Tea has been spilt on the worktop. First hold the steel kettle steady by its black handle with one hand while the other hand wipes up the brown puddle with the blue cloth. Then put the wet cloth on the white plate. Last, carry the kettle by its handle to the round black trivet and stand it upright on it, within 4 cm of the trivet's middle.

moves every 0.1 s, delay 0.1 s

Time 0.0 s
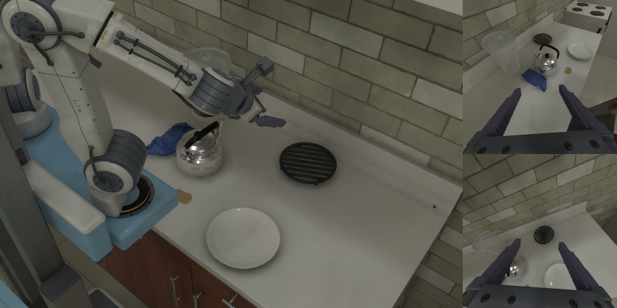C545 R524663448548563561553535423080e428591417 L406701532575566491494493400080e366595503

hold
R499501501 L501500499501502501500
R497503504500499501500 L503500498504504503500
R495506507500498502500 L506500497507508505500
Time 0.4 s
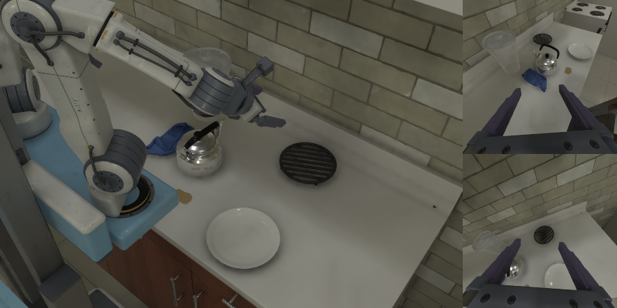C545 R524663448548563561553535423080e428591417 L406701532575566491494493400080e367595502

R493509510499498504500 L509500496510512508500
R491512512499497505500 L511500496513515510500
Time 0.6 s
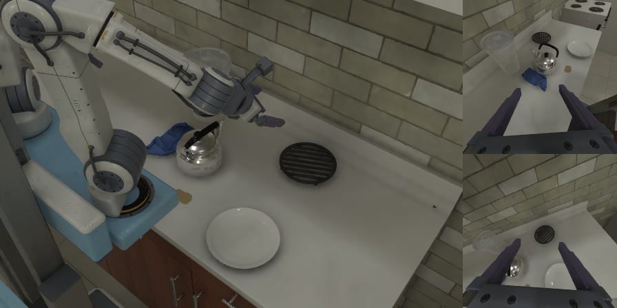C545 R523664449546564562553536423080e428591417 L407701531572568490490497401080e368594500

R489514515499497506500 L512500495515517510500
R488517518499496507500 L513500495516518510500
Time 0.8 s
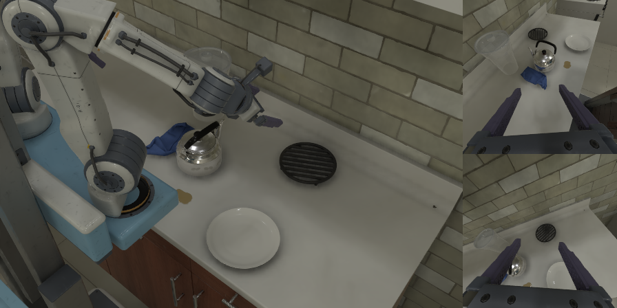C545 R522666451544566562553537424080e429591416 L409701531568573489481503402080e371593497

R486519520498495508500 L513500495516518510500
R485521522498494508500 L514499495516519509500
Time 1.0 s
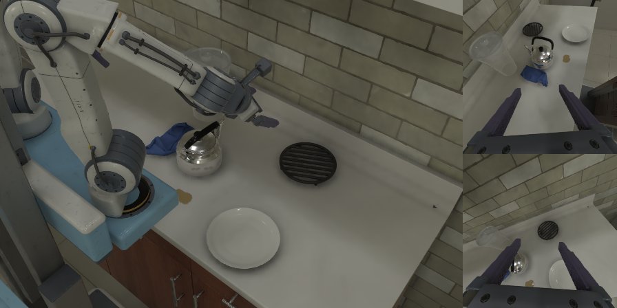C545 R520668454540567562553538424080e430591415 L411701530562577489471510405080e373592493

R484521522498494508500 L515499495517519509500
R483521523498493508500 L515499495517519508500
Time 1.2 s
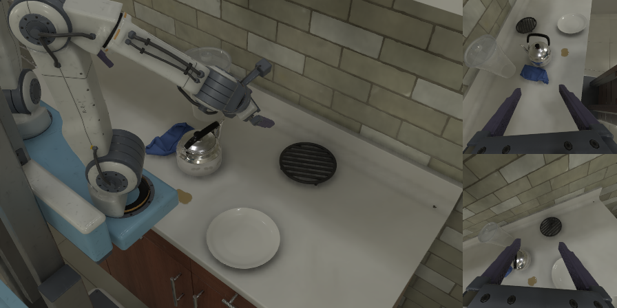C545 R518672457535570562554540426080e433590414 L413701529557581490461516409080e374591489

R483521523497493508500 L516498496517519508500
R483522523496493508500 L516498495517519507500
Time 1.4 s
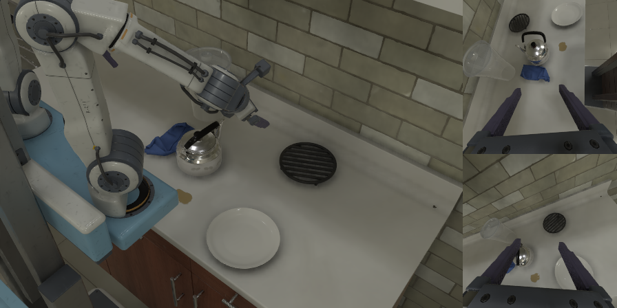C545 R515675461529572563555541427080e435590414 L415701528552585492451523416080e375590486

R483522523496493508500 L516498495517520507500
R484522523496493508500 L517499495517520506500
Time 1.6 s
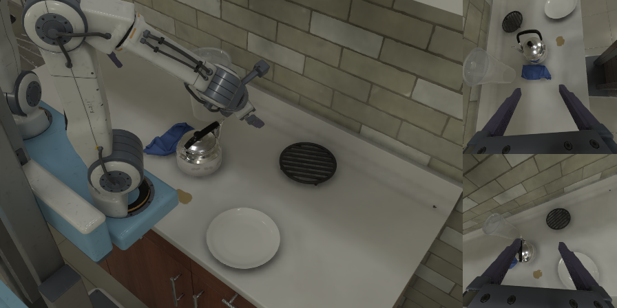C545 R512679464524575562556542428080e438590414 L418701527548587495442528424080e375590483

R484521522496493508500 L518499495516520506500
R484521522495493507500 L519500495516520505500
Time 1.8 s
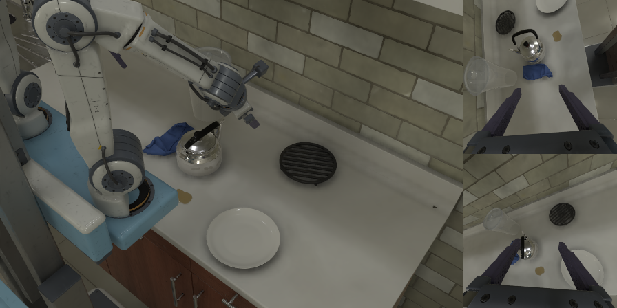C545 R510682468518577561557543429080e442589414 L420701527545589498433532434080e376590480

R483521522495493506500 L520500495516520505500
R483521522495493506500 L520501495516521504500
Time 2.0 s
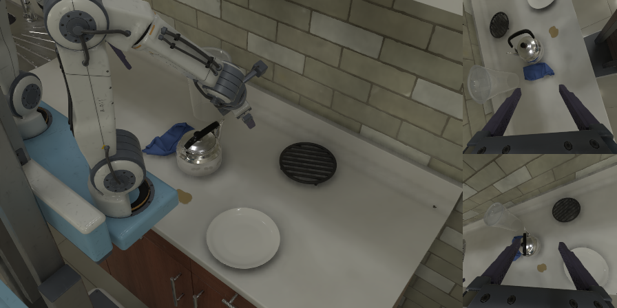C545 R507685471513579560558543430080e445589415 L423701526542591501425535444080e376590479

R483521522495493506500 L521502495516521504500
R484521522495493506500 L522505495515522504500
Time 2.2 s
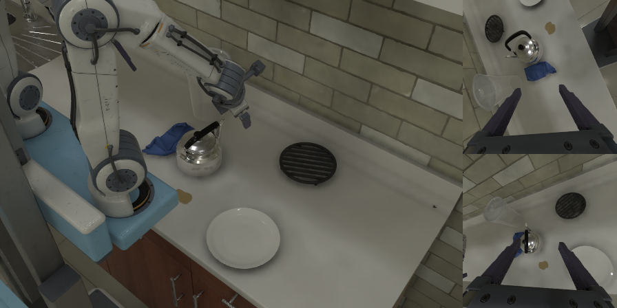C545 R505689475508581558559543431080e449590417 L427701525540592505418538456080e376590478

R484521522495494505500 L523507495515522505500
R484521522494494505500 L523510495514522505500
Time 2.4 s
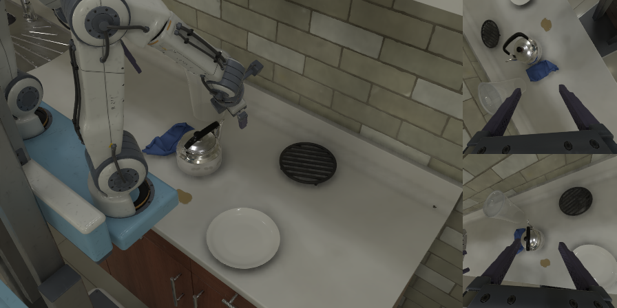C545 R502692478503583556560543432080e452590419 L430702524538592508413539470080e377590479

R484521522494494504500 L523512495514522505500
R485522521494494504500 L522515495514522505500
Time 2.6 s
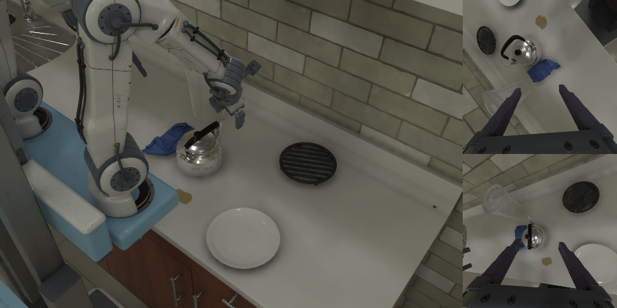C545 R500695482499585553561542433080e456590422 L434703524536593510409538483080e379590480

R485522521495494503500 L522519496514522506500
R485522521495494503500 L520523497513522507500
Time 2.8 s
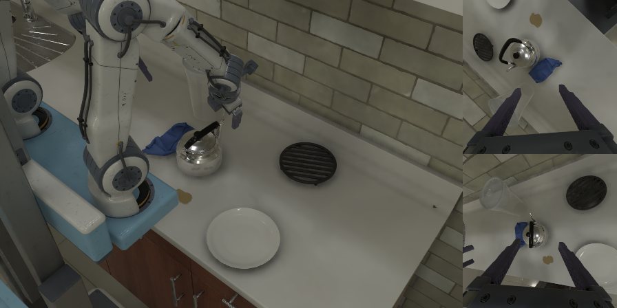C545 R497699485496587550562541434080e459591425 L437706523535593513407536497080e382590482

R485522521494494503489 L518527498513522508495
R486522521494494502500 L515532499512522508500
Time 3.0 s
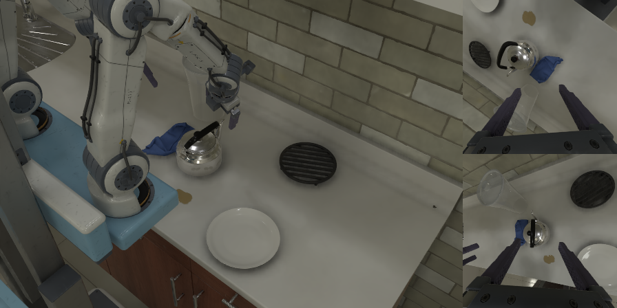C545 R495702489493588547564540434078e461592429 L440710522533593516406532511080e387591485

R487523520494495502488 L513536500512522508493
R487523519495495502500 L510538501511522508500
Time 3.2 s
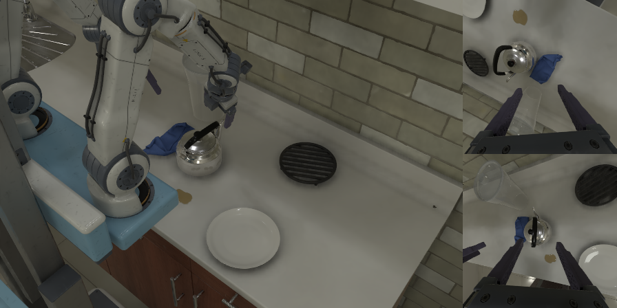C545 R493706492490589544565539435057e464594433 L442715522531593518406526524069e394593489

R488522517495496501500 L507538502510521508500
R489521516496497501489 L505539503509521508495
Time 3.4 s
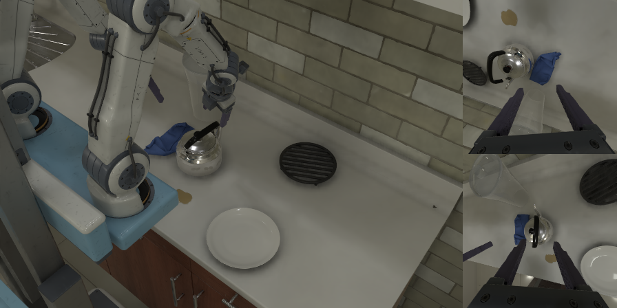C545 R491710495488591541567538436057e466595437 L444721523528594520409520537069e400596492

R490520515496497501500 L504543503509521508500
R491519513496497501500 L504547504509522507500
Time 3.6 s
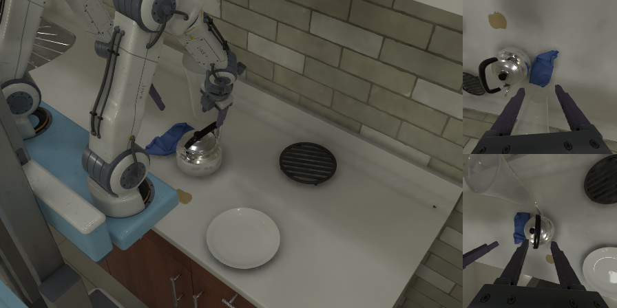C545 R489713497487591538568536436046e467597441 L445727523527594522413514547064e407600496

R493518511496498501500 L504550504508523507500
R494515508497498501500 L504549504507521505500
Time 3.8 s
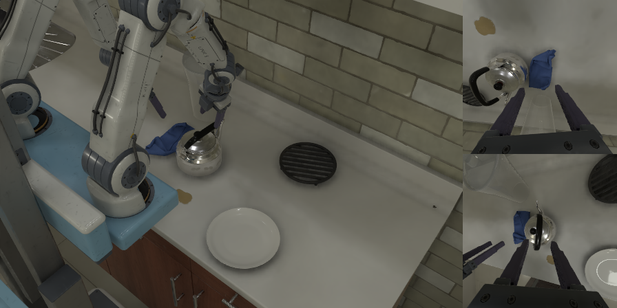C545 R488716499486592536569535436046e469599444 L445735524525594523419508558064e414605500

R496513506 L503543503505516504500
R498509504499499501500 L502533502503511503500
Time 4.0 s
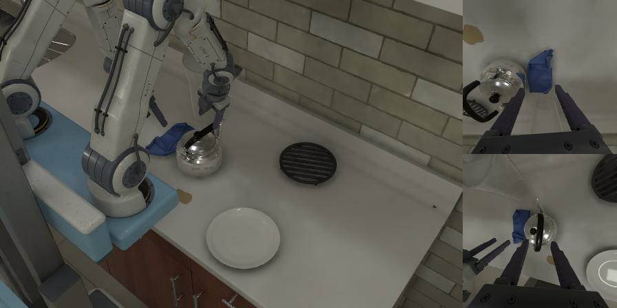C545 R487719501485593534569534436046e470600446 L446742525525594524426503568064e421612504

L501520501
R499502501
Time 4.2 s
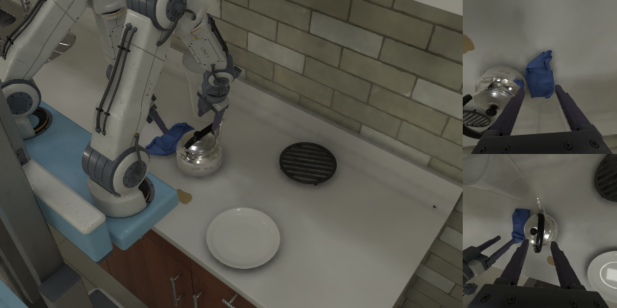C545 R487720501485593534569534436046e470601447 L446748525525594524430501572064e424615506

hold
L500501500
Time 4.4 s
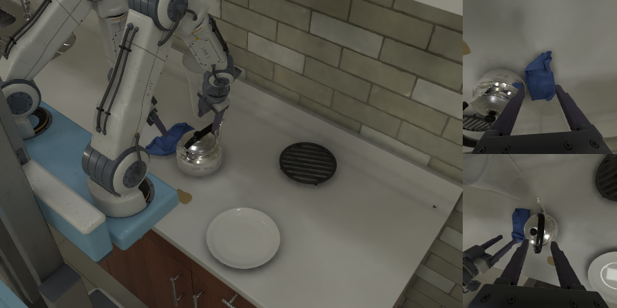C545 R486720502484593534569535437046e470601447 L446749525525594524431500573064e425616506

hold
hold
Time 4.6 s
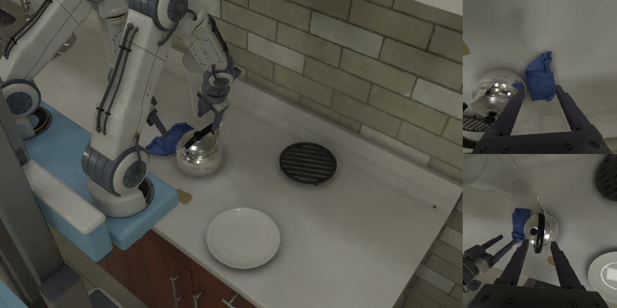C545 R486720502484593534569535437046e470601448 L446749525525594524431500573064e425616506

R499509502 L502506501
R497518505499500500500 L503513502
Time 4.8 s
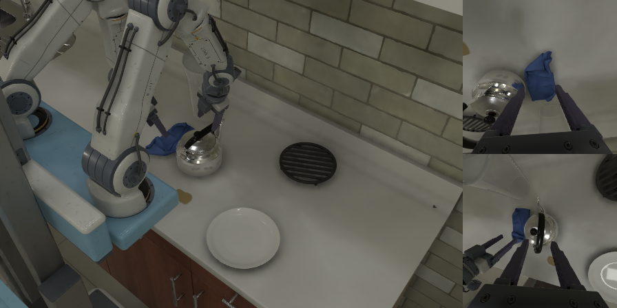C545 R486720502484593534569535437046e471601448 L446749525525594524431500573064e425617506

R495531509 L505523505
R493539513 L507530506
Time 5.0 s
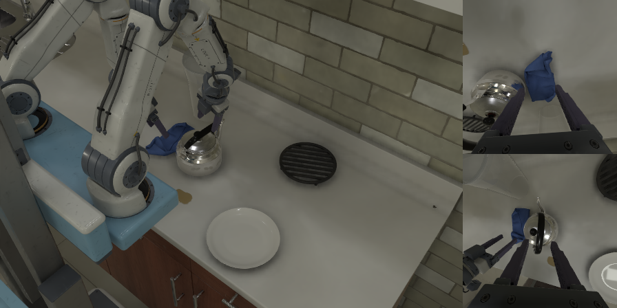C545 R486723502484593533569534436046e472603451 L447751525525594524431500573064e427619508

R493540513 L508533507
R494535512 L508533508
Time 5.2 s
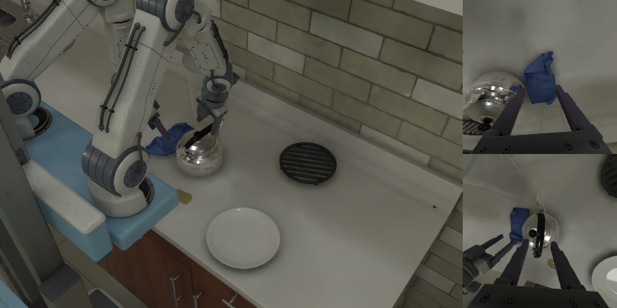C545 R485730504484593533569534436046e474607456 L448756526525594524431500573064e430624510

R496527509 L507529507
R497520506500501499484 L506523505
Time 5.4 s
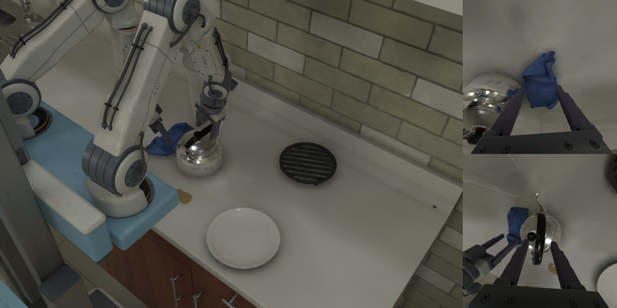C545 R484735506484593533569534436046e476610460 L449761528525594524431500572064e432629512

R498513504 L505518504
L504514503
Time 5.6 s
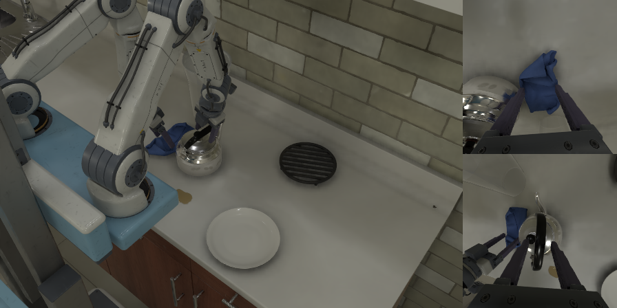C545 R483739507485593533569534436031e476612462 L450765528525594524431500572064e434632513

R500502501500500500500
R500500501 L501505501
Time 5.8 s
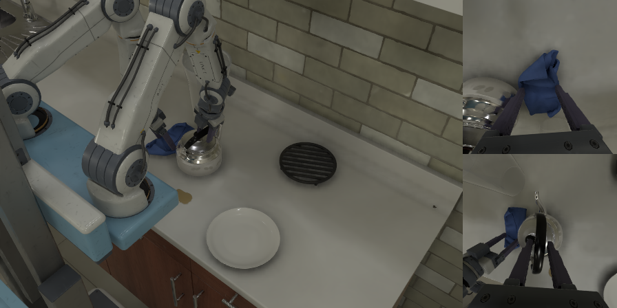C545 R483740508485593533569533436030e476613463 L451767529525594524431500573064e435634514

hold
R500500500500500500470
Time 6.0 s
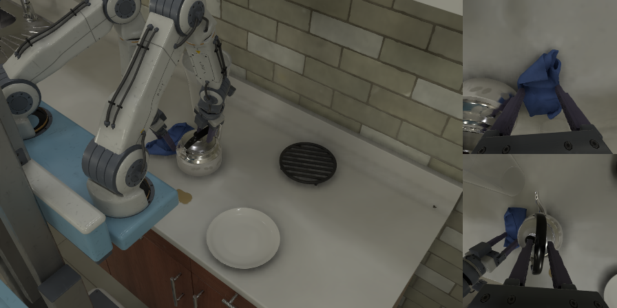C545 R483740508485593533569534436030e477613463 L451768529525594524431500573064e435635514

R500500500
L500500500
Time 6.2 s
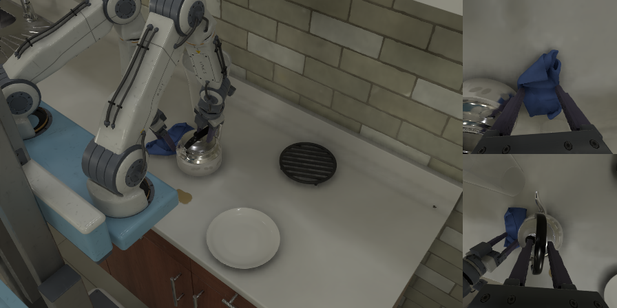C545 R483740508485593533569534436019e477613463 L451768529525594524431500572064e435635514

hold
hold
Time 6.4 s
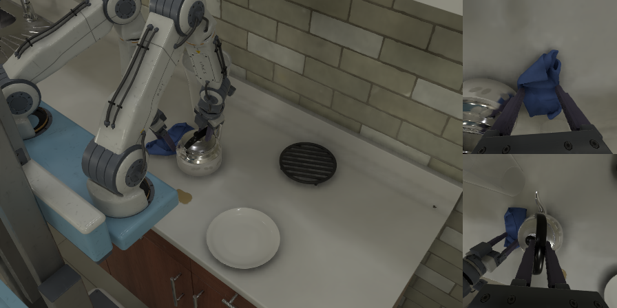C545 R483740508485593533569534436018e477613463 L451768529525594524431500573064e435635514

hold
hold
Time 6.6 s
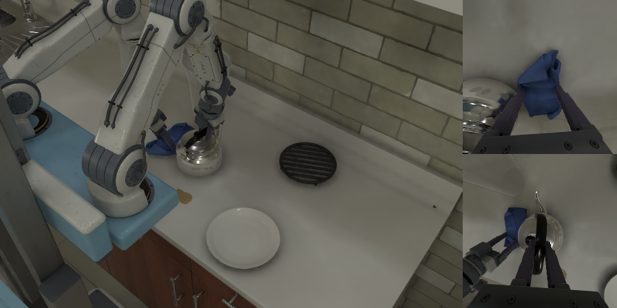C545 R483740508485593533569534436018e477613463 L451768529525594524431500573064e435635514

hold
hold
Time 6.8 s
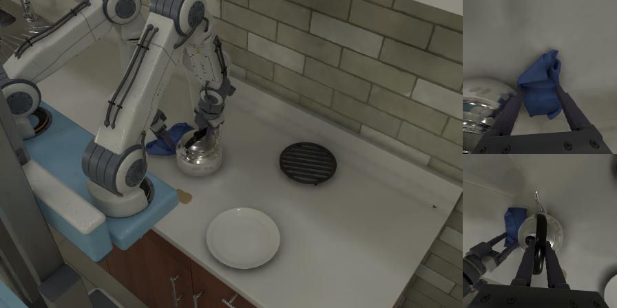C545 R483740508485593533569534436018e477613463 L451768529525594524431500573064e435635514

hold
L500501500
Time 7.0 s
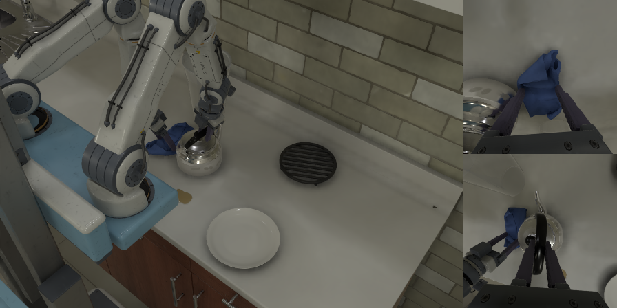C545 R483740508485593533569534436018e477613463 L451768529525594524431500573064e435635514

hold
hold
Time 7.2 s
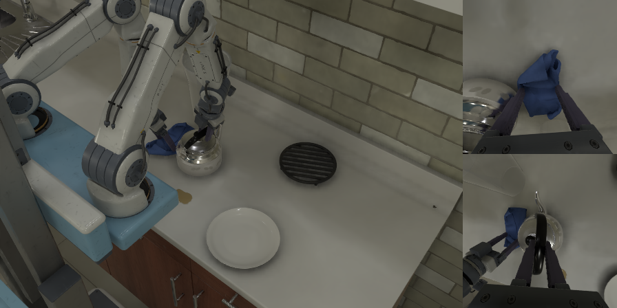C545 R483740508485593533569534436018e477613463 L451768529525594524431500573064e435635514

L500500500
L500500500499500501490
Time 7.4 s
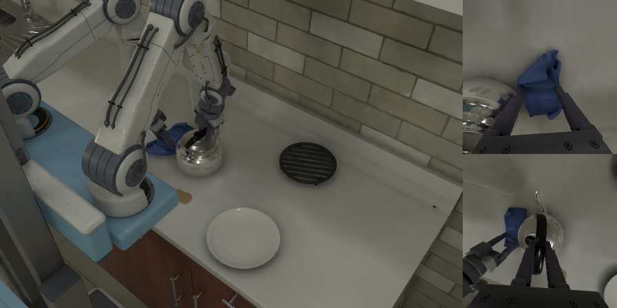C545 R483740508485593533569534436018e477613463 L451768529525594524431500573064e435635514

hold
L499501499500500500490
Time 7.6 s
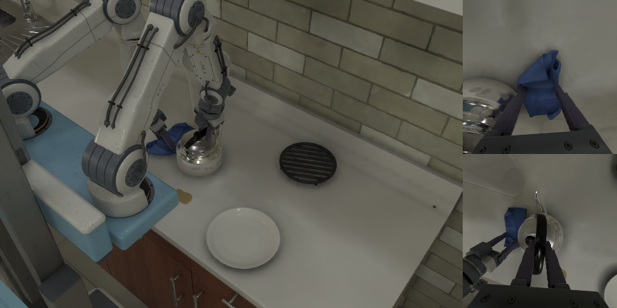C545 R483740508485593533569534436018e477613463 L451768529524594523431500573054e435635514

hold
L498501498500500500490
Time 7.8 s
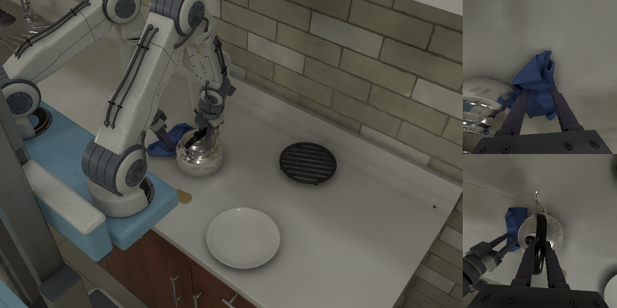C545 R483740508485593533569534436018e477613463 L451768529524594523431500572044e435635514

L498500498500500500490
L498501498500500500490
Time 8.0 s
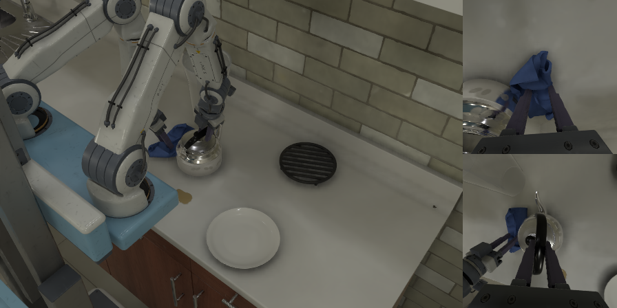C545 R483740508485593533569534436018e477613463 L451768529524594524431500572034e435635514

L499501498500500500490
L499501498500500500490
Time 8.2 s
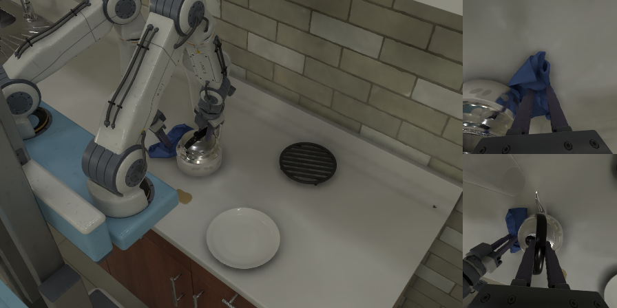C545 R483740508485593533569534436018e477613463 L450768529525594524431500572024e435635514

L498501498499500500490
L498501498499500500493
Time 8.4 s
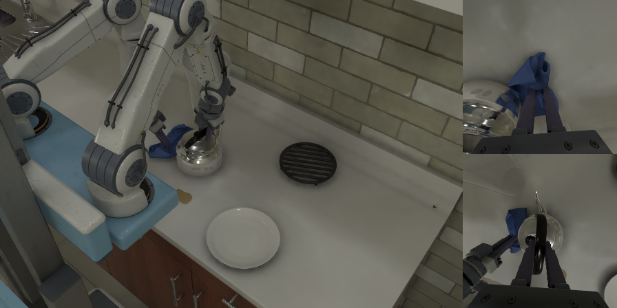C545 R483740508485593533569534436018e477613463 L450768528524594524431500572014e435635514

L498501499500500500493
hold
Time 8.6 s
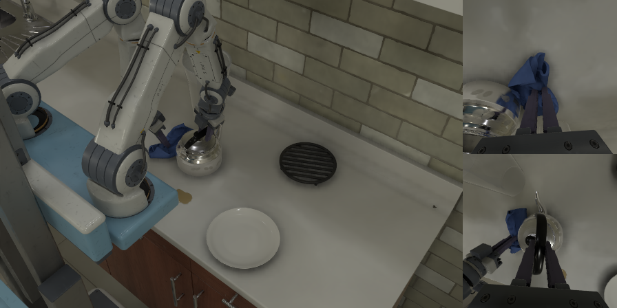C545 R483740508485593533569534436018e477613463 L450768528525594523431500573007e435635514

L499501499
hold
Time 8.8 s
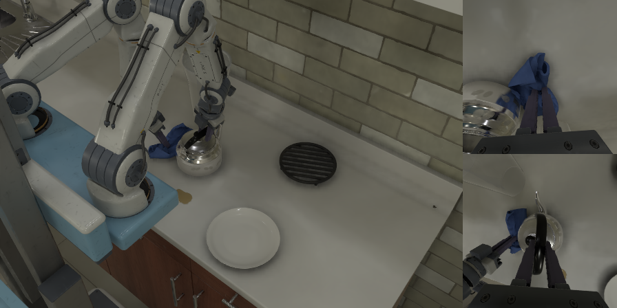C545 R483740508485593533569534436018e477613463 L450768528525594524431500573007e435635514

hold
hold
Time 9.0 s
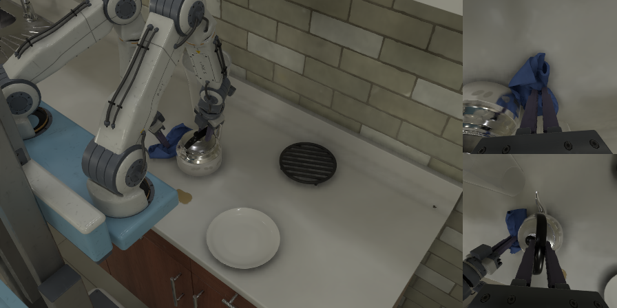C545 R483740508485593533569534436018e477613463 L450768528525594524431500573007e435635513

L500490500499500500500
L500478500498501500500
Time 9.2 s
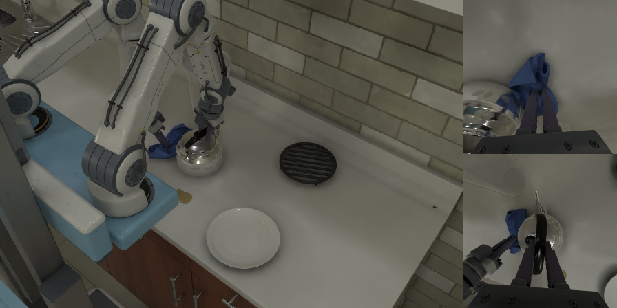C545 R483740508485593533569534436018e477613463 L450768528525594524431500573007e435634513

L500460500497501500500
L500446499497502501500
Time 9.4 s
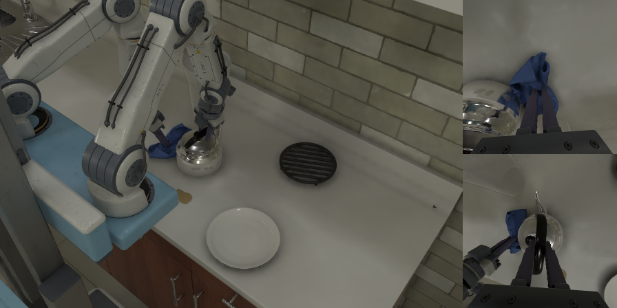C545 R483740508485593533569534436018e477613463 L450765528525594523432500573006e432629513

L501436494497504501500
L504433486497507501500
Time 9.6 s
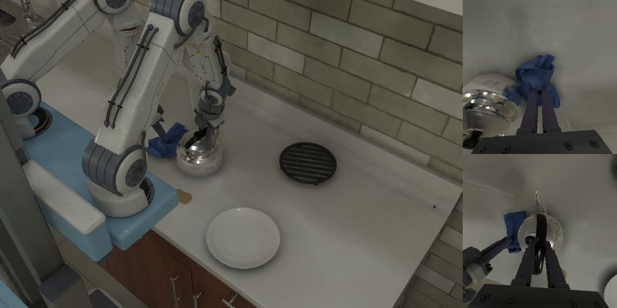C545 R483740508485593533569534436018e477613463 L450756528525595521432501574006e427620509

L508440470497512500500
L513452454497517499500
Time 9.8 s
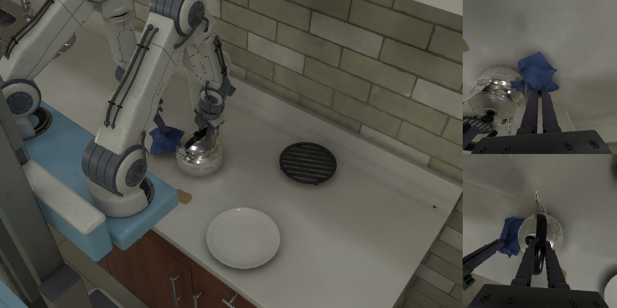C545 R483740508485593533569534436018e477613463 L450745525525595518435502576006e420611504

L516470442497521498500
L518485435497524498500
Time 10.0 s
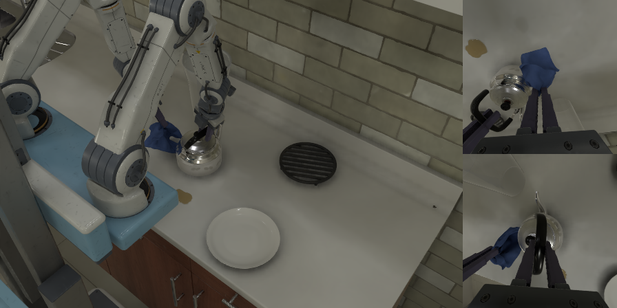C545 R483740508485593533569534436018e477613463 L453738518527595514443504582006e417606497

L519497432498525497500
L520504430498525496500
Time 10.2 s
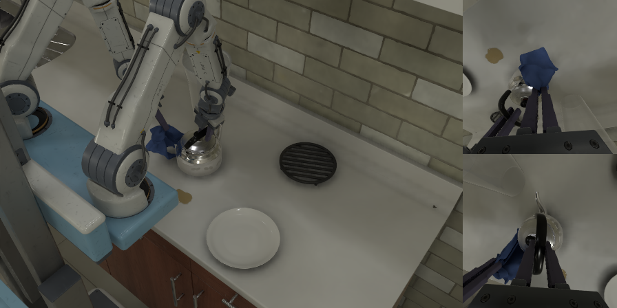C545 R483740508485593533569534436018e477613463 L455736508530595510454506588006e417605492

L520510430498525495500
L519516431498525494500
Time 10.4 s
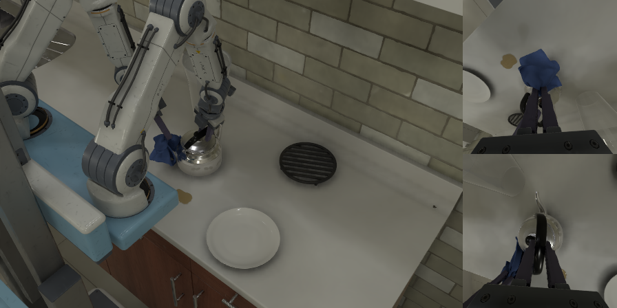C545 R483740508485593533569534436018e477613463 L459736497533594505466507594006e420605487

L518527435497524493500
L517539441497522492500
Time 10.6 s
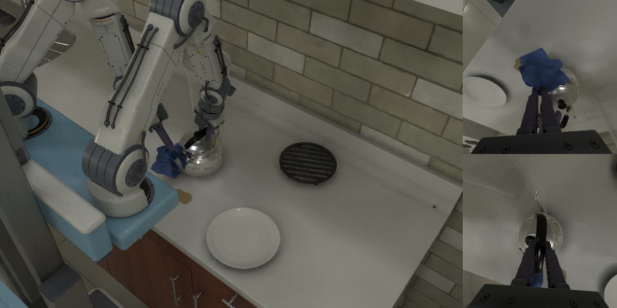C545 R483740508485593533569534436018e476613463 L462739487536593500479509597006e425608483

L513551455497517492500
L510559469497512491500
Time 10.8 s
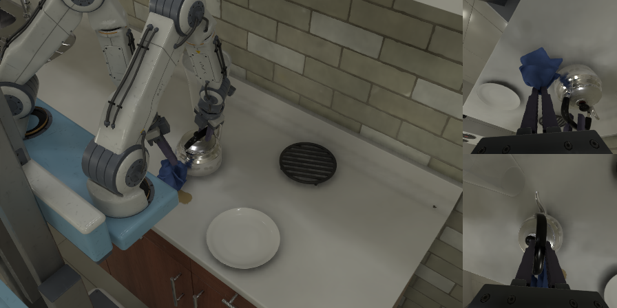C545 R483740508485593533569533436018e476613463 L464745478539592494491511599006e433615480

L506557483497508492500
L503551492498505492500
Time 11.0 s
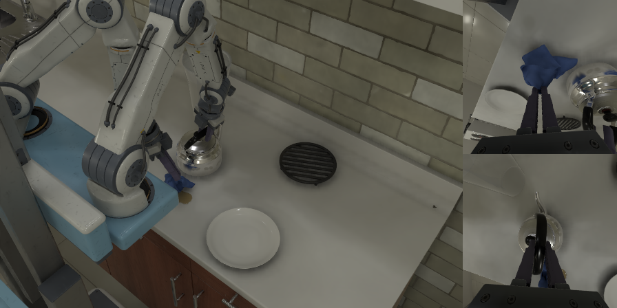C545 R483740508485593533569534436018e476613463 L466754473542590490498512599006e441626479

L501539497
L500529499499501496500
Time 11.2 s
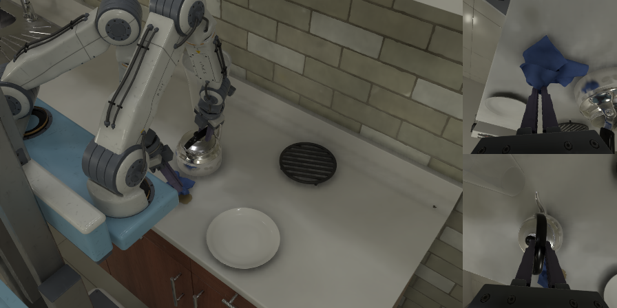C545 R483740508485593533569533436018e476613463 L466762471545588487501514599006e446634480

L500517500
L500509500499500498500
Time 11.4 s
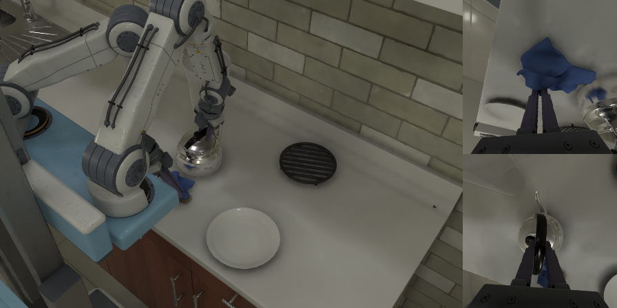C545 R483740508485593533569533436018e476613463 L467766471547587487502514599006e448639481

hold
hold
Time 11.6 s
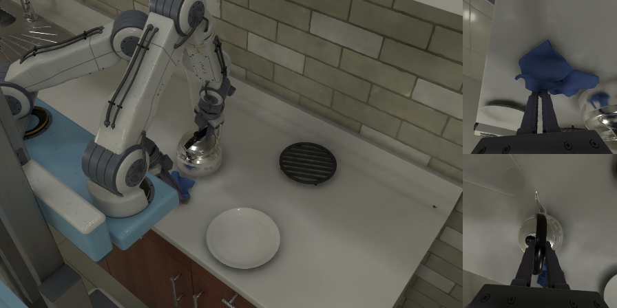C545 R483740508485593533569533436018e477613463 L467767471548587486502514599006e449640481

hold
hold
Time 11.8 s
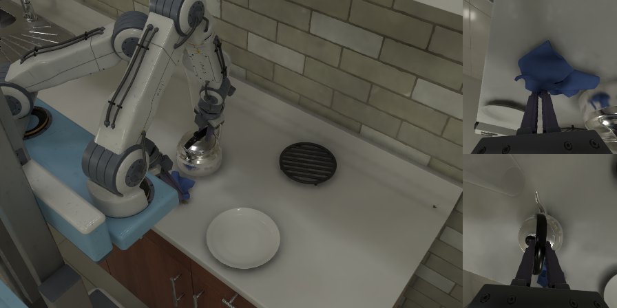C545 R483740508485593533569533436018e477613463 L467767471549586486502515599006e449640482

hold
L498501500501500501500
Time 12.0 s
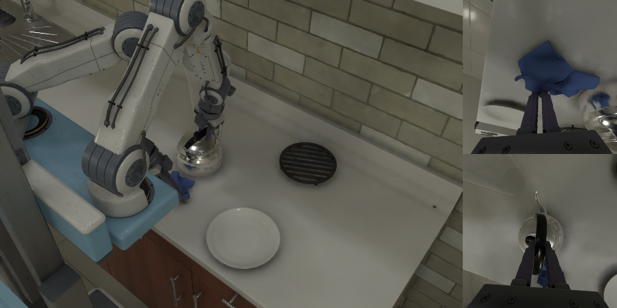C545 R483740508485593533569533436018e476613463 L467767471549586486502515599006e449640482

L495501501
L491501501
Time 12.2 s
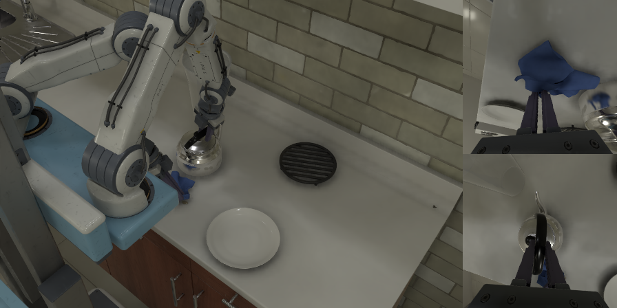C545 R483740508485593533569533436018e476613463 L467767471549586486502514599006e449640481

L487501504501499501500
L485501508500498501500
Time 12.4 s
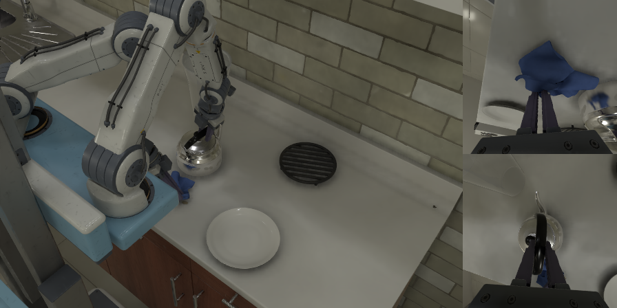C545 R483740508485593533569533436018e476613463 L465767472548586487502514599006e449640482

L487500512500496501500
L492501516500495501500
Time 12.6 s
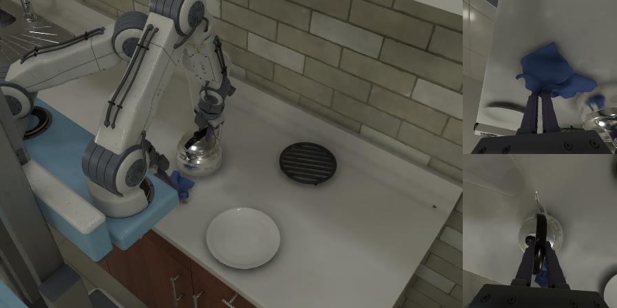C545 R483740508485593533569533436018e476613463 L463767473548587487501514599006e449641483

L499501517500495500500
L507501516500495500500
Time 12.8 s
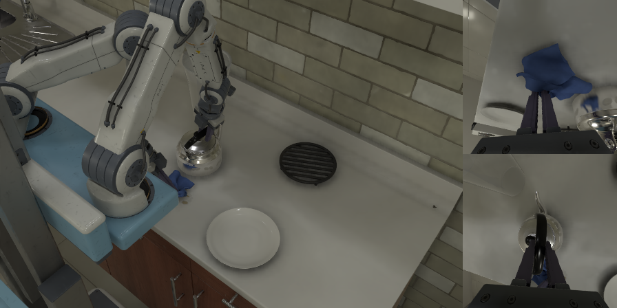C545 R483740508485593533569533436018e476613463 L462767475548587488498514599006e449641486

L514501512
L521500505
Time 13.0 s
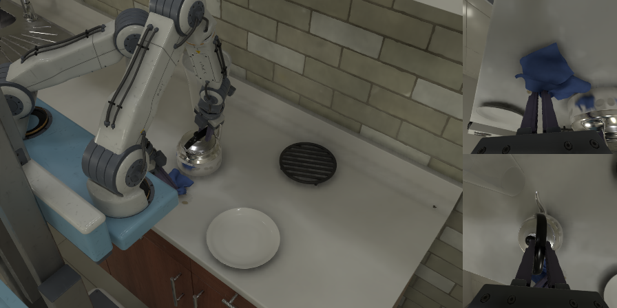C545 R483740508485593533569533436018e476613463 L463768477549587489496514599006e448641487

L525500497501501500500
L525500488501504500500
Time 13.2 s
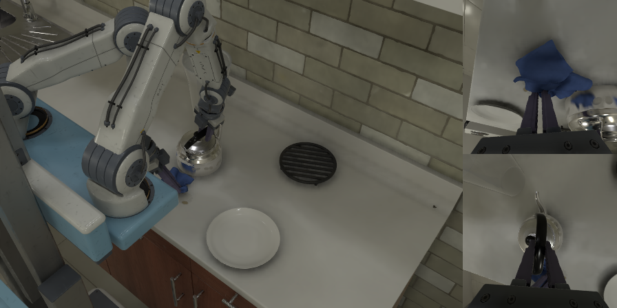C545 R483740508485593533569533436018e476613463 L466768478549587490495514599006e448640487

L520501480500506500500
L512501475500507500500
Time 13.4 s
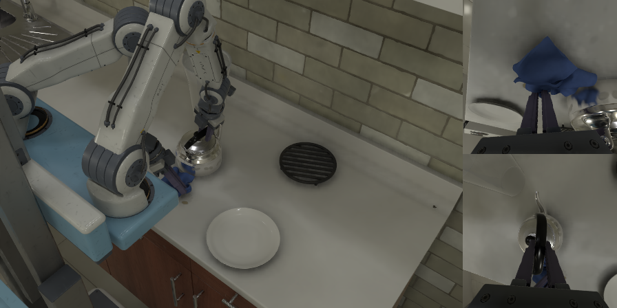C545 R483740508485593533569533436018e476613463 L470768476549587489497514599006e448639484

L500501474500508500500
L488501476500507500500
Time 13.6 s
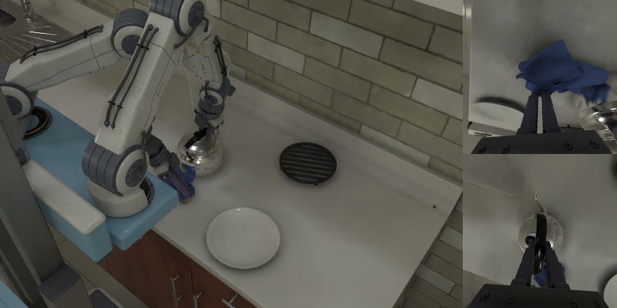C545 R483740508485593533569533436018e476613463 L472768473548587487501514599006e449639480

L477501484500505500500
L469501493
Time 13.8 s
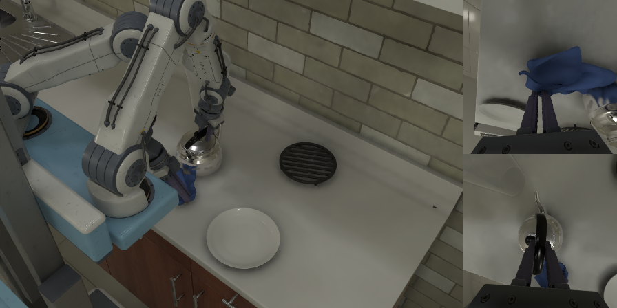C545 R483740508485593533569533436018e476613463 L470768469548587486505514599006e449640478

L465501505500499500500
L465501517500495500500
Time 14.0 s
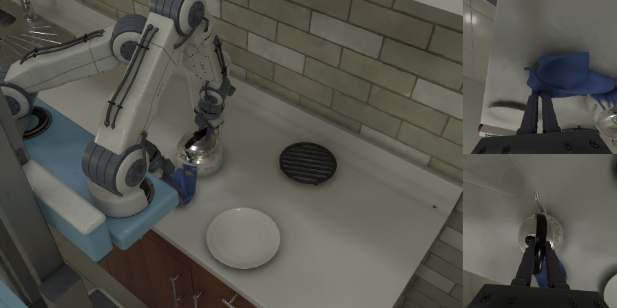C545 R483740508485593533569533436018e476613463 L465768468547587485506514599006e449641478

L472500527500491500500
L482500534500489500500
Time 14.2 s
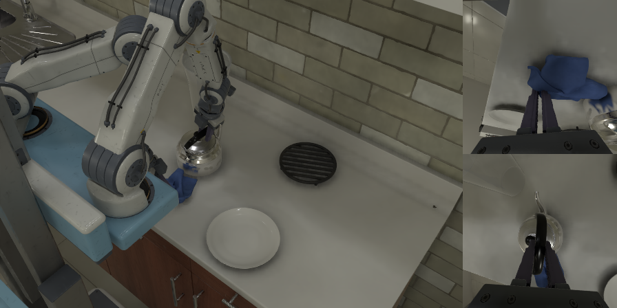C545 R483740508485593533569533436018e476613463 L460768470548587486504514599006e450642482

L498501535500489500500
L514501531500490500500
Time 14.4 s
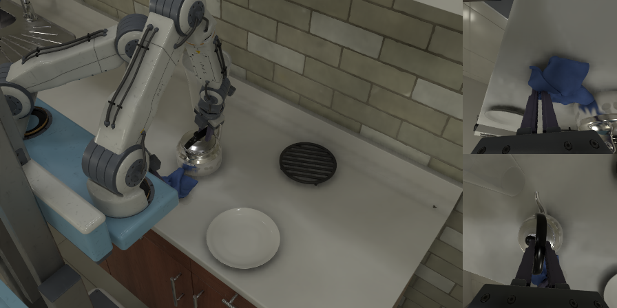C545 R483740508485593533569533436018e476613463 L457768475549587489498514599006e449643488

L529501521
L539501509500498500500
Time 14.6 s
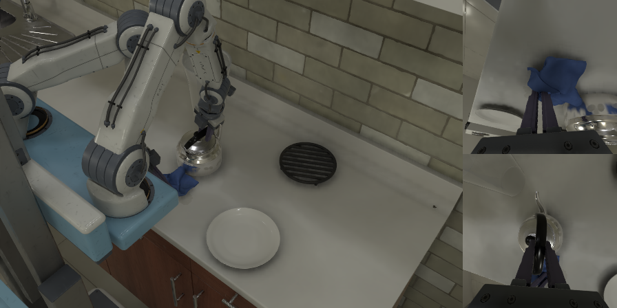C545 R483740508485593533569533436018e476613463 L460768480549587491493514599006e448642490

L542501494500503500500
L539501480500506500500
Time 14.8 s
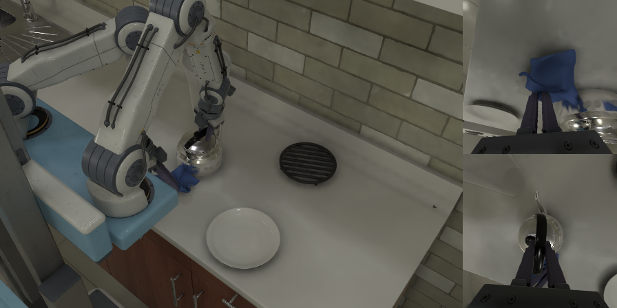C545 R483740508485593533569533436018e476613463 L466768482549587492492514599006e448641489

L530501470500509500500
L517501464500510500500
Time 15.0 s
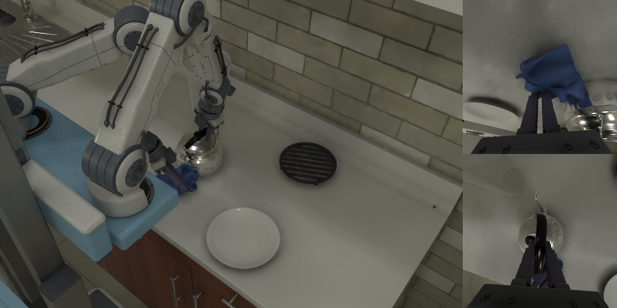C545 R483740508485593533569533436018e476613463 L472768478549587490495514599006e448640485

L501501464500511500500
L485501468500510500500
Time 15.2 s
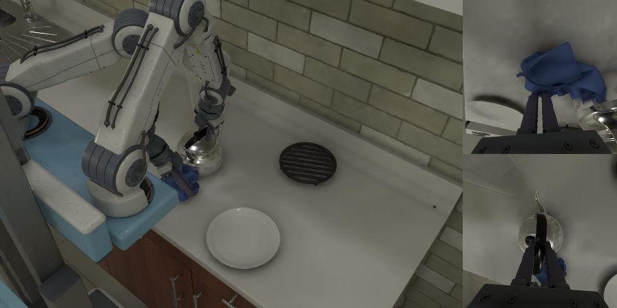C545 R483740508485593533569533436018e476613463 L475768473548587488501514599006e449640480

L471501478
L461501490
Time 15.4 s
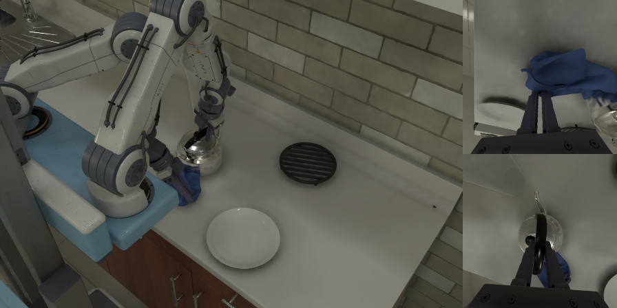C545 R483740508485593533569533436018e476613463 L473768468548587485506514599006e449640477

L457501505500499501500
L458501519500495501500
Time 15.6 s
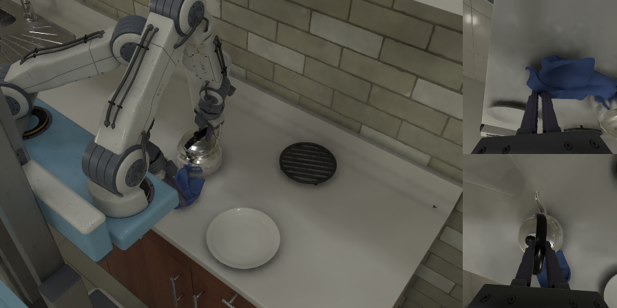C545 R483740508485593533569533436018e476613463 L467768466547587484508514599006e450641477

L467501529500491500500
L479501536500488500500
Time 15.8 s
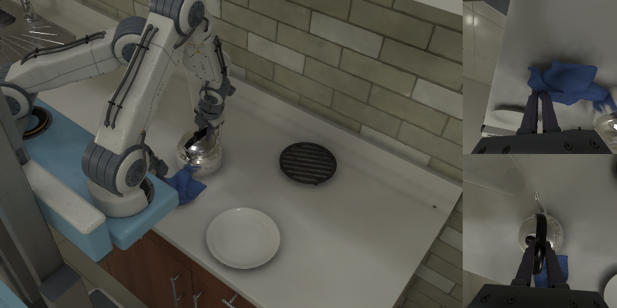C545 R483740508485593533569533436018e477613463 L460768469548587485505514599006e450643482

L490501533500489500500
L496501523
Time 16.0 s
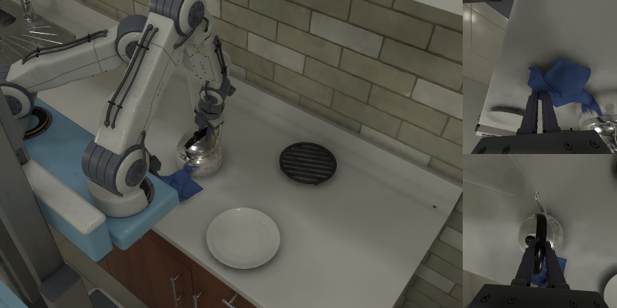C545 R483740508485593533569533436018e476613463 L457768475549587488499514599006e449644487

L498501512
hold
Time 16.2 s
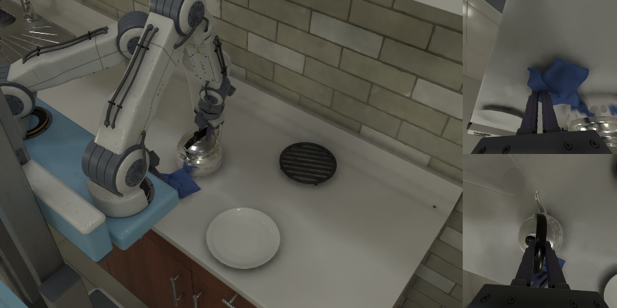C545 R483740508485593533569533436018e476613463 L457768478549587490495514599006e449644490

hold
hold
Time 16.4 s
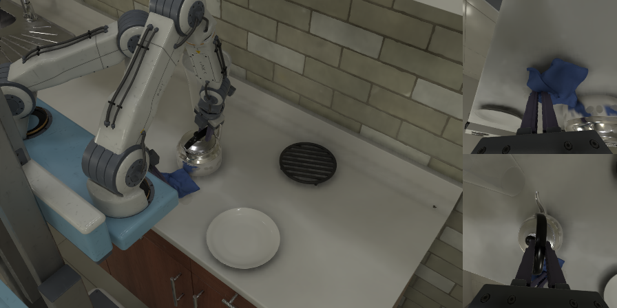C545 R483740508485593533569533436018e476613463 L457768479549587490495514599006e449644490

R500500500500500500528
hold
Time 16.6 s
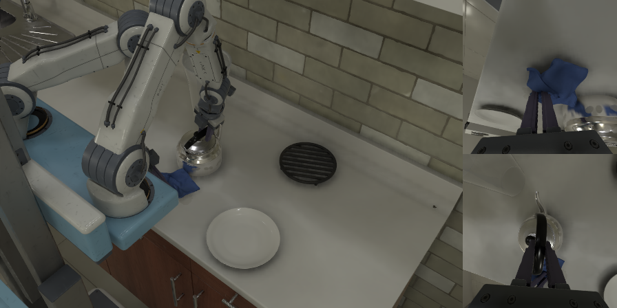C545 R483740508485593533569533436021e476613463 L457768479549587490494514599006e449644490

hold
hold
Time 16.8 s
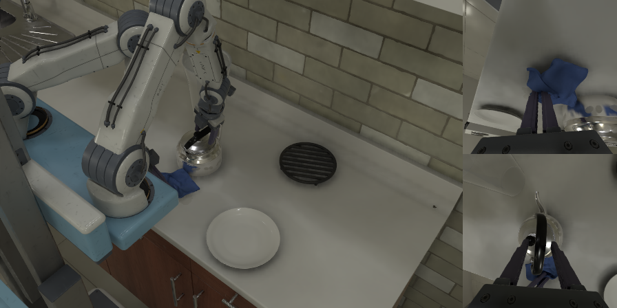C545 R483740508485593533569533436046e476613463 L457768479549587490494514599006e449644490

R500498500
R502490497501501499500
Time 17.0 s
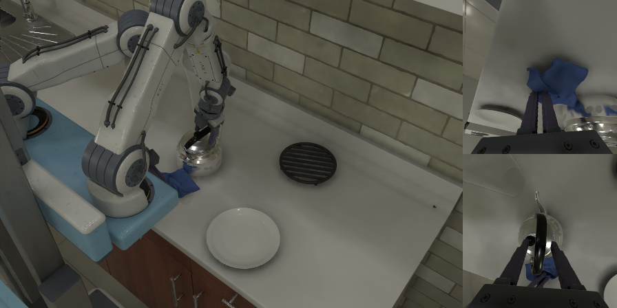C545 R483740508485593533569533436046e476613463 L457768479549587490494514599006e449644490

R504480493503502498500 L499500501
R508465486504502497500 L502494500502501501500
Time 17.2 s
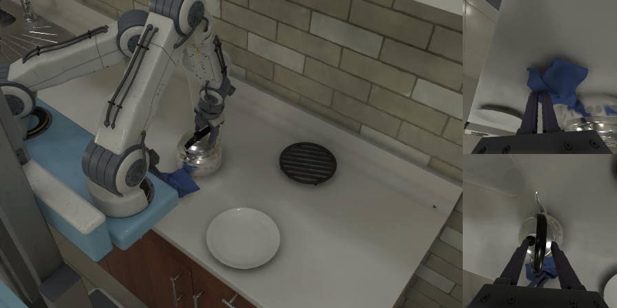C545 R483738507486593533569534436046e476611461 L457768479549587490494514599006e449644490

R512456477505502496500 L507485500503502502500
R517456464503503496500 L513473499505504503500
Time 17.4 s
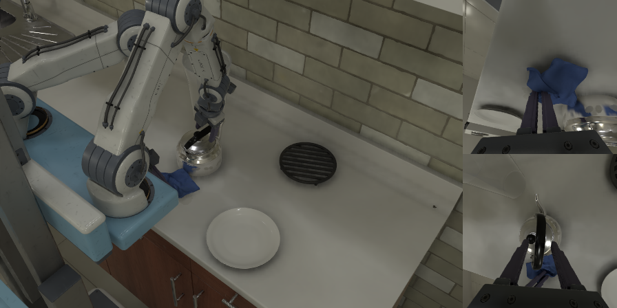C545 R485733505488593536569534436046e474606455 L457768479548587491495513599006e448641489

R522464451501504496500 L519462497506506504500
R525477441497505498500 L524453495507506504500
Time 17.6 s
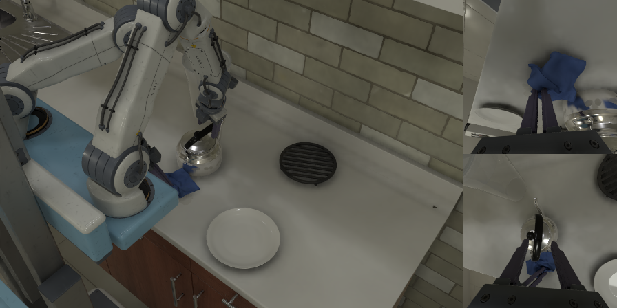C545 R488725500490592538568534435046e472601447 L459763479547588492497511599006e445634486

R527487435495507499500 L528447493508507504500
R528493432493508499500 L532445490508507503500
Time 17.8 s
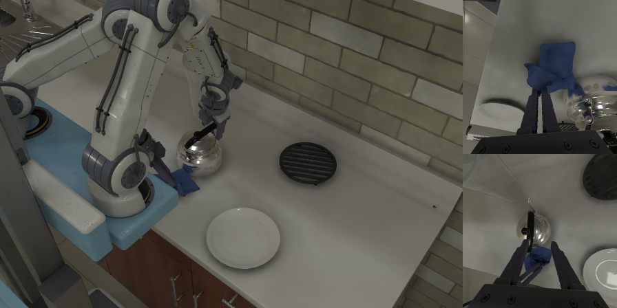C545 R492722491493593537567532433046e471598440 L463756478545589494500507600006e439624482

R529496430492509498500 L535445486507507502500
R529497430491510497500 L537448480506506502500
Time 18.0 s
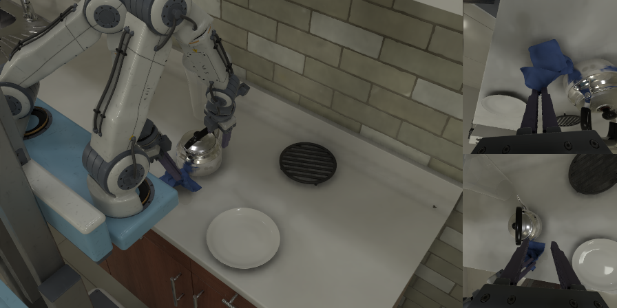C545 R496721480495594534564530429046e471596435 L468748476543590496504502600006e433615478

R528498432492510497500 L538453476504506502500
R522499446493508497500 L531465478503505501500
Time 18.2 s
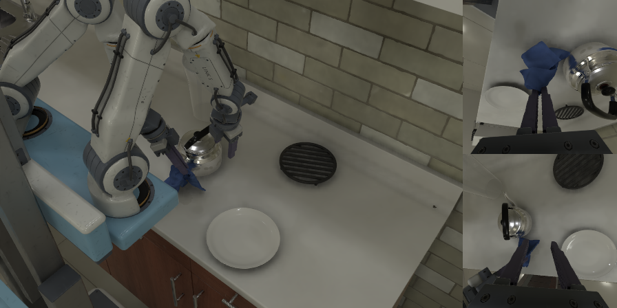C545 R501720469498595530561526425046e471595430 L474739474542591498507499600006e427610474

R516499463495506498500 L522477483501504501500
R510500476496504498500 L514487488
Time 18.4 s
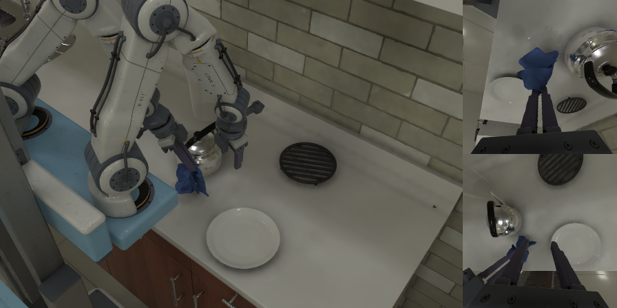C545 R504720460500596528557522421046e471595427 L479734470541591498510498599006e425608472

R508500482497503498500 L511491491500502500500
R507500484497502498500 L509493492
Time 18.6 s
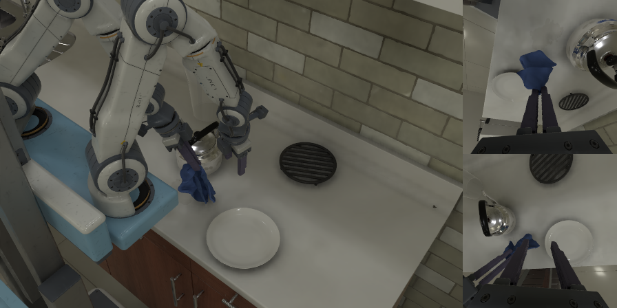C545 R506719457502597526556520420046e471594426 L481732468541591497511498599006e424607471

R507499485498502498500 L509493492501502500500
R506499486498502499500 L509493492
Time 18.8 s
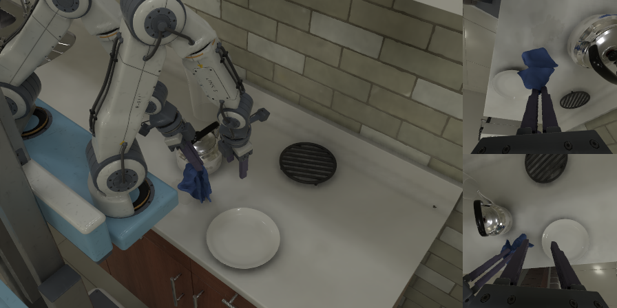C545 R507719454503597524555519419046e470594425 L483731467541591497512498599006e424607471

R506499486498503499500 L509493490500502501500
R506500485498503499500 L509493490
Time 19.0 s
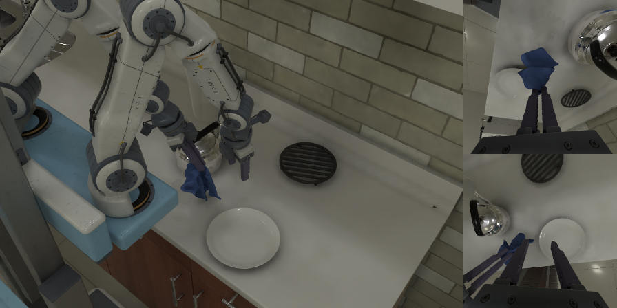C545 R508719452504597524554518418046e470594424 L484730466541591497513497599006e424607470

R509499480497503498500 L512492488500502501500
R514499469496504496500 L519489481501503501500
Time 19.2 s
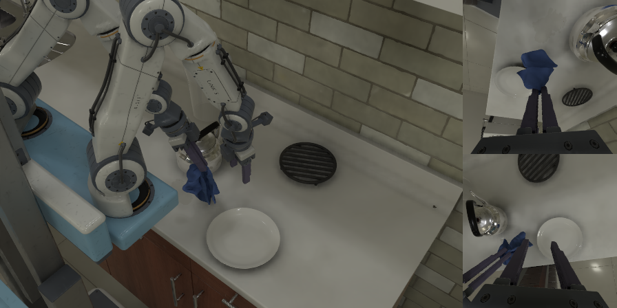C545 R509719450505597522553516417046e470594423 L486729464540592497514498599006e423607469

R519498459494506495500 L526487473501504502500
R523497448493508493500 L533486464501504502500
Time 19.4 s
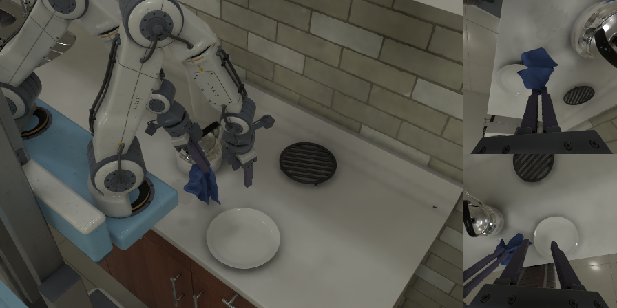C545 R511719445507598520552514415046e470594421 L489727461539592496516498599006e424607468

R527496440491509492500 L537487458500505503500
R529496434490510491500 L537488455499505503500
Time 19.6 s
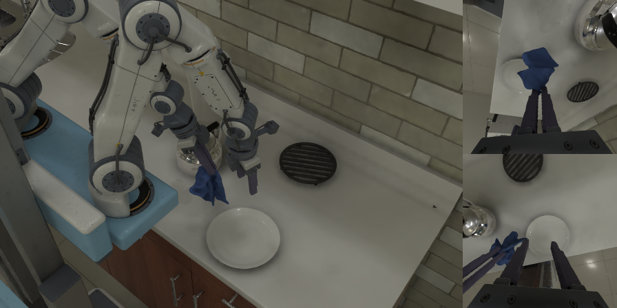C545 R515718437512598516548509413046e469593419 L494725456538592496518497598006e425609465

R530496430490509490500 L535490456498505503500
R530496431490509490500 L529492463498504502500
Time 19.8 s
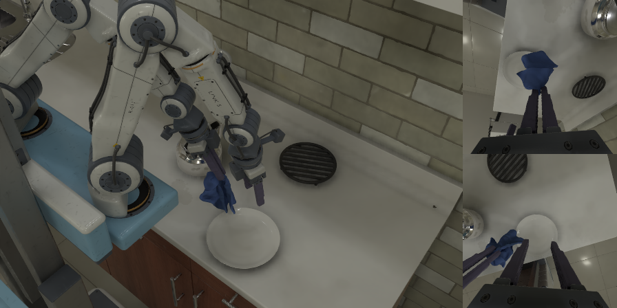C545 R520718427517598511544502410046e469593416 L500723449536593494521498598006e428611462

R529496433490508490500 L523494471
R525496442491507491500 L515496481499502500500
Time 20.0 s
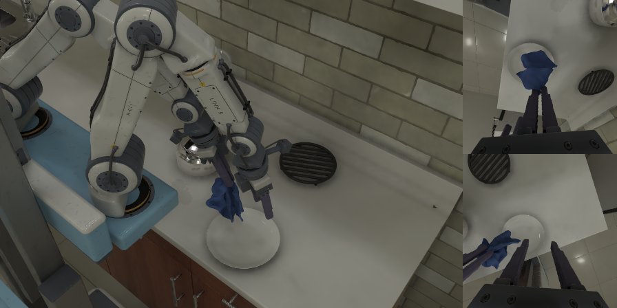C545 R524717416523597505540495408046e470593414 L505722443535593493523499597006e430613460

R520497454493505493500
R513498469495503495500
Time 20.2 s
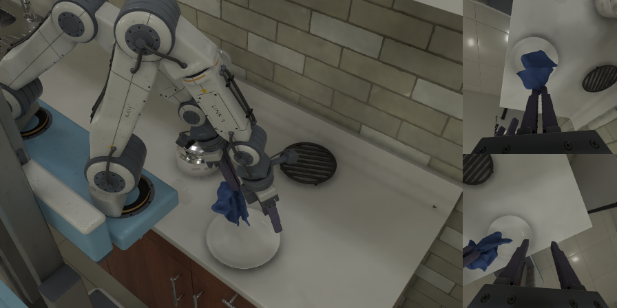C545 R528716407527596500536489407046e471594412 L507721440535594492524499597006e430615459

hold
hold
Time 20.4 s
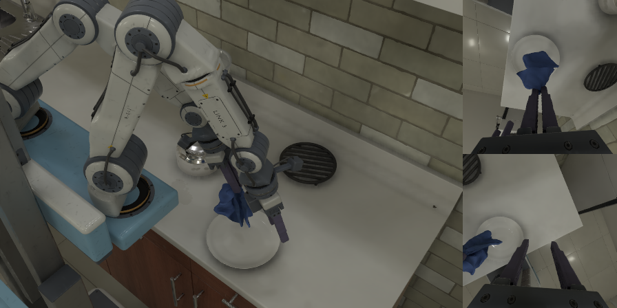C545 R530716402530595497534486407046e471594411 L507721439535593492524500597006e431615459

R500500497
hold
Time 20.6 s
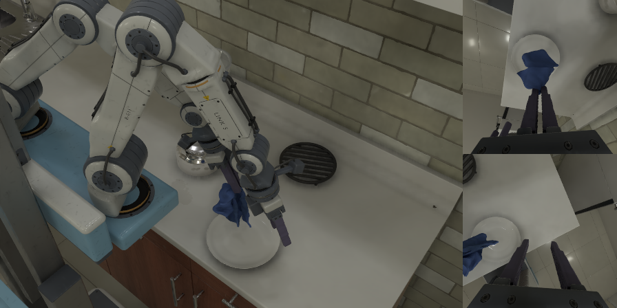C545 R531716401531595496534485407046e472594410 L507721439535593492524500597006e431615459

R500500499
hold
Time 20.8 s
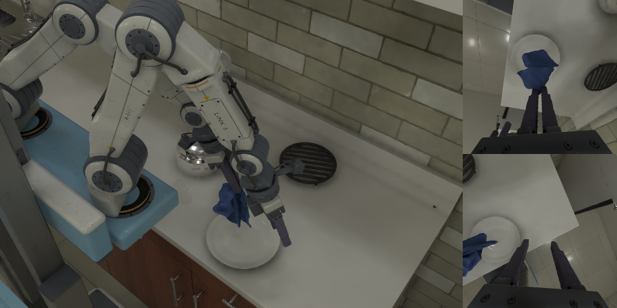C545 R531716401531595496534485407046e471594410 L507721439535593492524500597006e430615459

hold
L500500500
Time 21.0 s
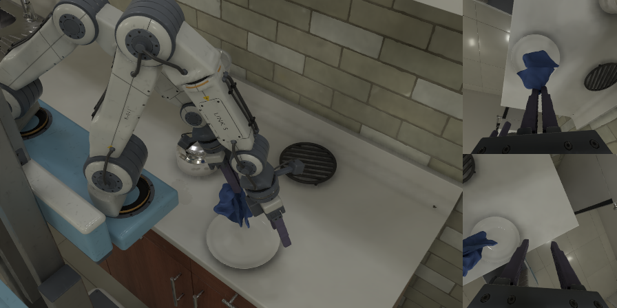C545 R531716401531595496534485407046e472594410 L507721439535593492524500597006e431615459

hold
hold
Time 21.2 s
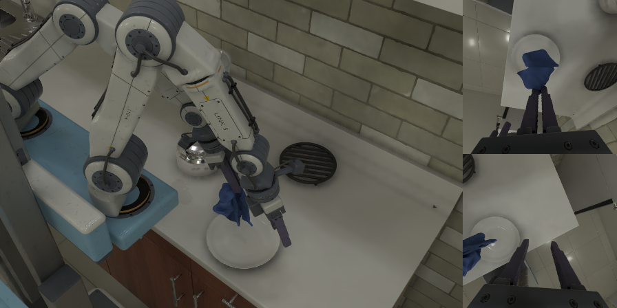C545 R531716401531595496534485407046e472594410 L507721439535593492524500597006e431615459

hold
hold
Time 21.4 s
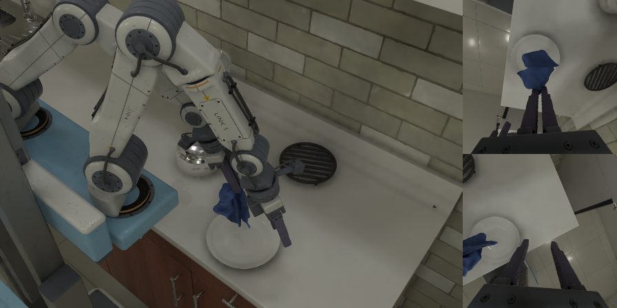C545 R531716401531595496534485407046e472594410 L507721439535593492524500597006e431615459

hold
hold
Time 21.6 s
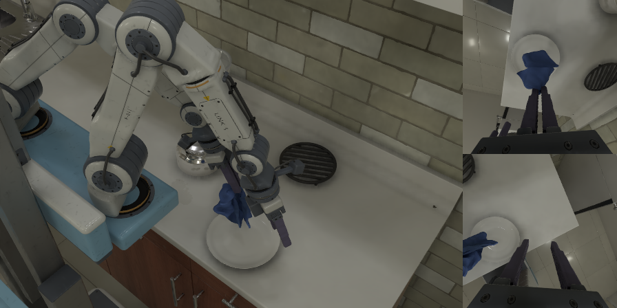C545 R531716401531595496534485407046e472594410 L507721439535593492524500597006e431615459

hold
hold
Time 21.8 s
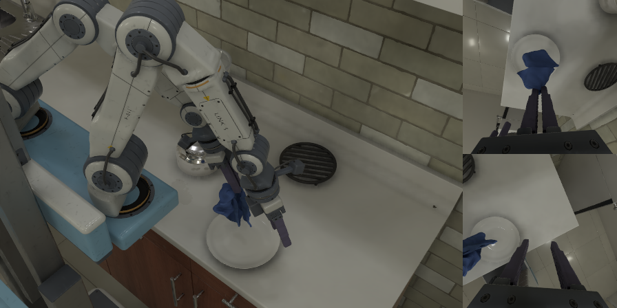C545 R531716401531595496534485407046e472594410 L507721439535593492524500597006e431615459

hold
hold
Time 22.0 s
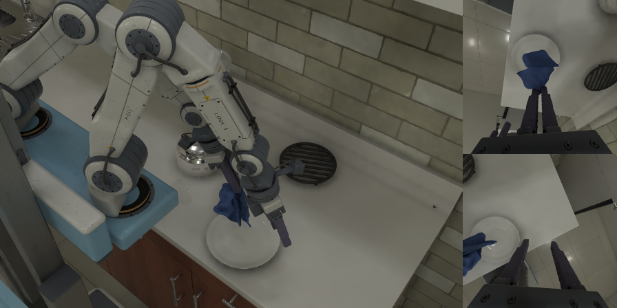C545 R531716401531595496534485407046e472594410 L507721439535593492524500597006e431615459

hold
hold
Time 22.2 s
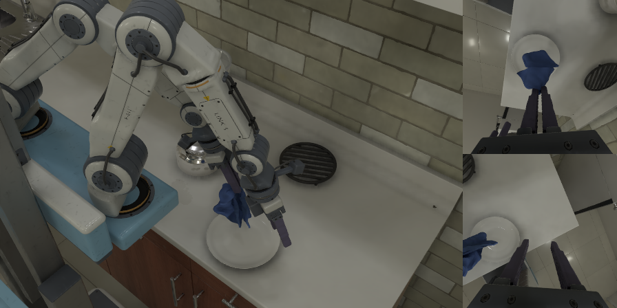C545 R531716401531595496534485407046e472594410 L507721439535593492524500597006e431615459

hold
hold
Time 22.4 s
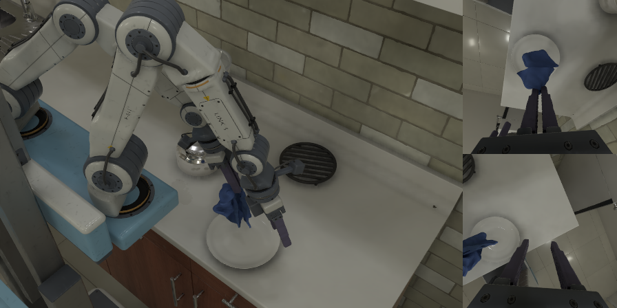C545 R531716401531595496534485407046e472594410 L507721439535593492524500597006e431615459

hold
hold
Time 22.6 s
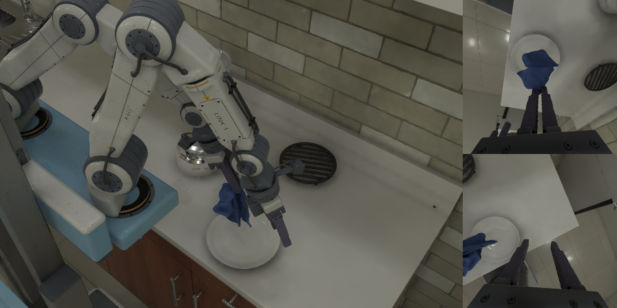C545 R531716401531595496534485407046e472594410 L507721439535593492524500597006e431615459

hold
hold
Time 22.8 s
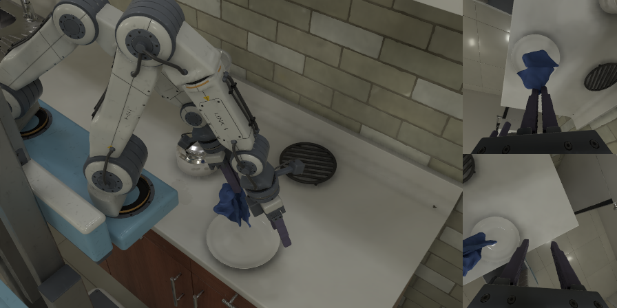C545 R531716401531595496534485407046e472594410 L507721439535593492524500597006e431615459

hold
hold
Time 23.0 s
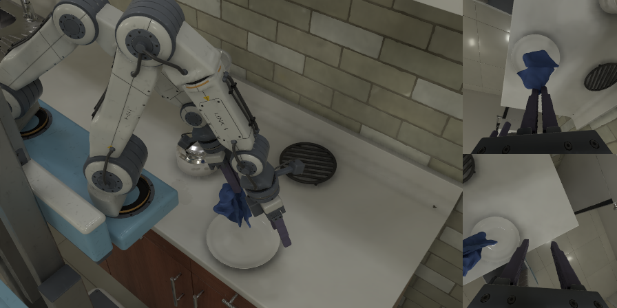C545 R531716401531595496534485407046e472594410 L507721439535593492524500597006e431615459

hold
hold
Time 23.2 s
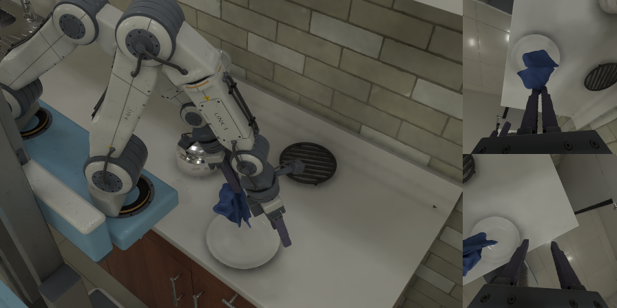C545 R531716401531595496534485407046e472594410 L507721439535593492524500597006e431615459

hold
hold
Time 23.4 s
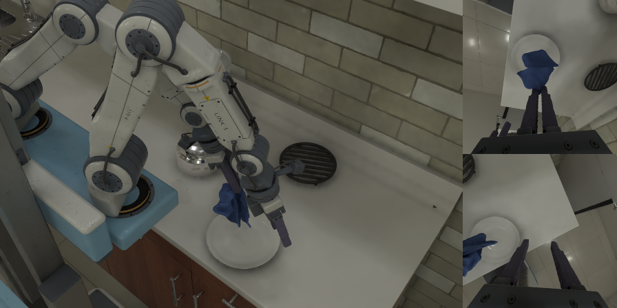C545 R531716401531595496534485407046e472594410 L507721439535593492524500597006e431615459

hold
hold
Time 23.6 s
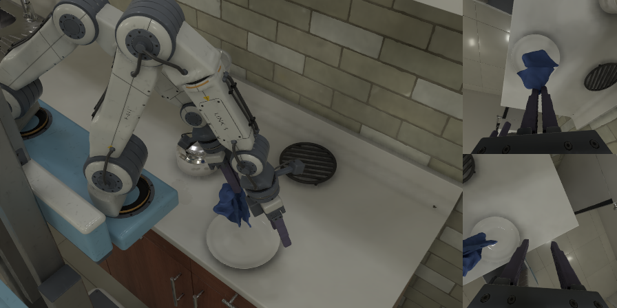C545 R531716401531595496534485407046e472594410 L507721439535593492524500597006e431615459

hold
L500501500
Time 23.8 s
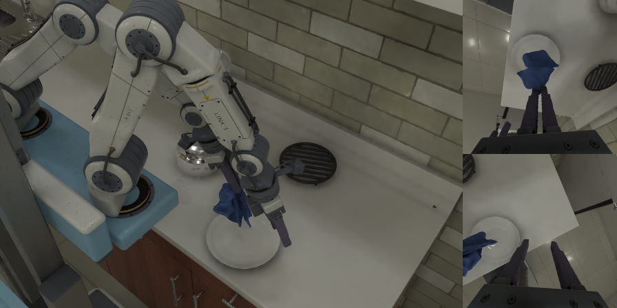C545 R531716401531595496534485407046e472594410 L507721439535593492524500597006e431615459

L500510500
L501521499
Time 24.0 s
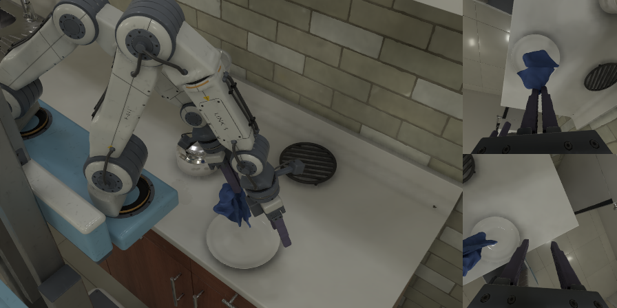C545 R531716401531595496534485407046e472594410 L507721439535593492524500597006e431615459

L502537498500501501500
L504549496
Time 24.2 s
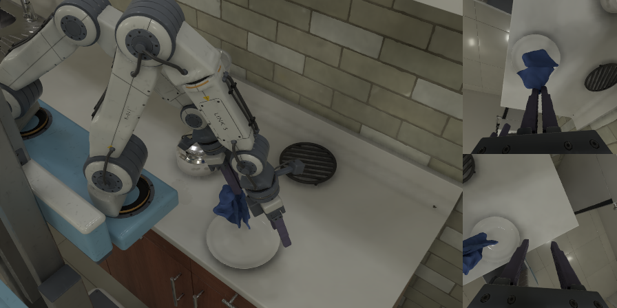C545 R531716401531595496534485407046e472594410 L508725439535593492524500597006e433617458

L506556494
L509559491500502500500
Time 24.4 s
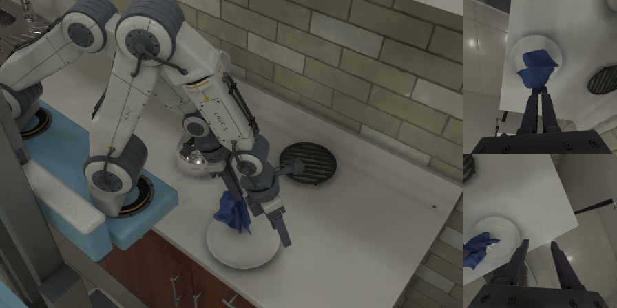C545 R531716401531595496534485407046e472594410 L508733438534594491525500597006e437623457

L511559489
L513558488500502499500
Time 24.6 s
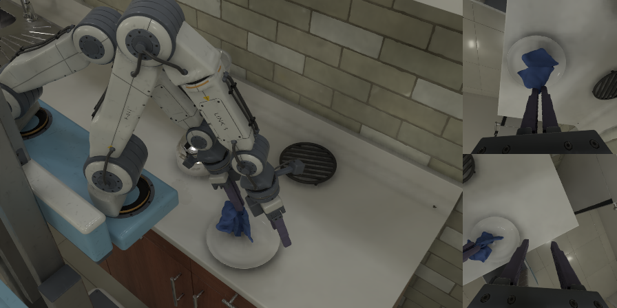C545 R531716401531595496534485407046e472594410 L510742437534594491526500597006e441630455

L512551488500502499500
L510543489
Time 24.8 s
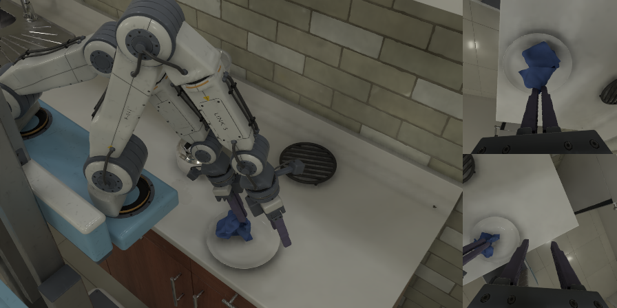C545 R531716401531595496534485407046e472594410 L512751435534594491527500596006e445637453

L508533491
L506525494500501500540
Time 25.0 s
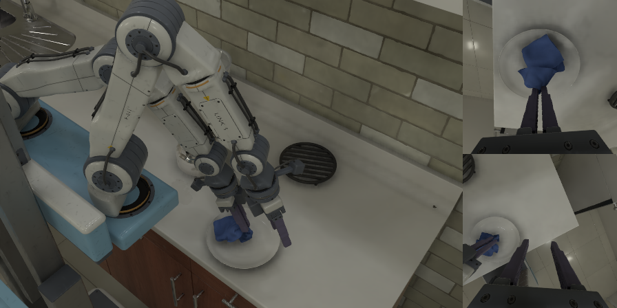C545 R531716401531595496534485407046e472594410 L513758433534594491528500596006e447643452

L504515497
L502508498
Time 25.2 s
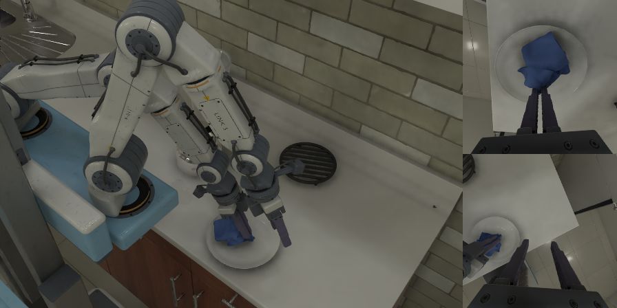C545 R531716401531595496534485407046e472594410 L514762433534594491528500596020e448646452

hold
hold
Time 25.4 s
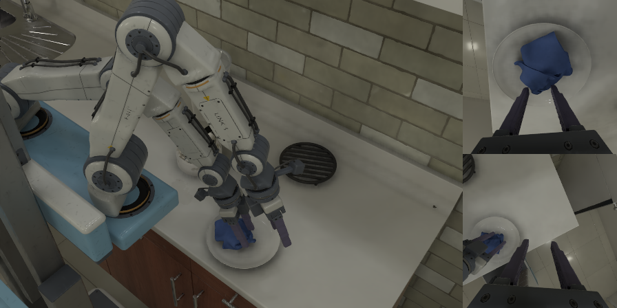C545 R531716401531595496534485407046e472594410 L515763432534594490528500596046e448646452

hold
hold
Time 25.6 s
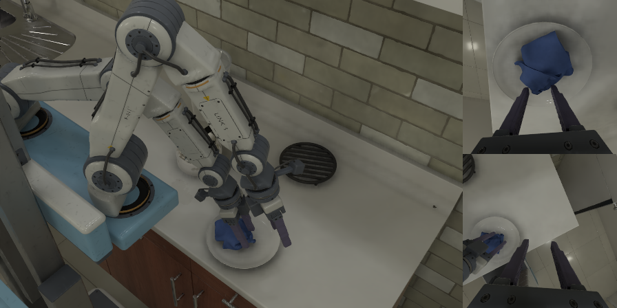C545 R531716401531595496534485407046e472594410 L515763432534594490528500596046e448646451

L498490501
R499500502 L497478502
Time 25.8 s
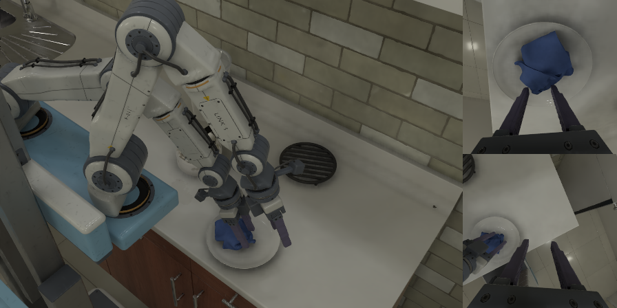C545 R531716401531595496534485407046e472594410 L515763432534594490528500596046e448646452

R495499509501500501500 L494461503
R490499520502499503500 L490448505500500501500
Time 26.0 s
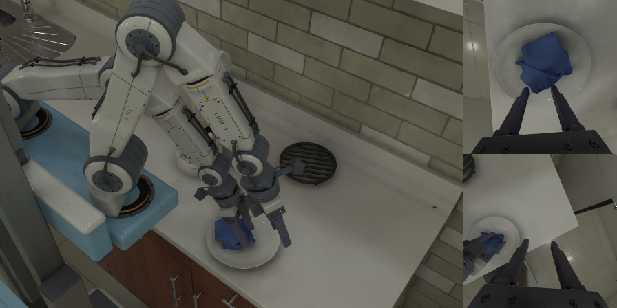C545 R531716401530595496534485407046e471594411 L514759432534593490528500596046e447642452

R483499536505497505500 L482441510500499501500
R477499549506495506500 L474440515500499502500
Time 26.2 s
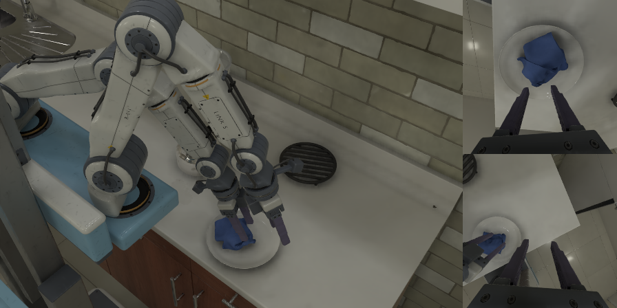C545 R529716404529596497534487407046e470594412 L513751433534594490528500596046e444634453

R473498559508494507500 L464445521500498502500
R470498565509492508500 L456452527500497502500
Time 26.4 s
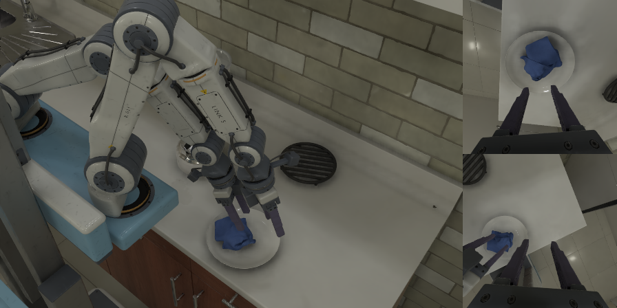C545 R526716412526597501537491408046e468593414 L509742436533594491528500596046e439625456

R469497568509491508500 L450461532500496501500
R468497569509490508500 L446468535500495501500
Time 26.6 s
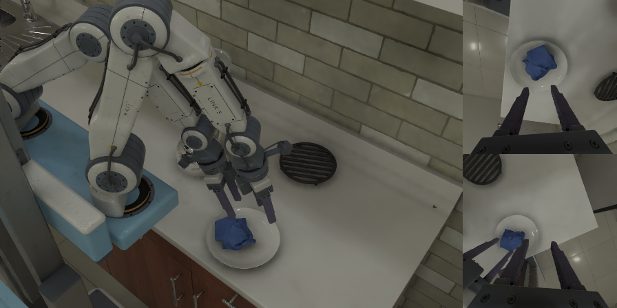C545 R521716422522597506541497409046e466592417 L502734440533594491526500597046e433617459

R468497569509490507500 L443473537501494502500
R467497569509490507500 L442476538501494502500
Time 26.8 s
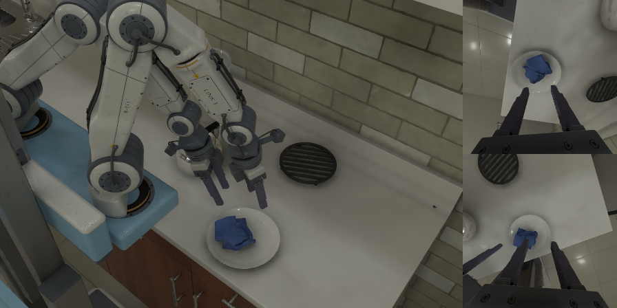C545 R516715433517598511546502411046e464592419 L493729445533594492523500597046e426610462

R468497569509489506500 L442477539501493502500
R468496569508488506500 L442478539500493502500
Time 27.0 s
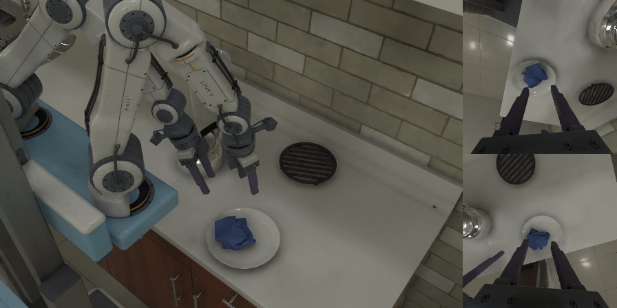C545 R511715443513598516550508414046e463592421 L484725451532594493520500598046e420604465

R468496569508488505500 L443478538500492502500
R468496569508488504500 L446480535500492502500
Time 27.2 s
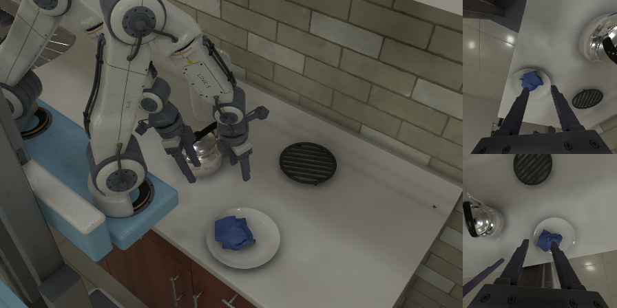C545 R506715454509597521555513418046e463592424 L475722457532595494516500599046e412599468

R468497569508489503500 L456483529500493501500
R469497568508490503500 L467488522500494501500
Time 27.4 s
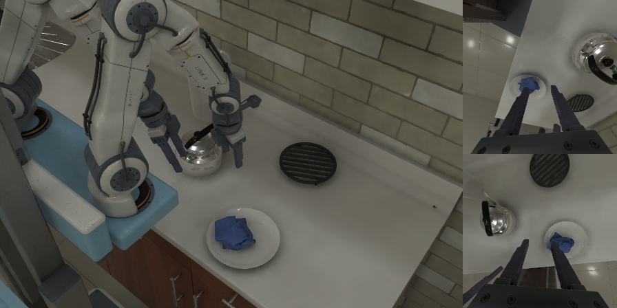C545 R501714465505597525560517422046e462592427 L467718463531595496512501599046e405596470

R470499568508490502500 L480493514
R470502568507491502500
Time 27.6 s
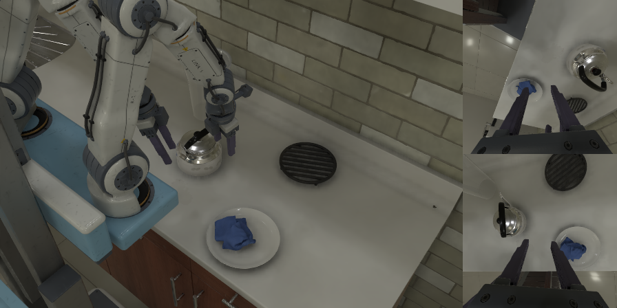C545 R496714475503596529564520426046e462593431 L462716466531595497509501600046e401594472

R472507565506493503500
R474513560504495503500
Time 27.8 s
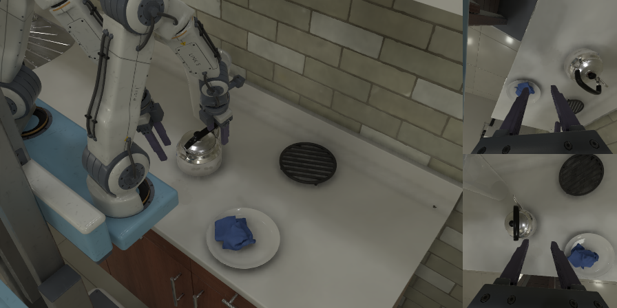C545 R492714486500595532567523430046e463594436 L460716467531595497508501600046e400594472

R480517547502496504500
R486519533500496503500 L500499500
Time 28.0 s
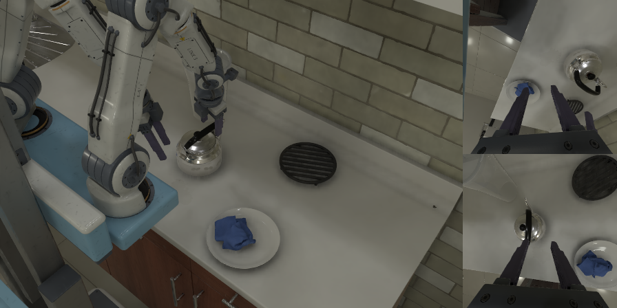C545 R488717495498594534569526432046e464596442 L460716467531595497508501600046e400594472

R493514518
hold
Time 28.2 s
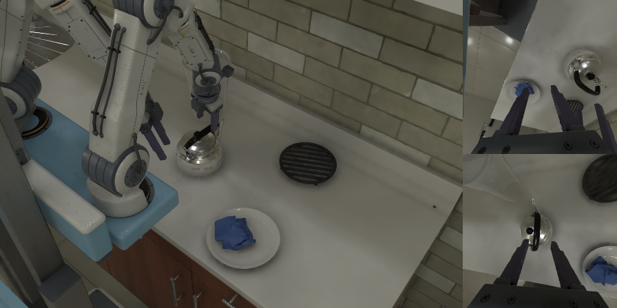C545 R485720500495594533570527434046e466599446 L460716467531595497508501600046e400594472

hold
hold
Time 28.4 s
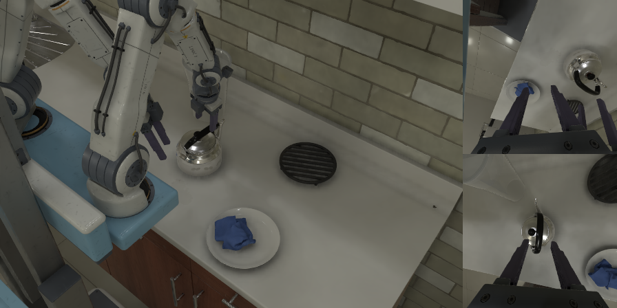C545 R485721501495594533570527434046e466599447 L460716467531595497508501600046e400594472

hold
R500508504
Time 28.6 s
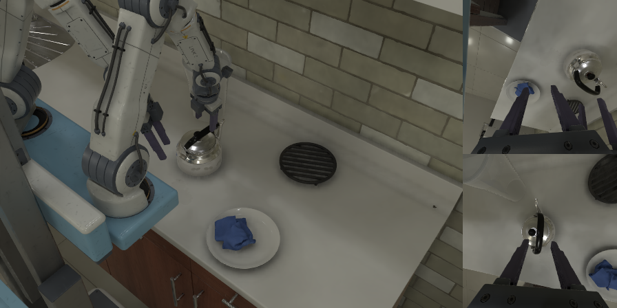C545 R485721501495594533570527434046e466599447 L460716467531595497508501600046e400594472

R499518507
R498530512
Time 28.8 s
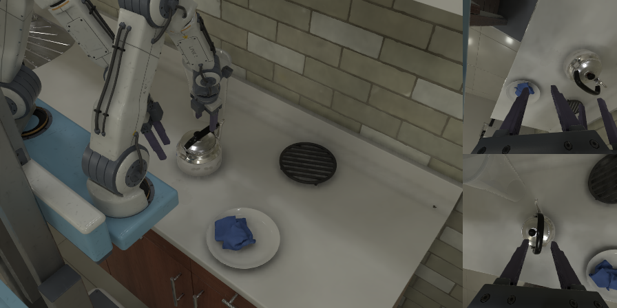C545 R485722502495594533570527434046e467600449 L460716467531595497508501600046e400594472

R498538514
R498539513
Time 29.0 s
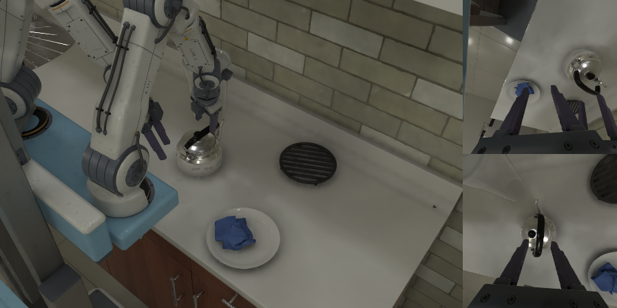C545 R485727504495594533570527434046e469603454 L460716467531595497508501600046e400594472

R499534511
R499526509
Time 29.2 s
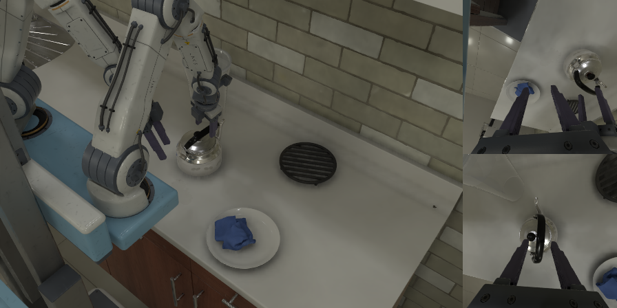C545 R484733506494594533570527434046e472608459 L460716467531595497508501600046e400594472

R499519507
R499512505
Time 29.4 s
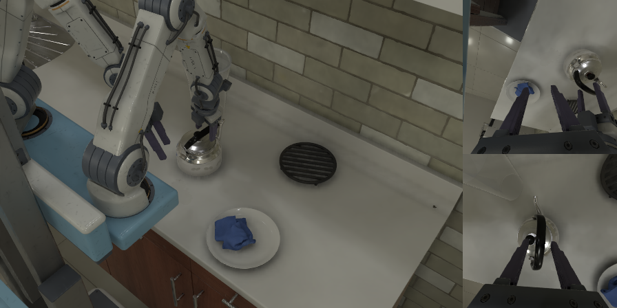C545 R484737507495594533570527434046e473610462 L460716467531595497508501600046e400594472

hold
R500502501
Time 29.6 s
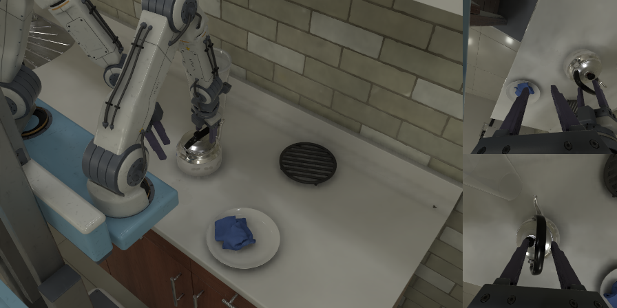C545 R484739508495594533570527434046e473611463 L460716467531595497508501600046e400594472

R500500500500500500484
R500500500
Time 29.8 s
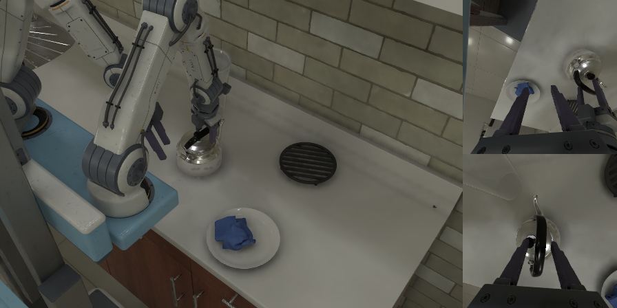C545 R484739508495594533570527434046e473611463 L460716467531595497508501600046e400594472

hold
hold
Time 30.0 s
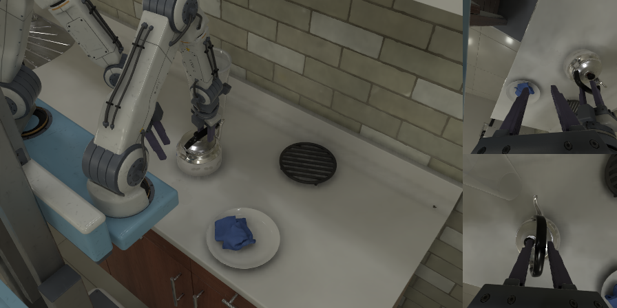C545 R484739508495594533570527434030e473611463 L460716467531595497508501600046e400594472

R500501500501500500470
hold
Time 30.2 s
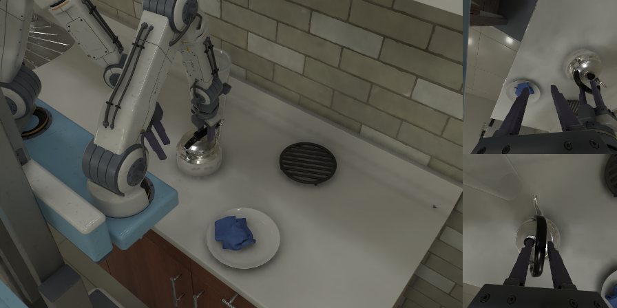C545 R484739508495594533570527434018e473611463 L460716467531595497508501600046e400594472

hold
R500500500500500500500
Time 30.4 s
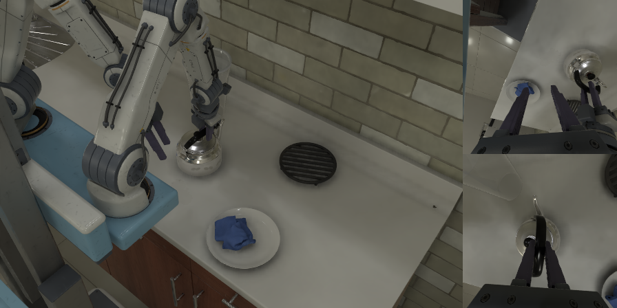C545 R484739508494594534570528434018e474611463 L460716467531595497508501600046e400594472

hold
hold
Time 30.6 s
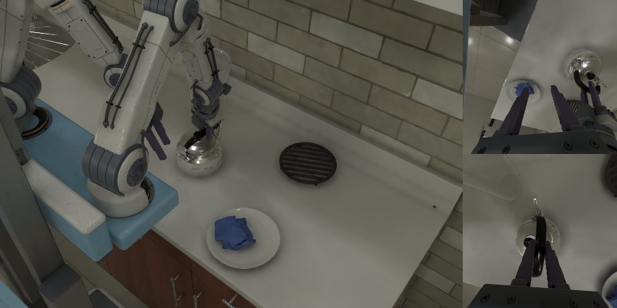C545 R484739508494594534570528434018e474611463 L460716467531595497508501600046e400594472

hold
hold
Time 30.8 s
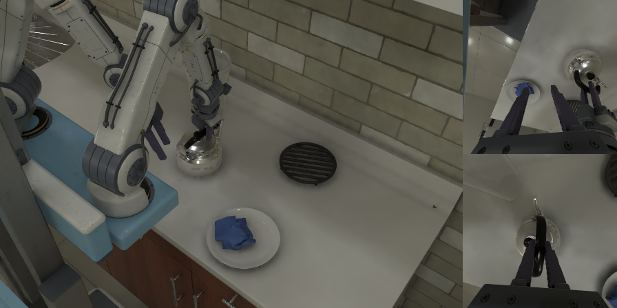C545 R484739508494594534570528434018e474611463 L460716467531595497508501600046e400594472

R500496500
R500491500
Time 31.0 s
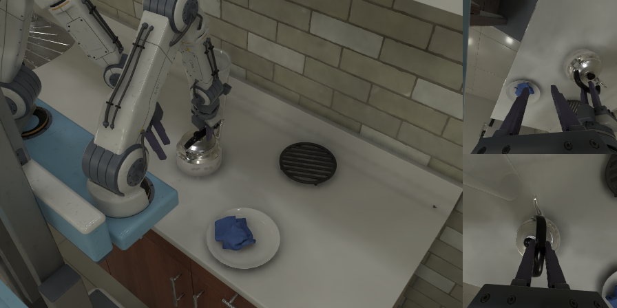C545 R484739508494594534570528434018e473611463 L460716467531595497508501600046e400594472

R500484500
R501478500
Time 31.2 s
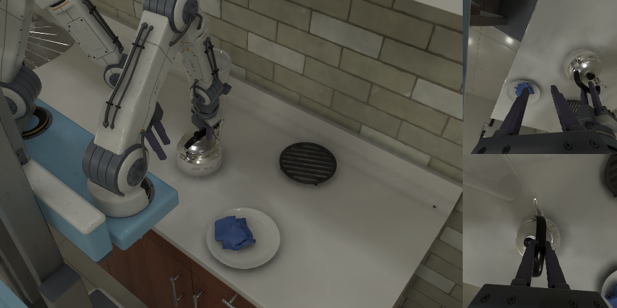C545 R484738508495594533570527434018e473610462 L460716467531595497508501600046e400594472

R505472500
R511469500
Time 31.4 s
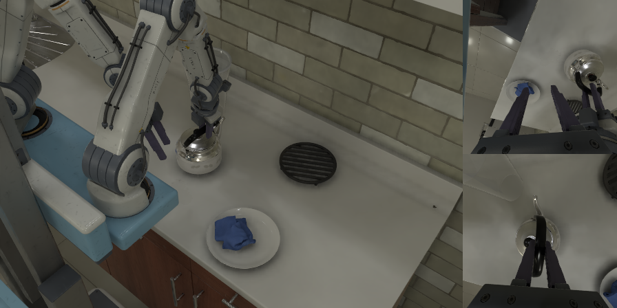C545 R484735508495594533570527434018e471608459 L460716467531595497508501600046e400594472

R525470498500502500500
R539474496500503500500
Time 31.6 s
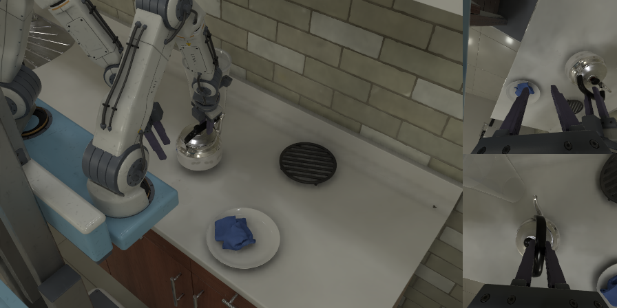C545 R486730508494594534570528434018e471605456 L460716467531595497508501600046e400594472

R552483494500505500500
R560490493500507500500
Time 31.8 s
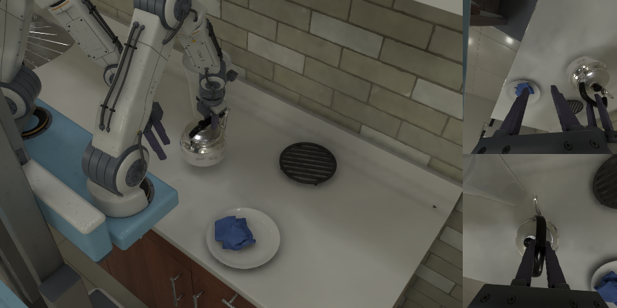C545 R492727507495594533569528433018e473605453 L460716467531595497508501600046e400594472

R563496493501509500500
R564498493501510500500
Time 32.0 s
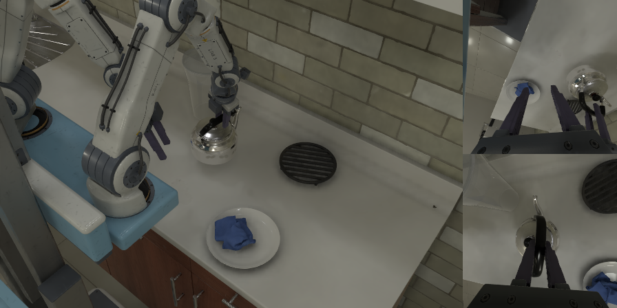C545 R501725506496594534566528431018e477606452 L460716467531595497508501600046e400594472

R565499493501511500500
R565499493500511499500
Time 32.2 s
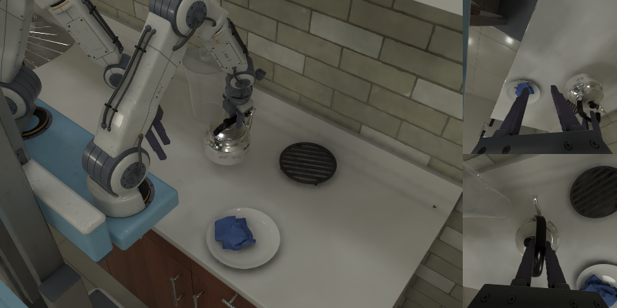C545 R511725505498594534563528427018e482608451 L460716467531595497508501600046e400594472

R565499493500511499500
R565499493500511499500
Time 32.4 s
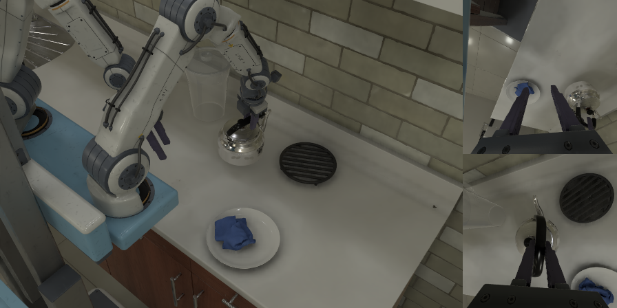C545 R522725504500594534558528423018e486610451 L460716467531595497508501600046e400594472

R565499493500511500500
R565499493501511500500
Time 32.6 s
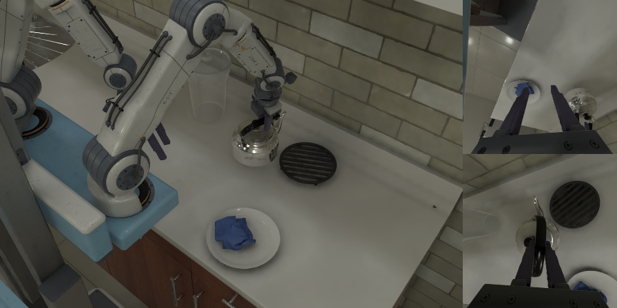C545 R532725503502594534553528420018e491614450 L460716467531595497508501600046e400594472

R565498493501509500500
R564499493501508499500
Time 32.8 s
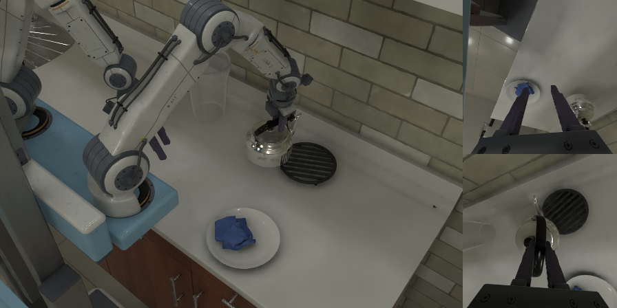C545 R542725502503594534549528417018e496617449 L460716467531595497508501600046e400594472

R561502493
R555506493500504499500
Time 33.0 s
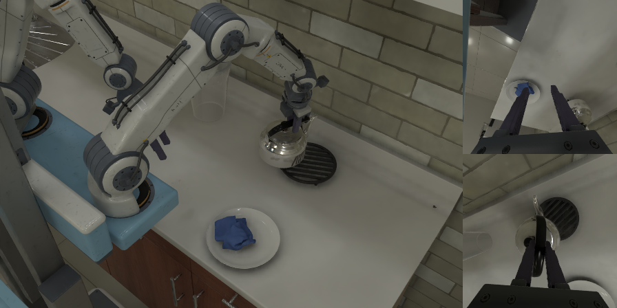C545 R552725501505594534545528415018e500622449 L460716467531595497508501600046e400594472

R542512495
R529517497
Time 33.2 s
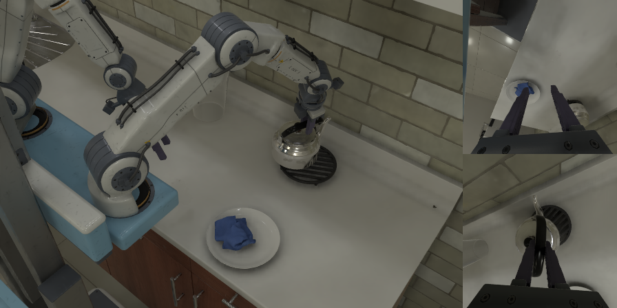C545 R561726500506594533544528414018e505627449 L460716467531595497508501600046e400594472

R516519498
R508516499
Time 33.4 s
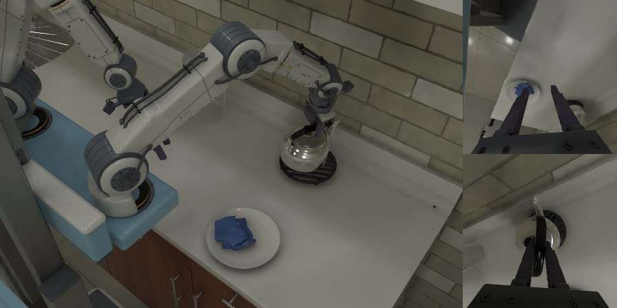C545 R565729500506594533543527414018e507630449 L460716467531595497508501600046e400594472

R503511499
R501505500 L499500500
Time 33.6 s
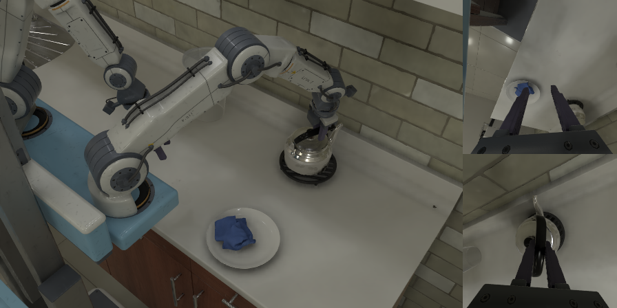C545 R566732499506594533543527414018e508632449 L460716467531595497508501600046e400594472

hold
hold
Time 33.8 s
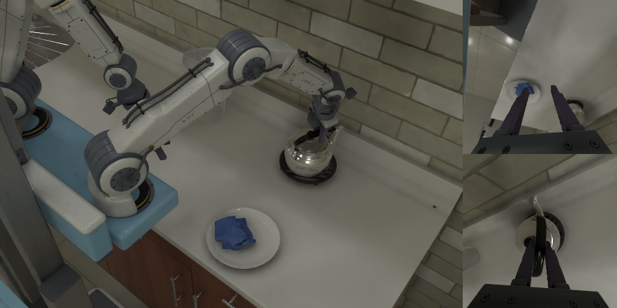C545 R567733499507594533543527414018e508633449 L460716467531595497508501600046e400594472

hold
hold
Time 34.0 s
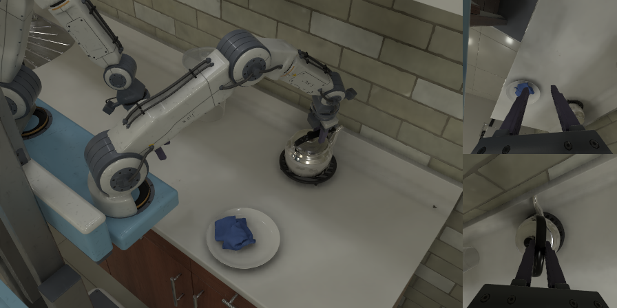C545 R567733499507594533543527414018e508633449 L460716467531595497508501600046e400594472

R500501500 L500500500
R500503500
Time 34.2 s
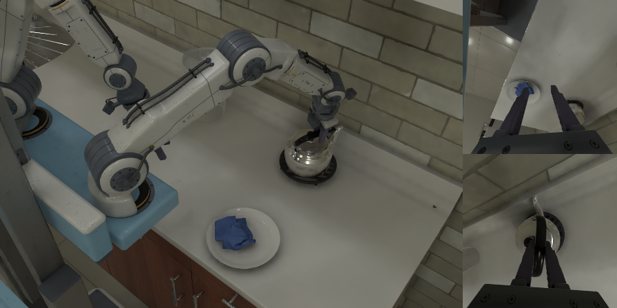C545 R567733499506594533543527414018e508633449 L460716467531595497508501600046e400594472

R500505500
R500506500
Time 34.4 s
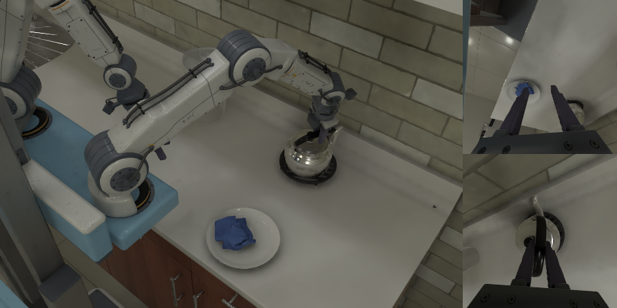C545 R567734499506594533543527414018e509633449 L460716467531595497508501600046e400594472

R500506500
R500506500
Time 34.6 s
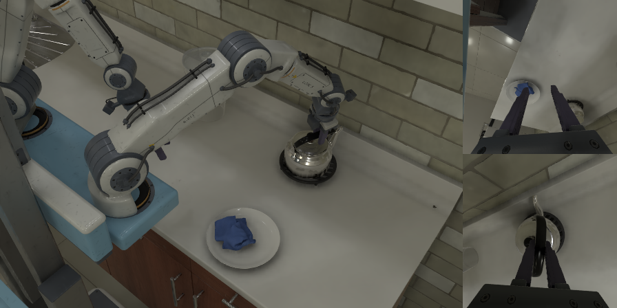C545 R567735500507594533543527414018e509634450 L460716467531595497508501600046e400594472

R500499500
R500499500500500500500
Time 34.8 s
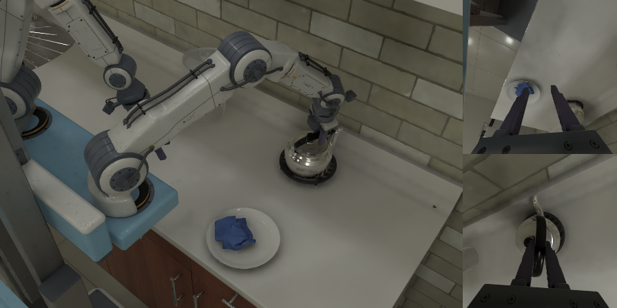C545 R567735499506594534543528414018e509634449 L460716467531595497508501600046e400594472

hold
hold
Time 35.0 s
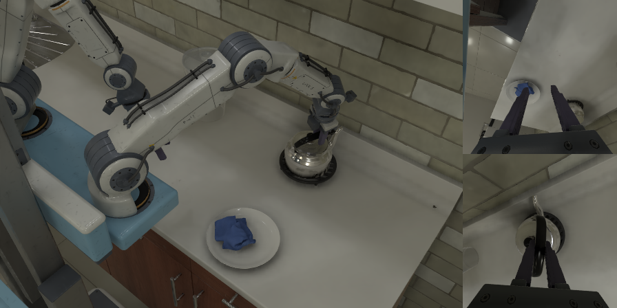C545 R567735499506594534543528414018e509634449 L460716467531595497508501600046e400594472

hold
hold
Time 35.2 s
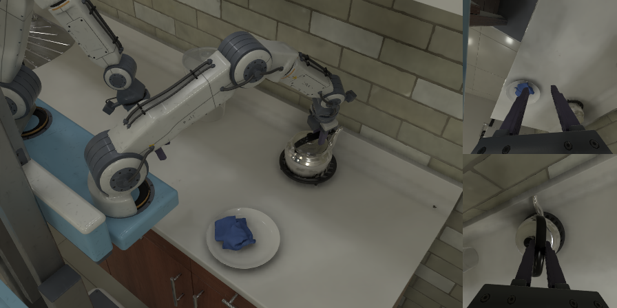C545 R567735499506594534543528414018e509634449 L460716467531595497508501600046e400594472

R499500500500500500536
hold
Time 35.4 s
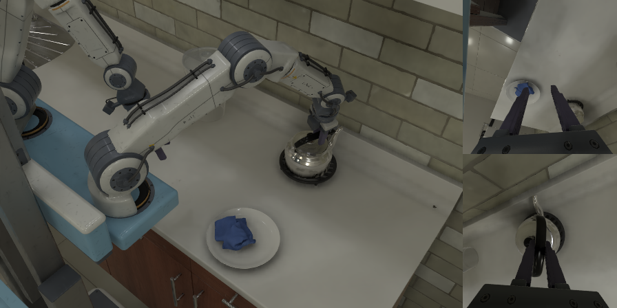C545 R567735500506594534543528414018e509634449 L460716467531595497508501600046e400594472

hold
hold
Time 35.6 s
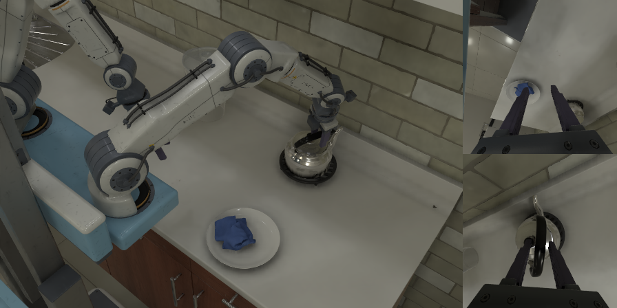C545 R566735500506594534543528414054e509634449 L460716467531595497508501600046e400594472

R500499499
R499494497
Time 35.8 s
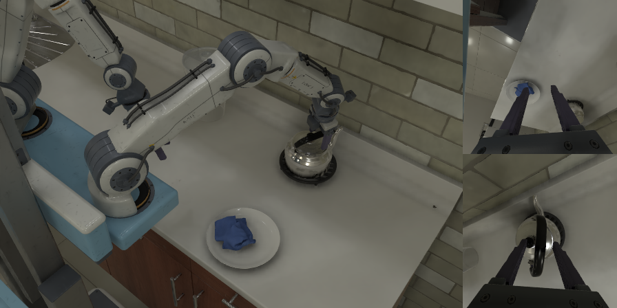C545 R566735500506594534543528414054e509634449 L460716467531595497508501600046e400594472

R498486494
R495473488
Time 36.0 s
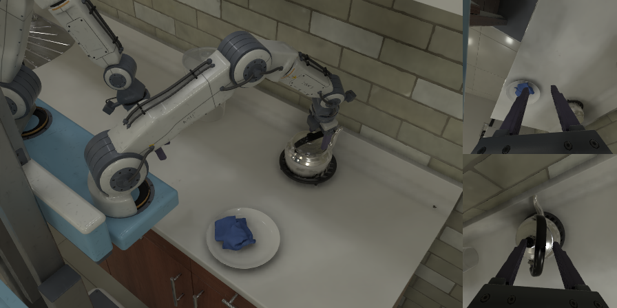C545 R566734499506594534543528414054e508632449 L460716467531595497508501600046e400594472

R493462483
R489453478
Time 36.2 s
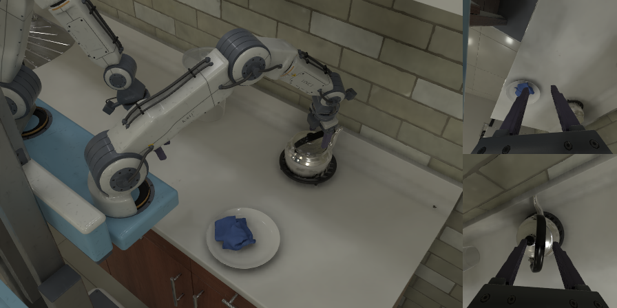C545 R566730497507594534543528414054e507628447 L460716467531595497508501600046e400594472

R485449474
R482450473
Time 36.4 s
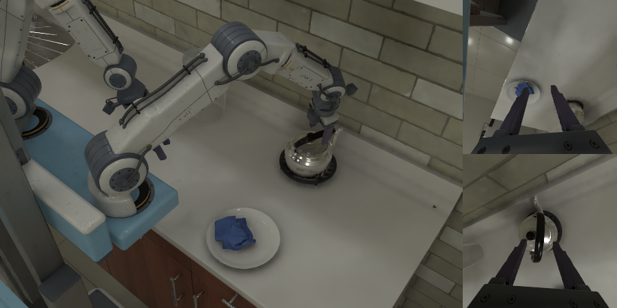C545 R564723494507594534543528414054e503622444 L460716467531595497508501600046e400594472

R479454472
R481463476
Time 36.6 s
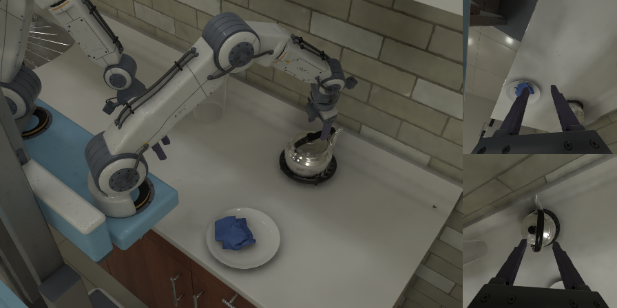C545 R561715490507594534543528414054e499615440 L460716467531595497508501600046e400594472

R484472481
R489483487
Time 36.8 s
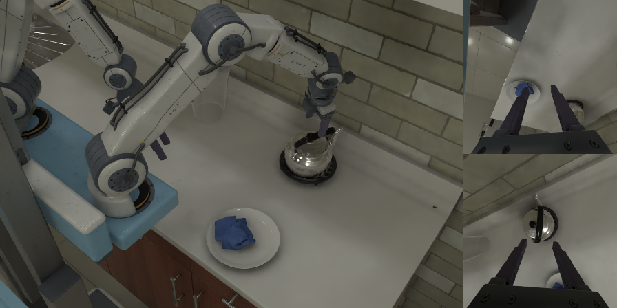C545 R558709486507594534543528414054e495611438 L460716467531595497508501600046e400594472

hold
hold
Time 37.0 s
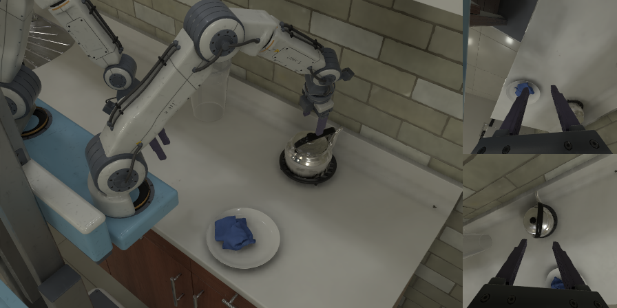C545 R557706484507594534543528414054e494609436 L460716467531595497508501600046e400594472

hold
hold
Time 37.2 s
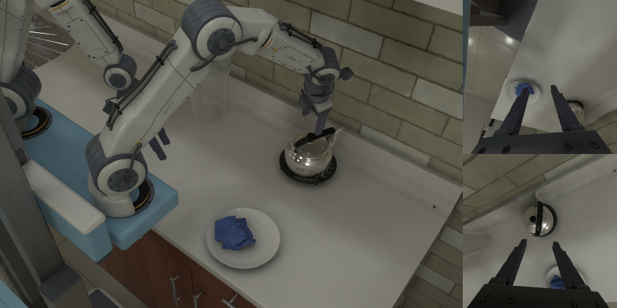C545 R556706483506594534543528414054e494609436 L460716467531595497508501600046e400594472

hold
hold
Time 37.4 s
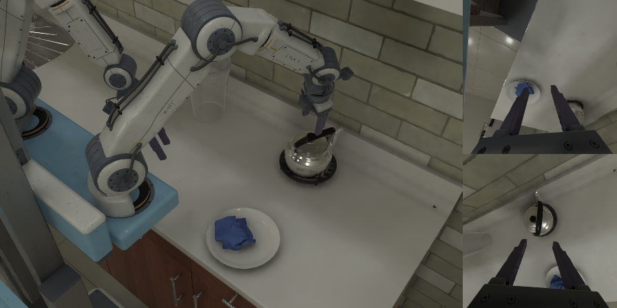C545 R556706483506594534543528414054e494609436 L460716467531595497508501600046e400594472

hold
hold
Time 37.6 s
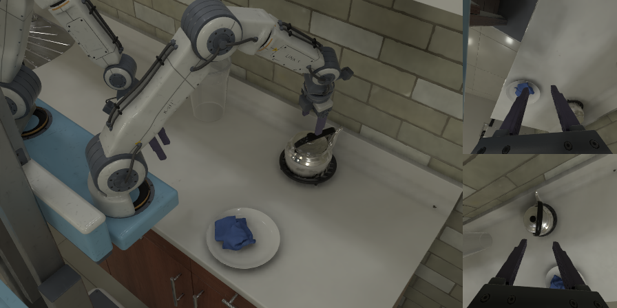C545 R556706483506594534543528414054e494609436 L460716467531595497508501600046e400594472

hold
hold
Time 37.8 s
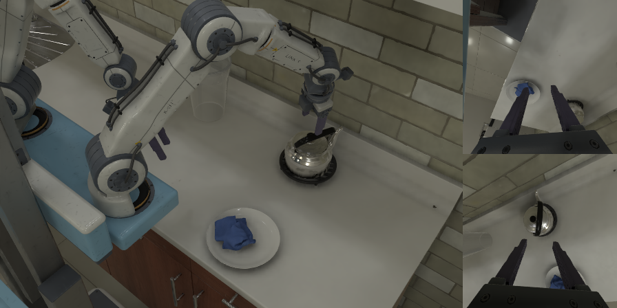C545 R556706483506594534543528414054e494609436 L460716467531595497508501600046e400594472

hold
hold
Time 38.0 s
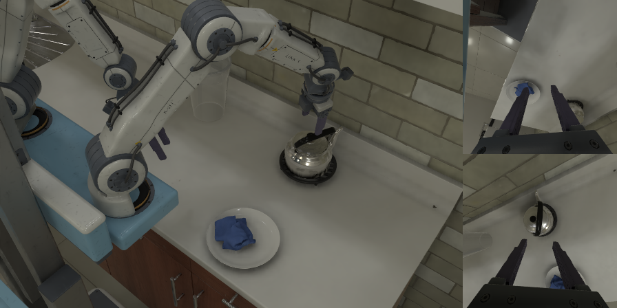C545 R556706483506594534543528414054e494609436 L460716467531595497508501600046e400594472

hold
hold
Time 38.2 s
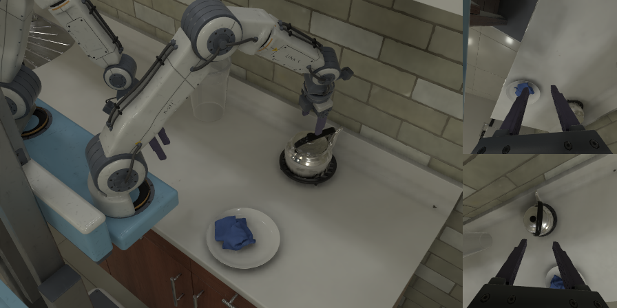C545 R556706483506594534543528414054e494609436 L460716467531595497508501600046e400594472

hold
hold
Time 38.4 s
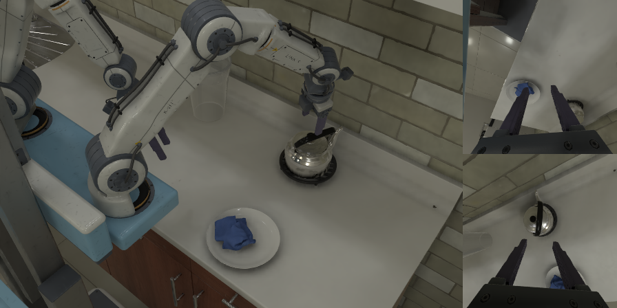C545 R556706483506594534543528414054e494609436 L460716467531595497508501600046e400594472

hold
hold
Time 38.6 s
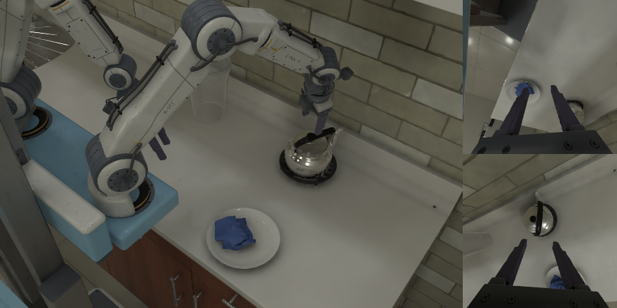C545 R556706483506594534543528414054e494609436 L460716467531595497508501600046e400594472

done
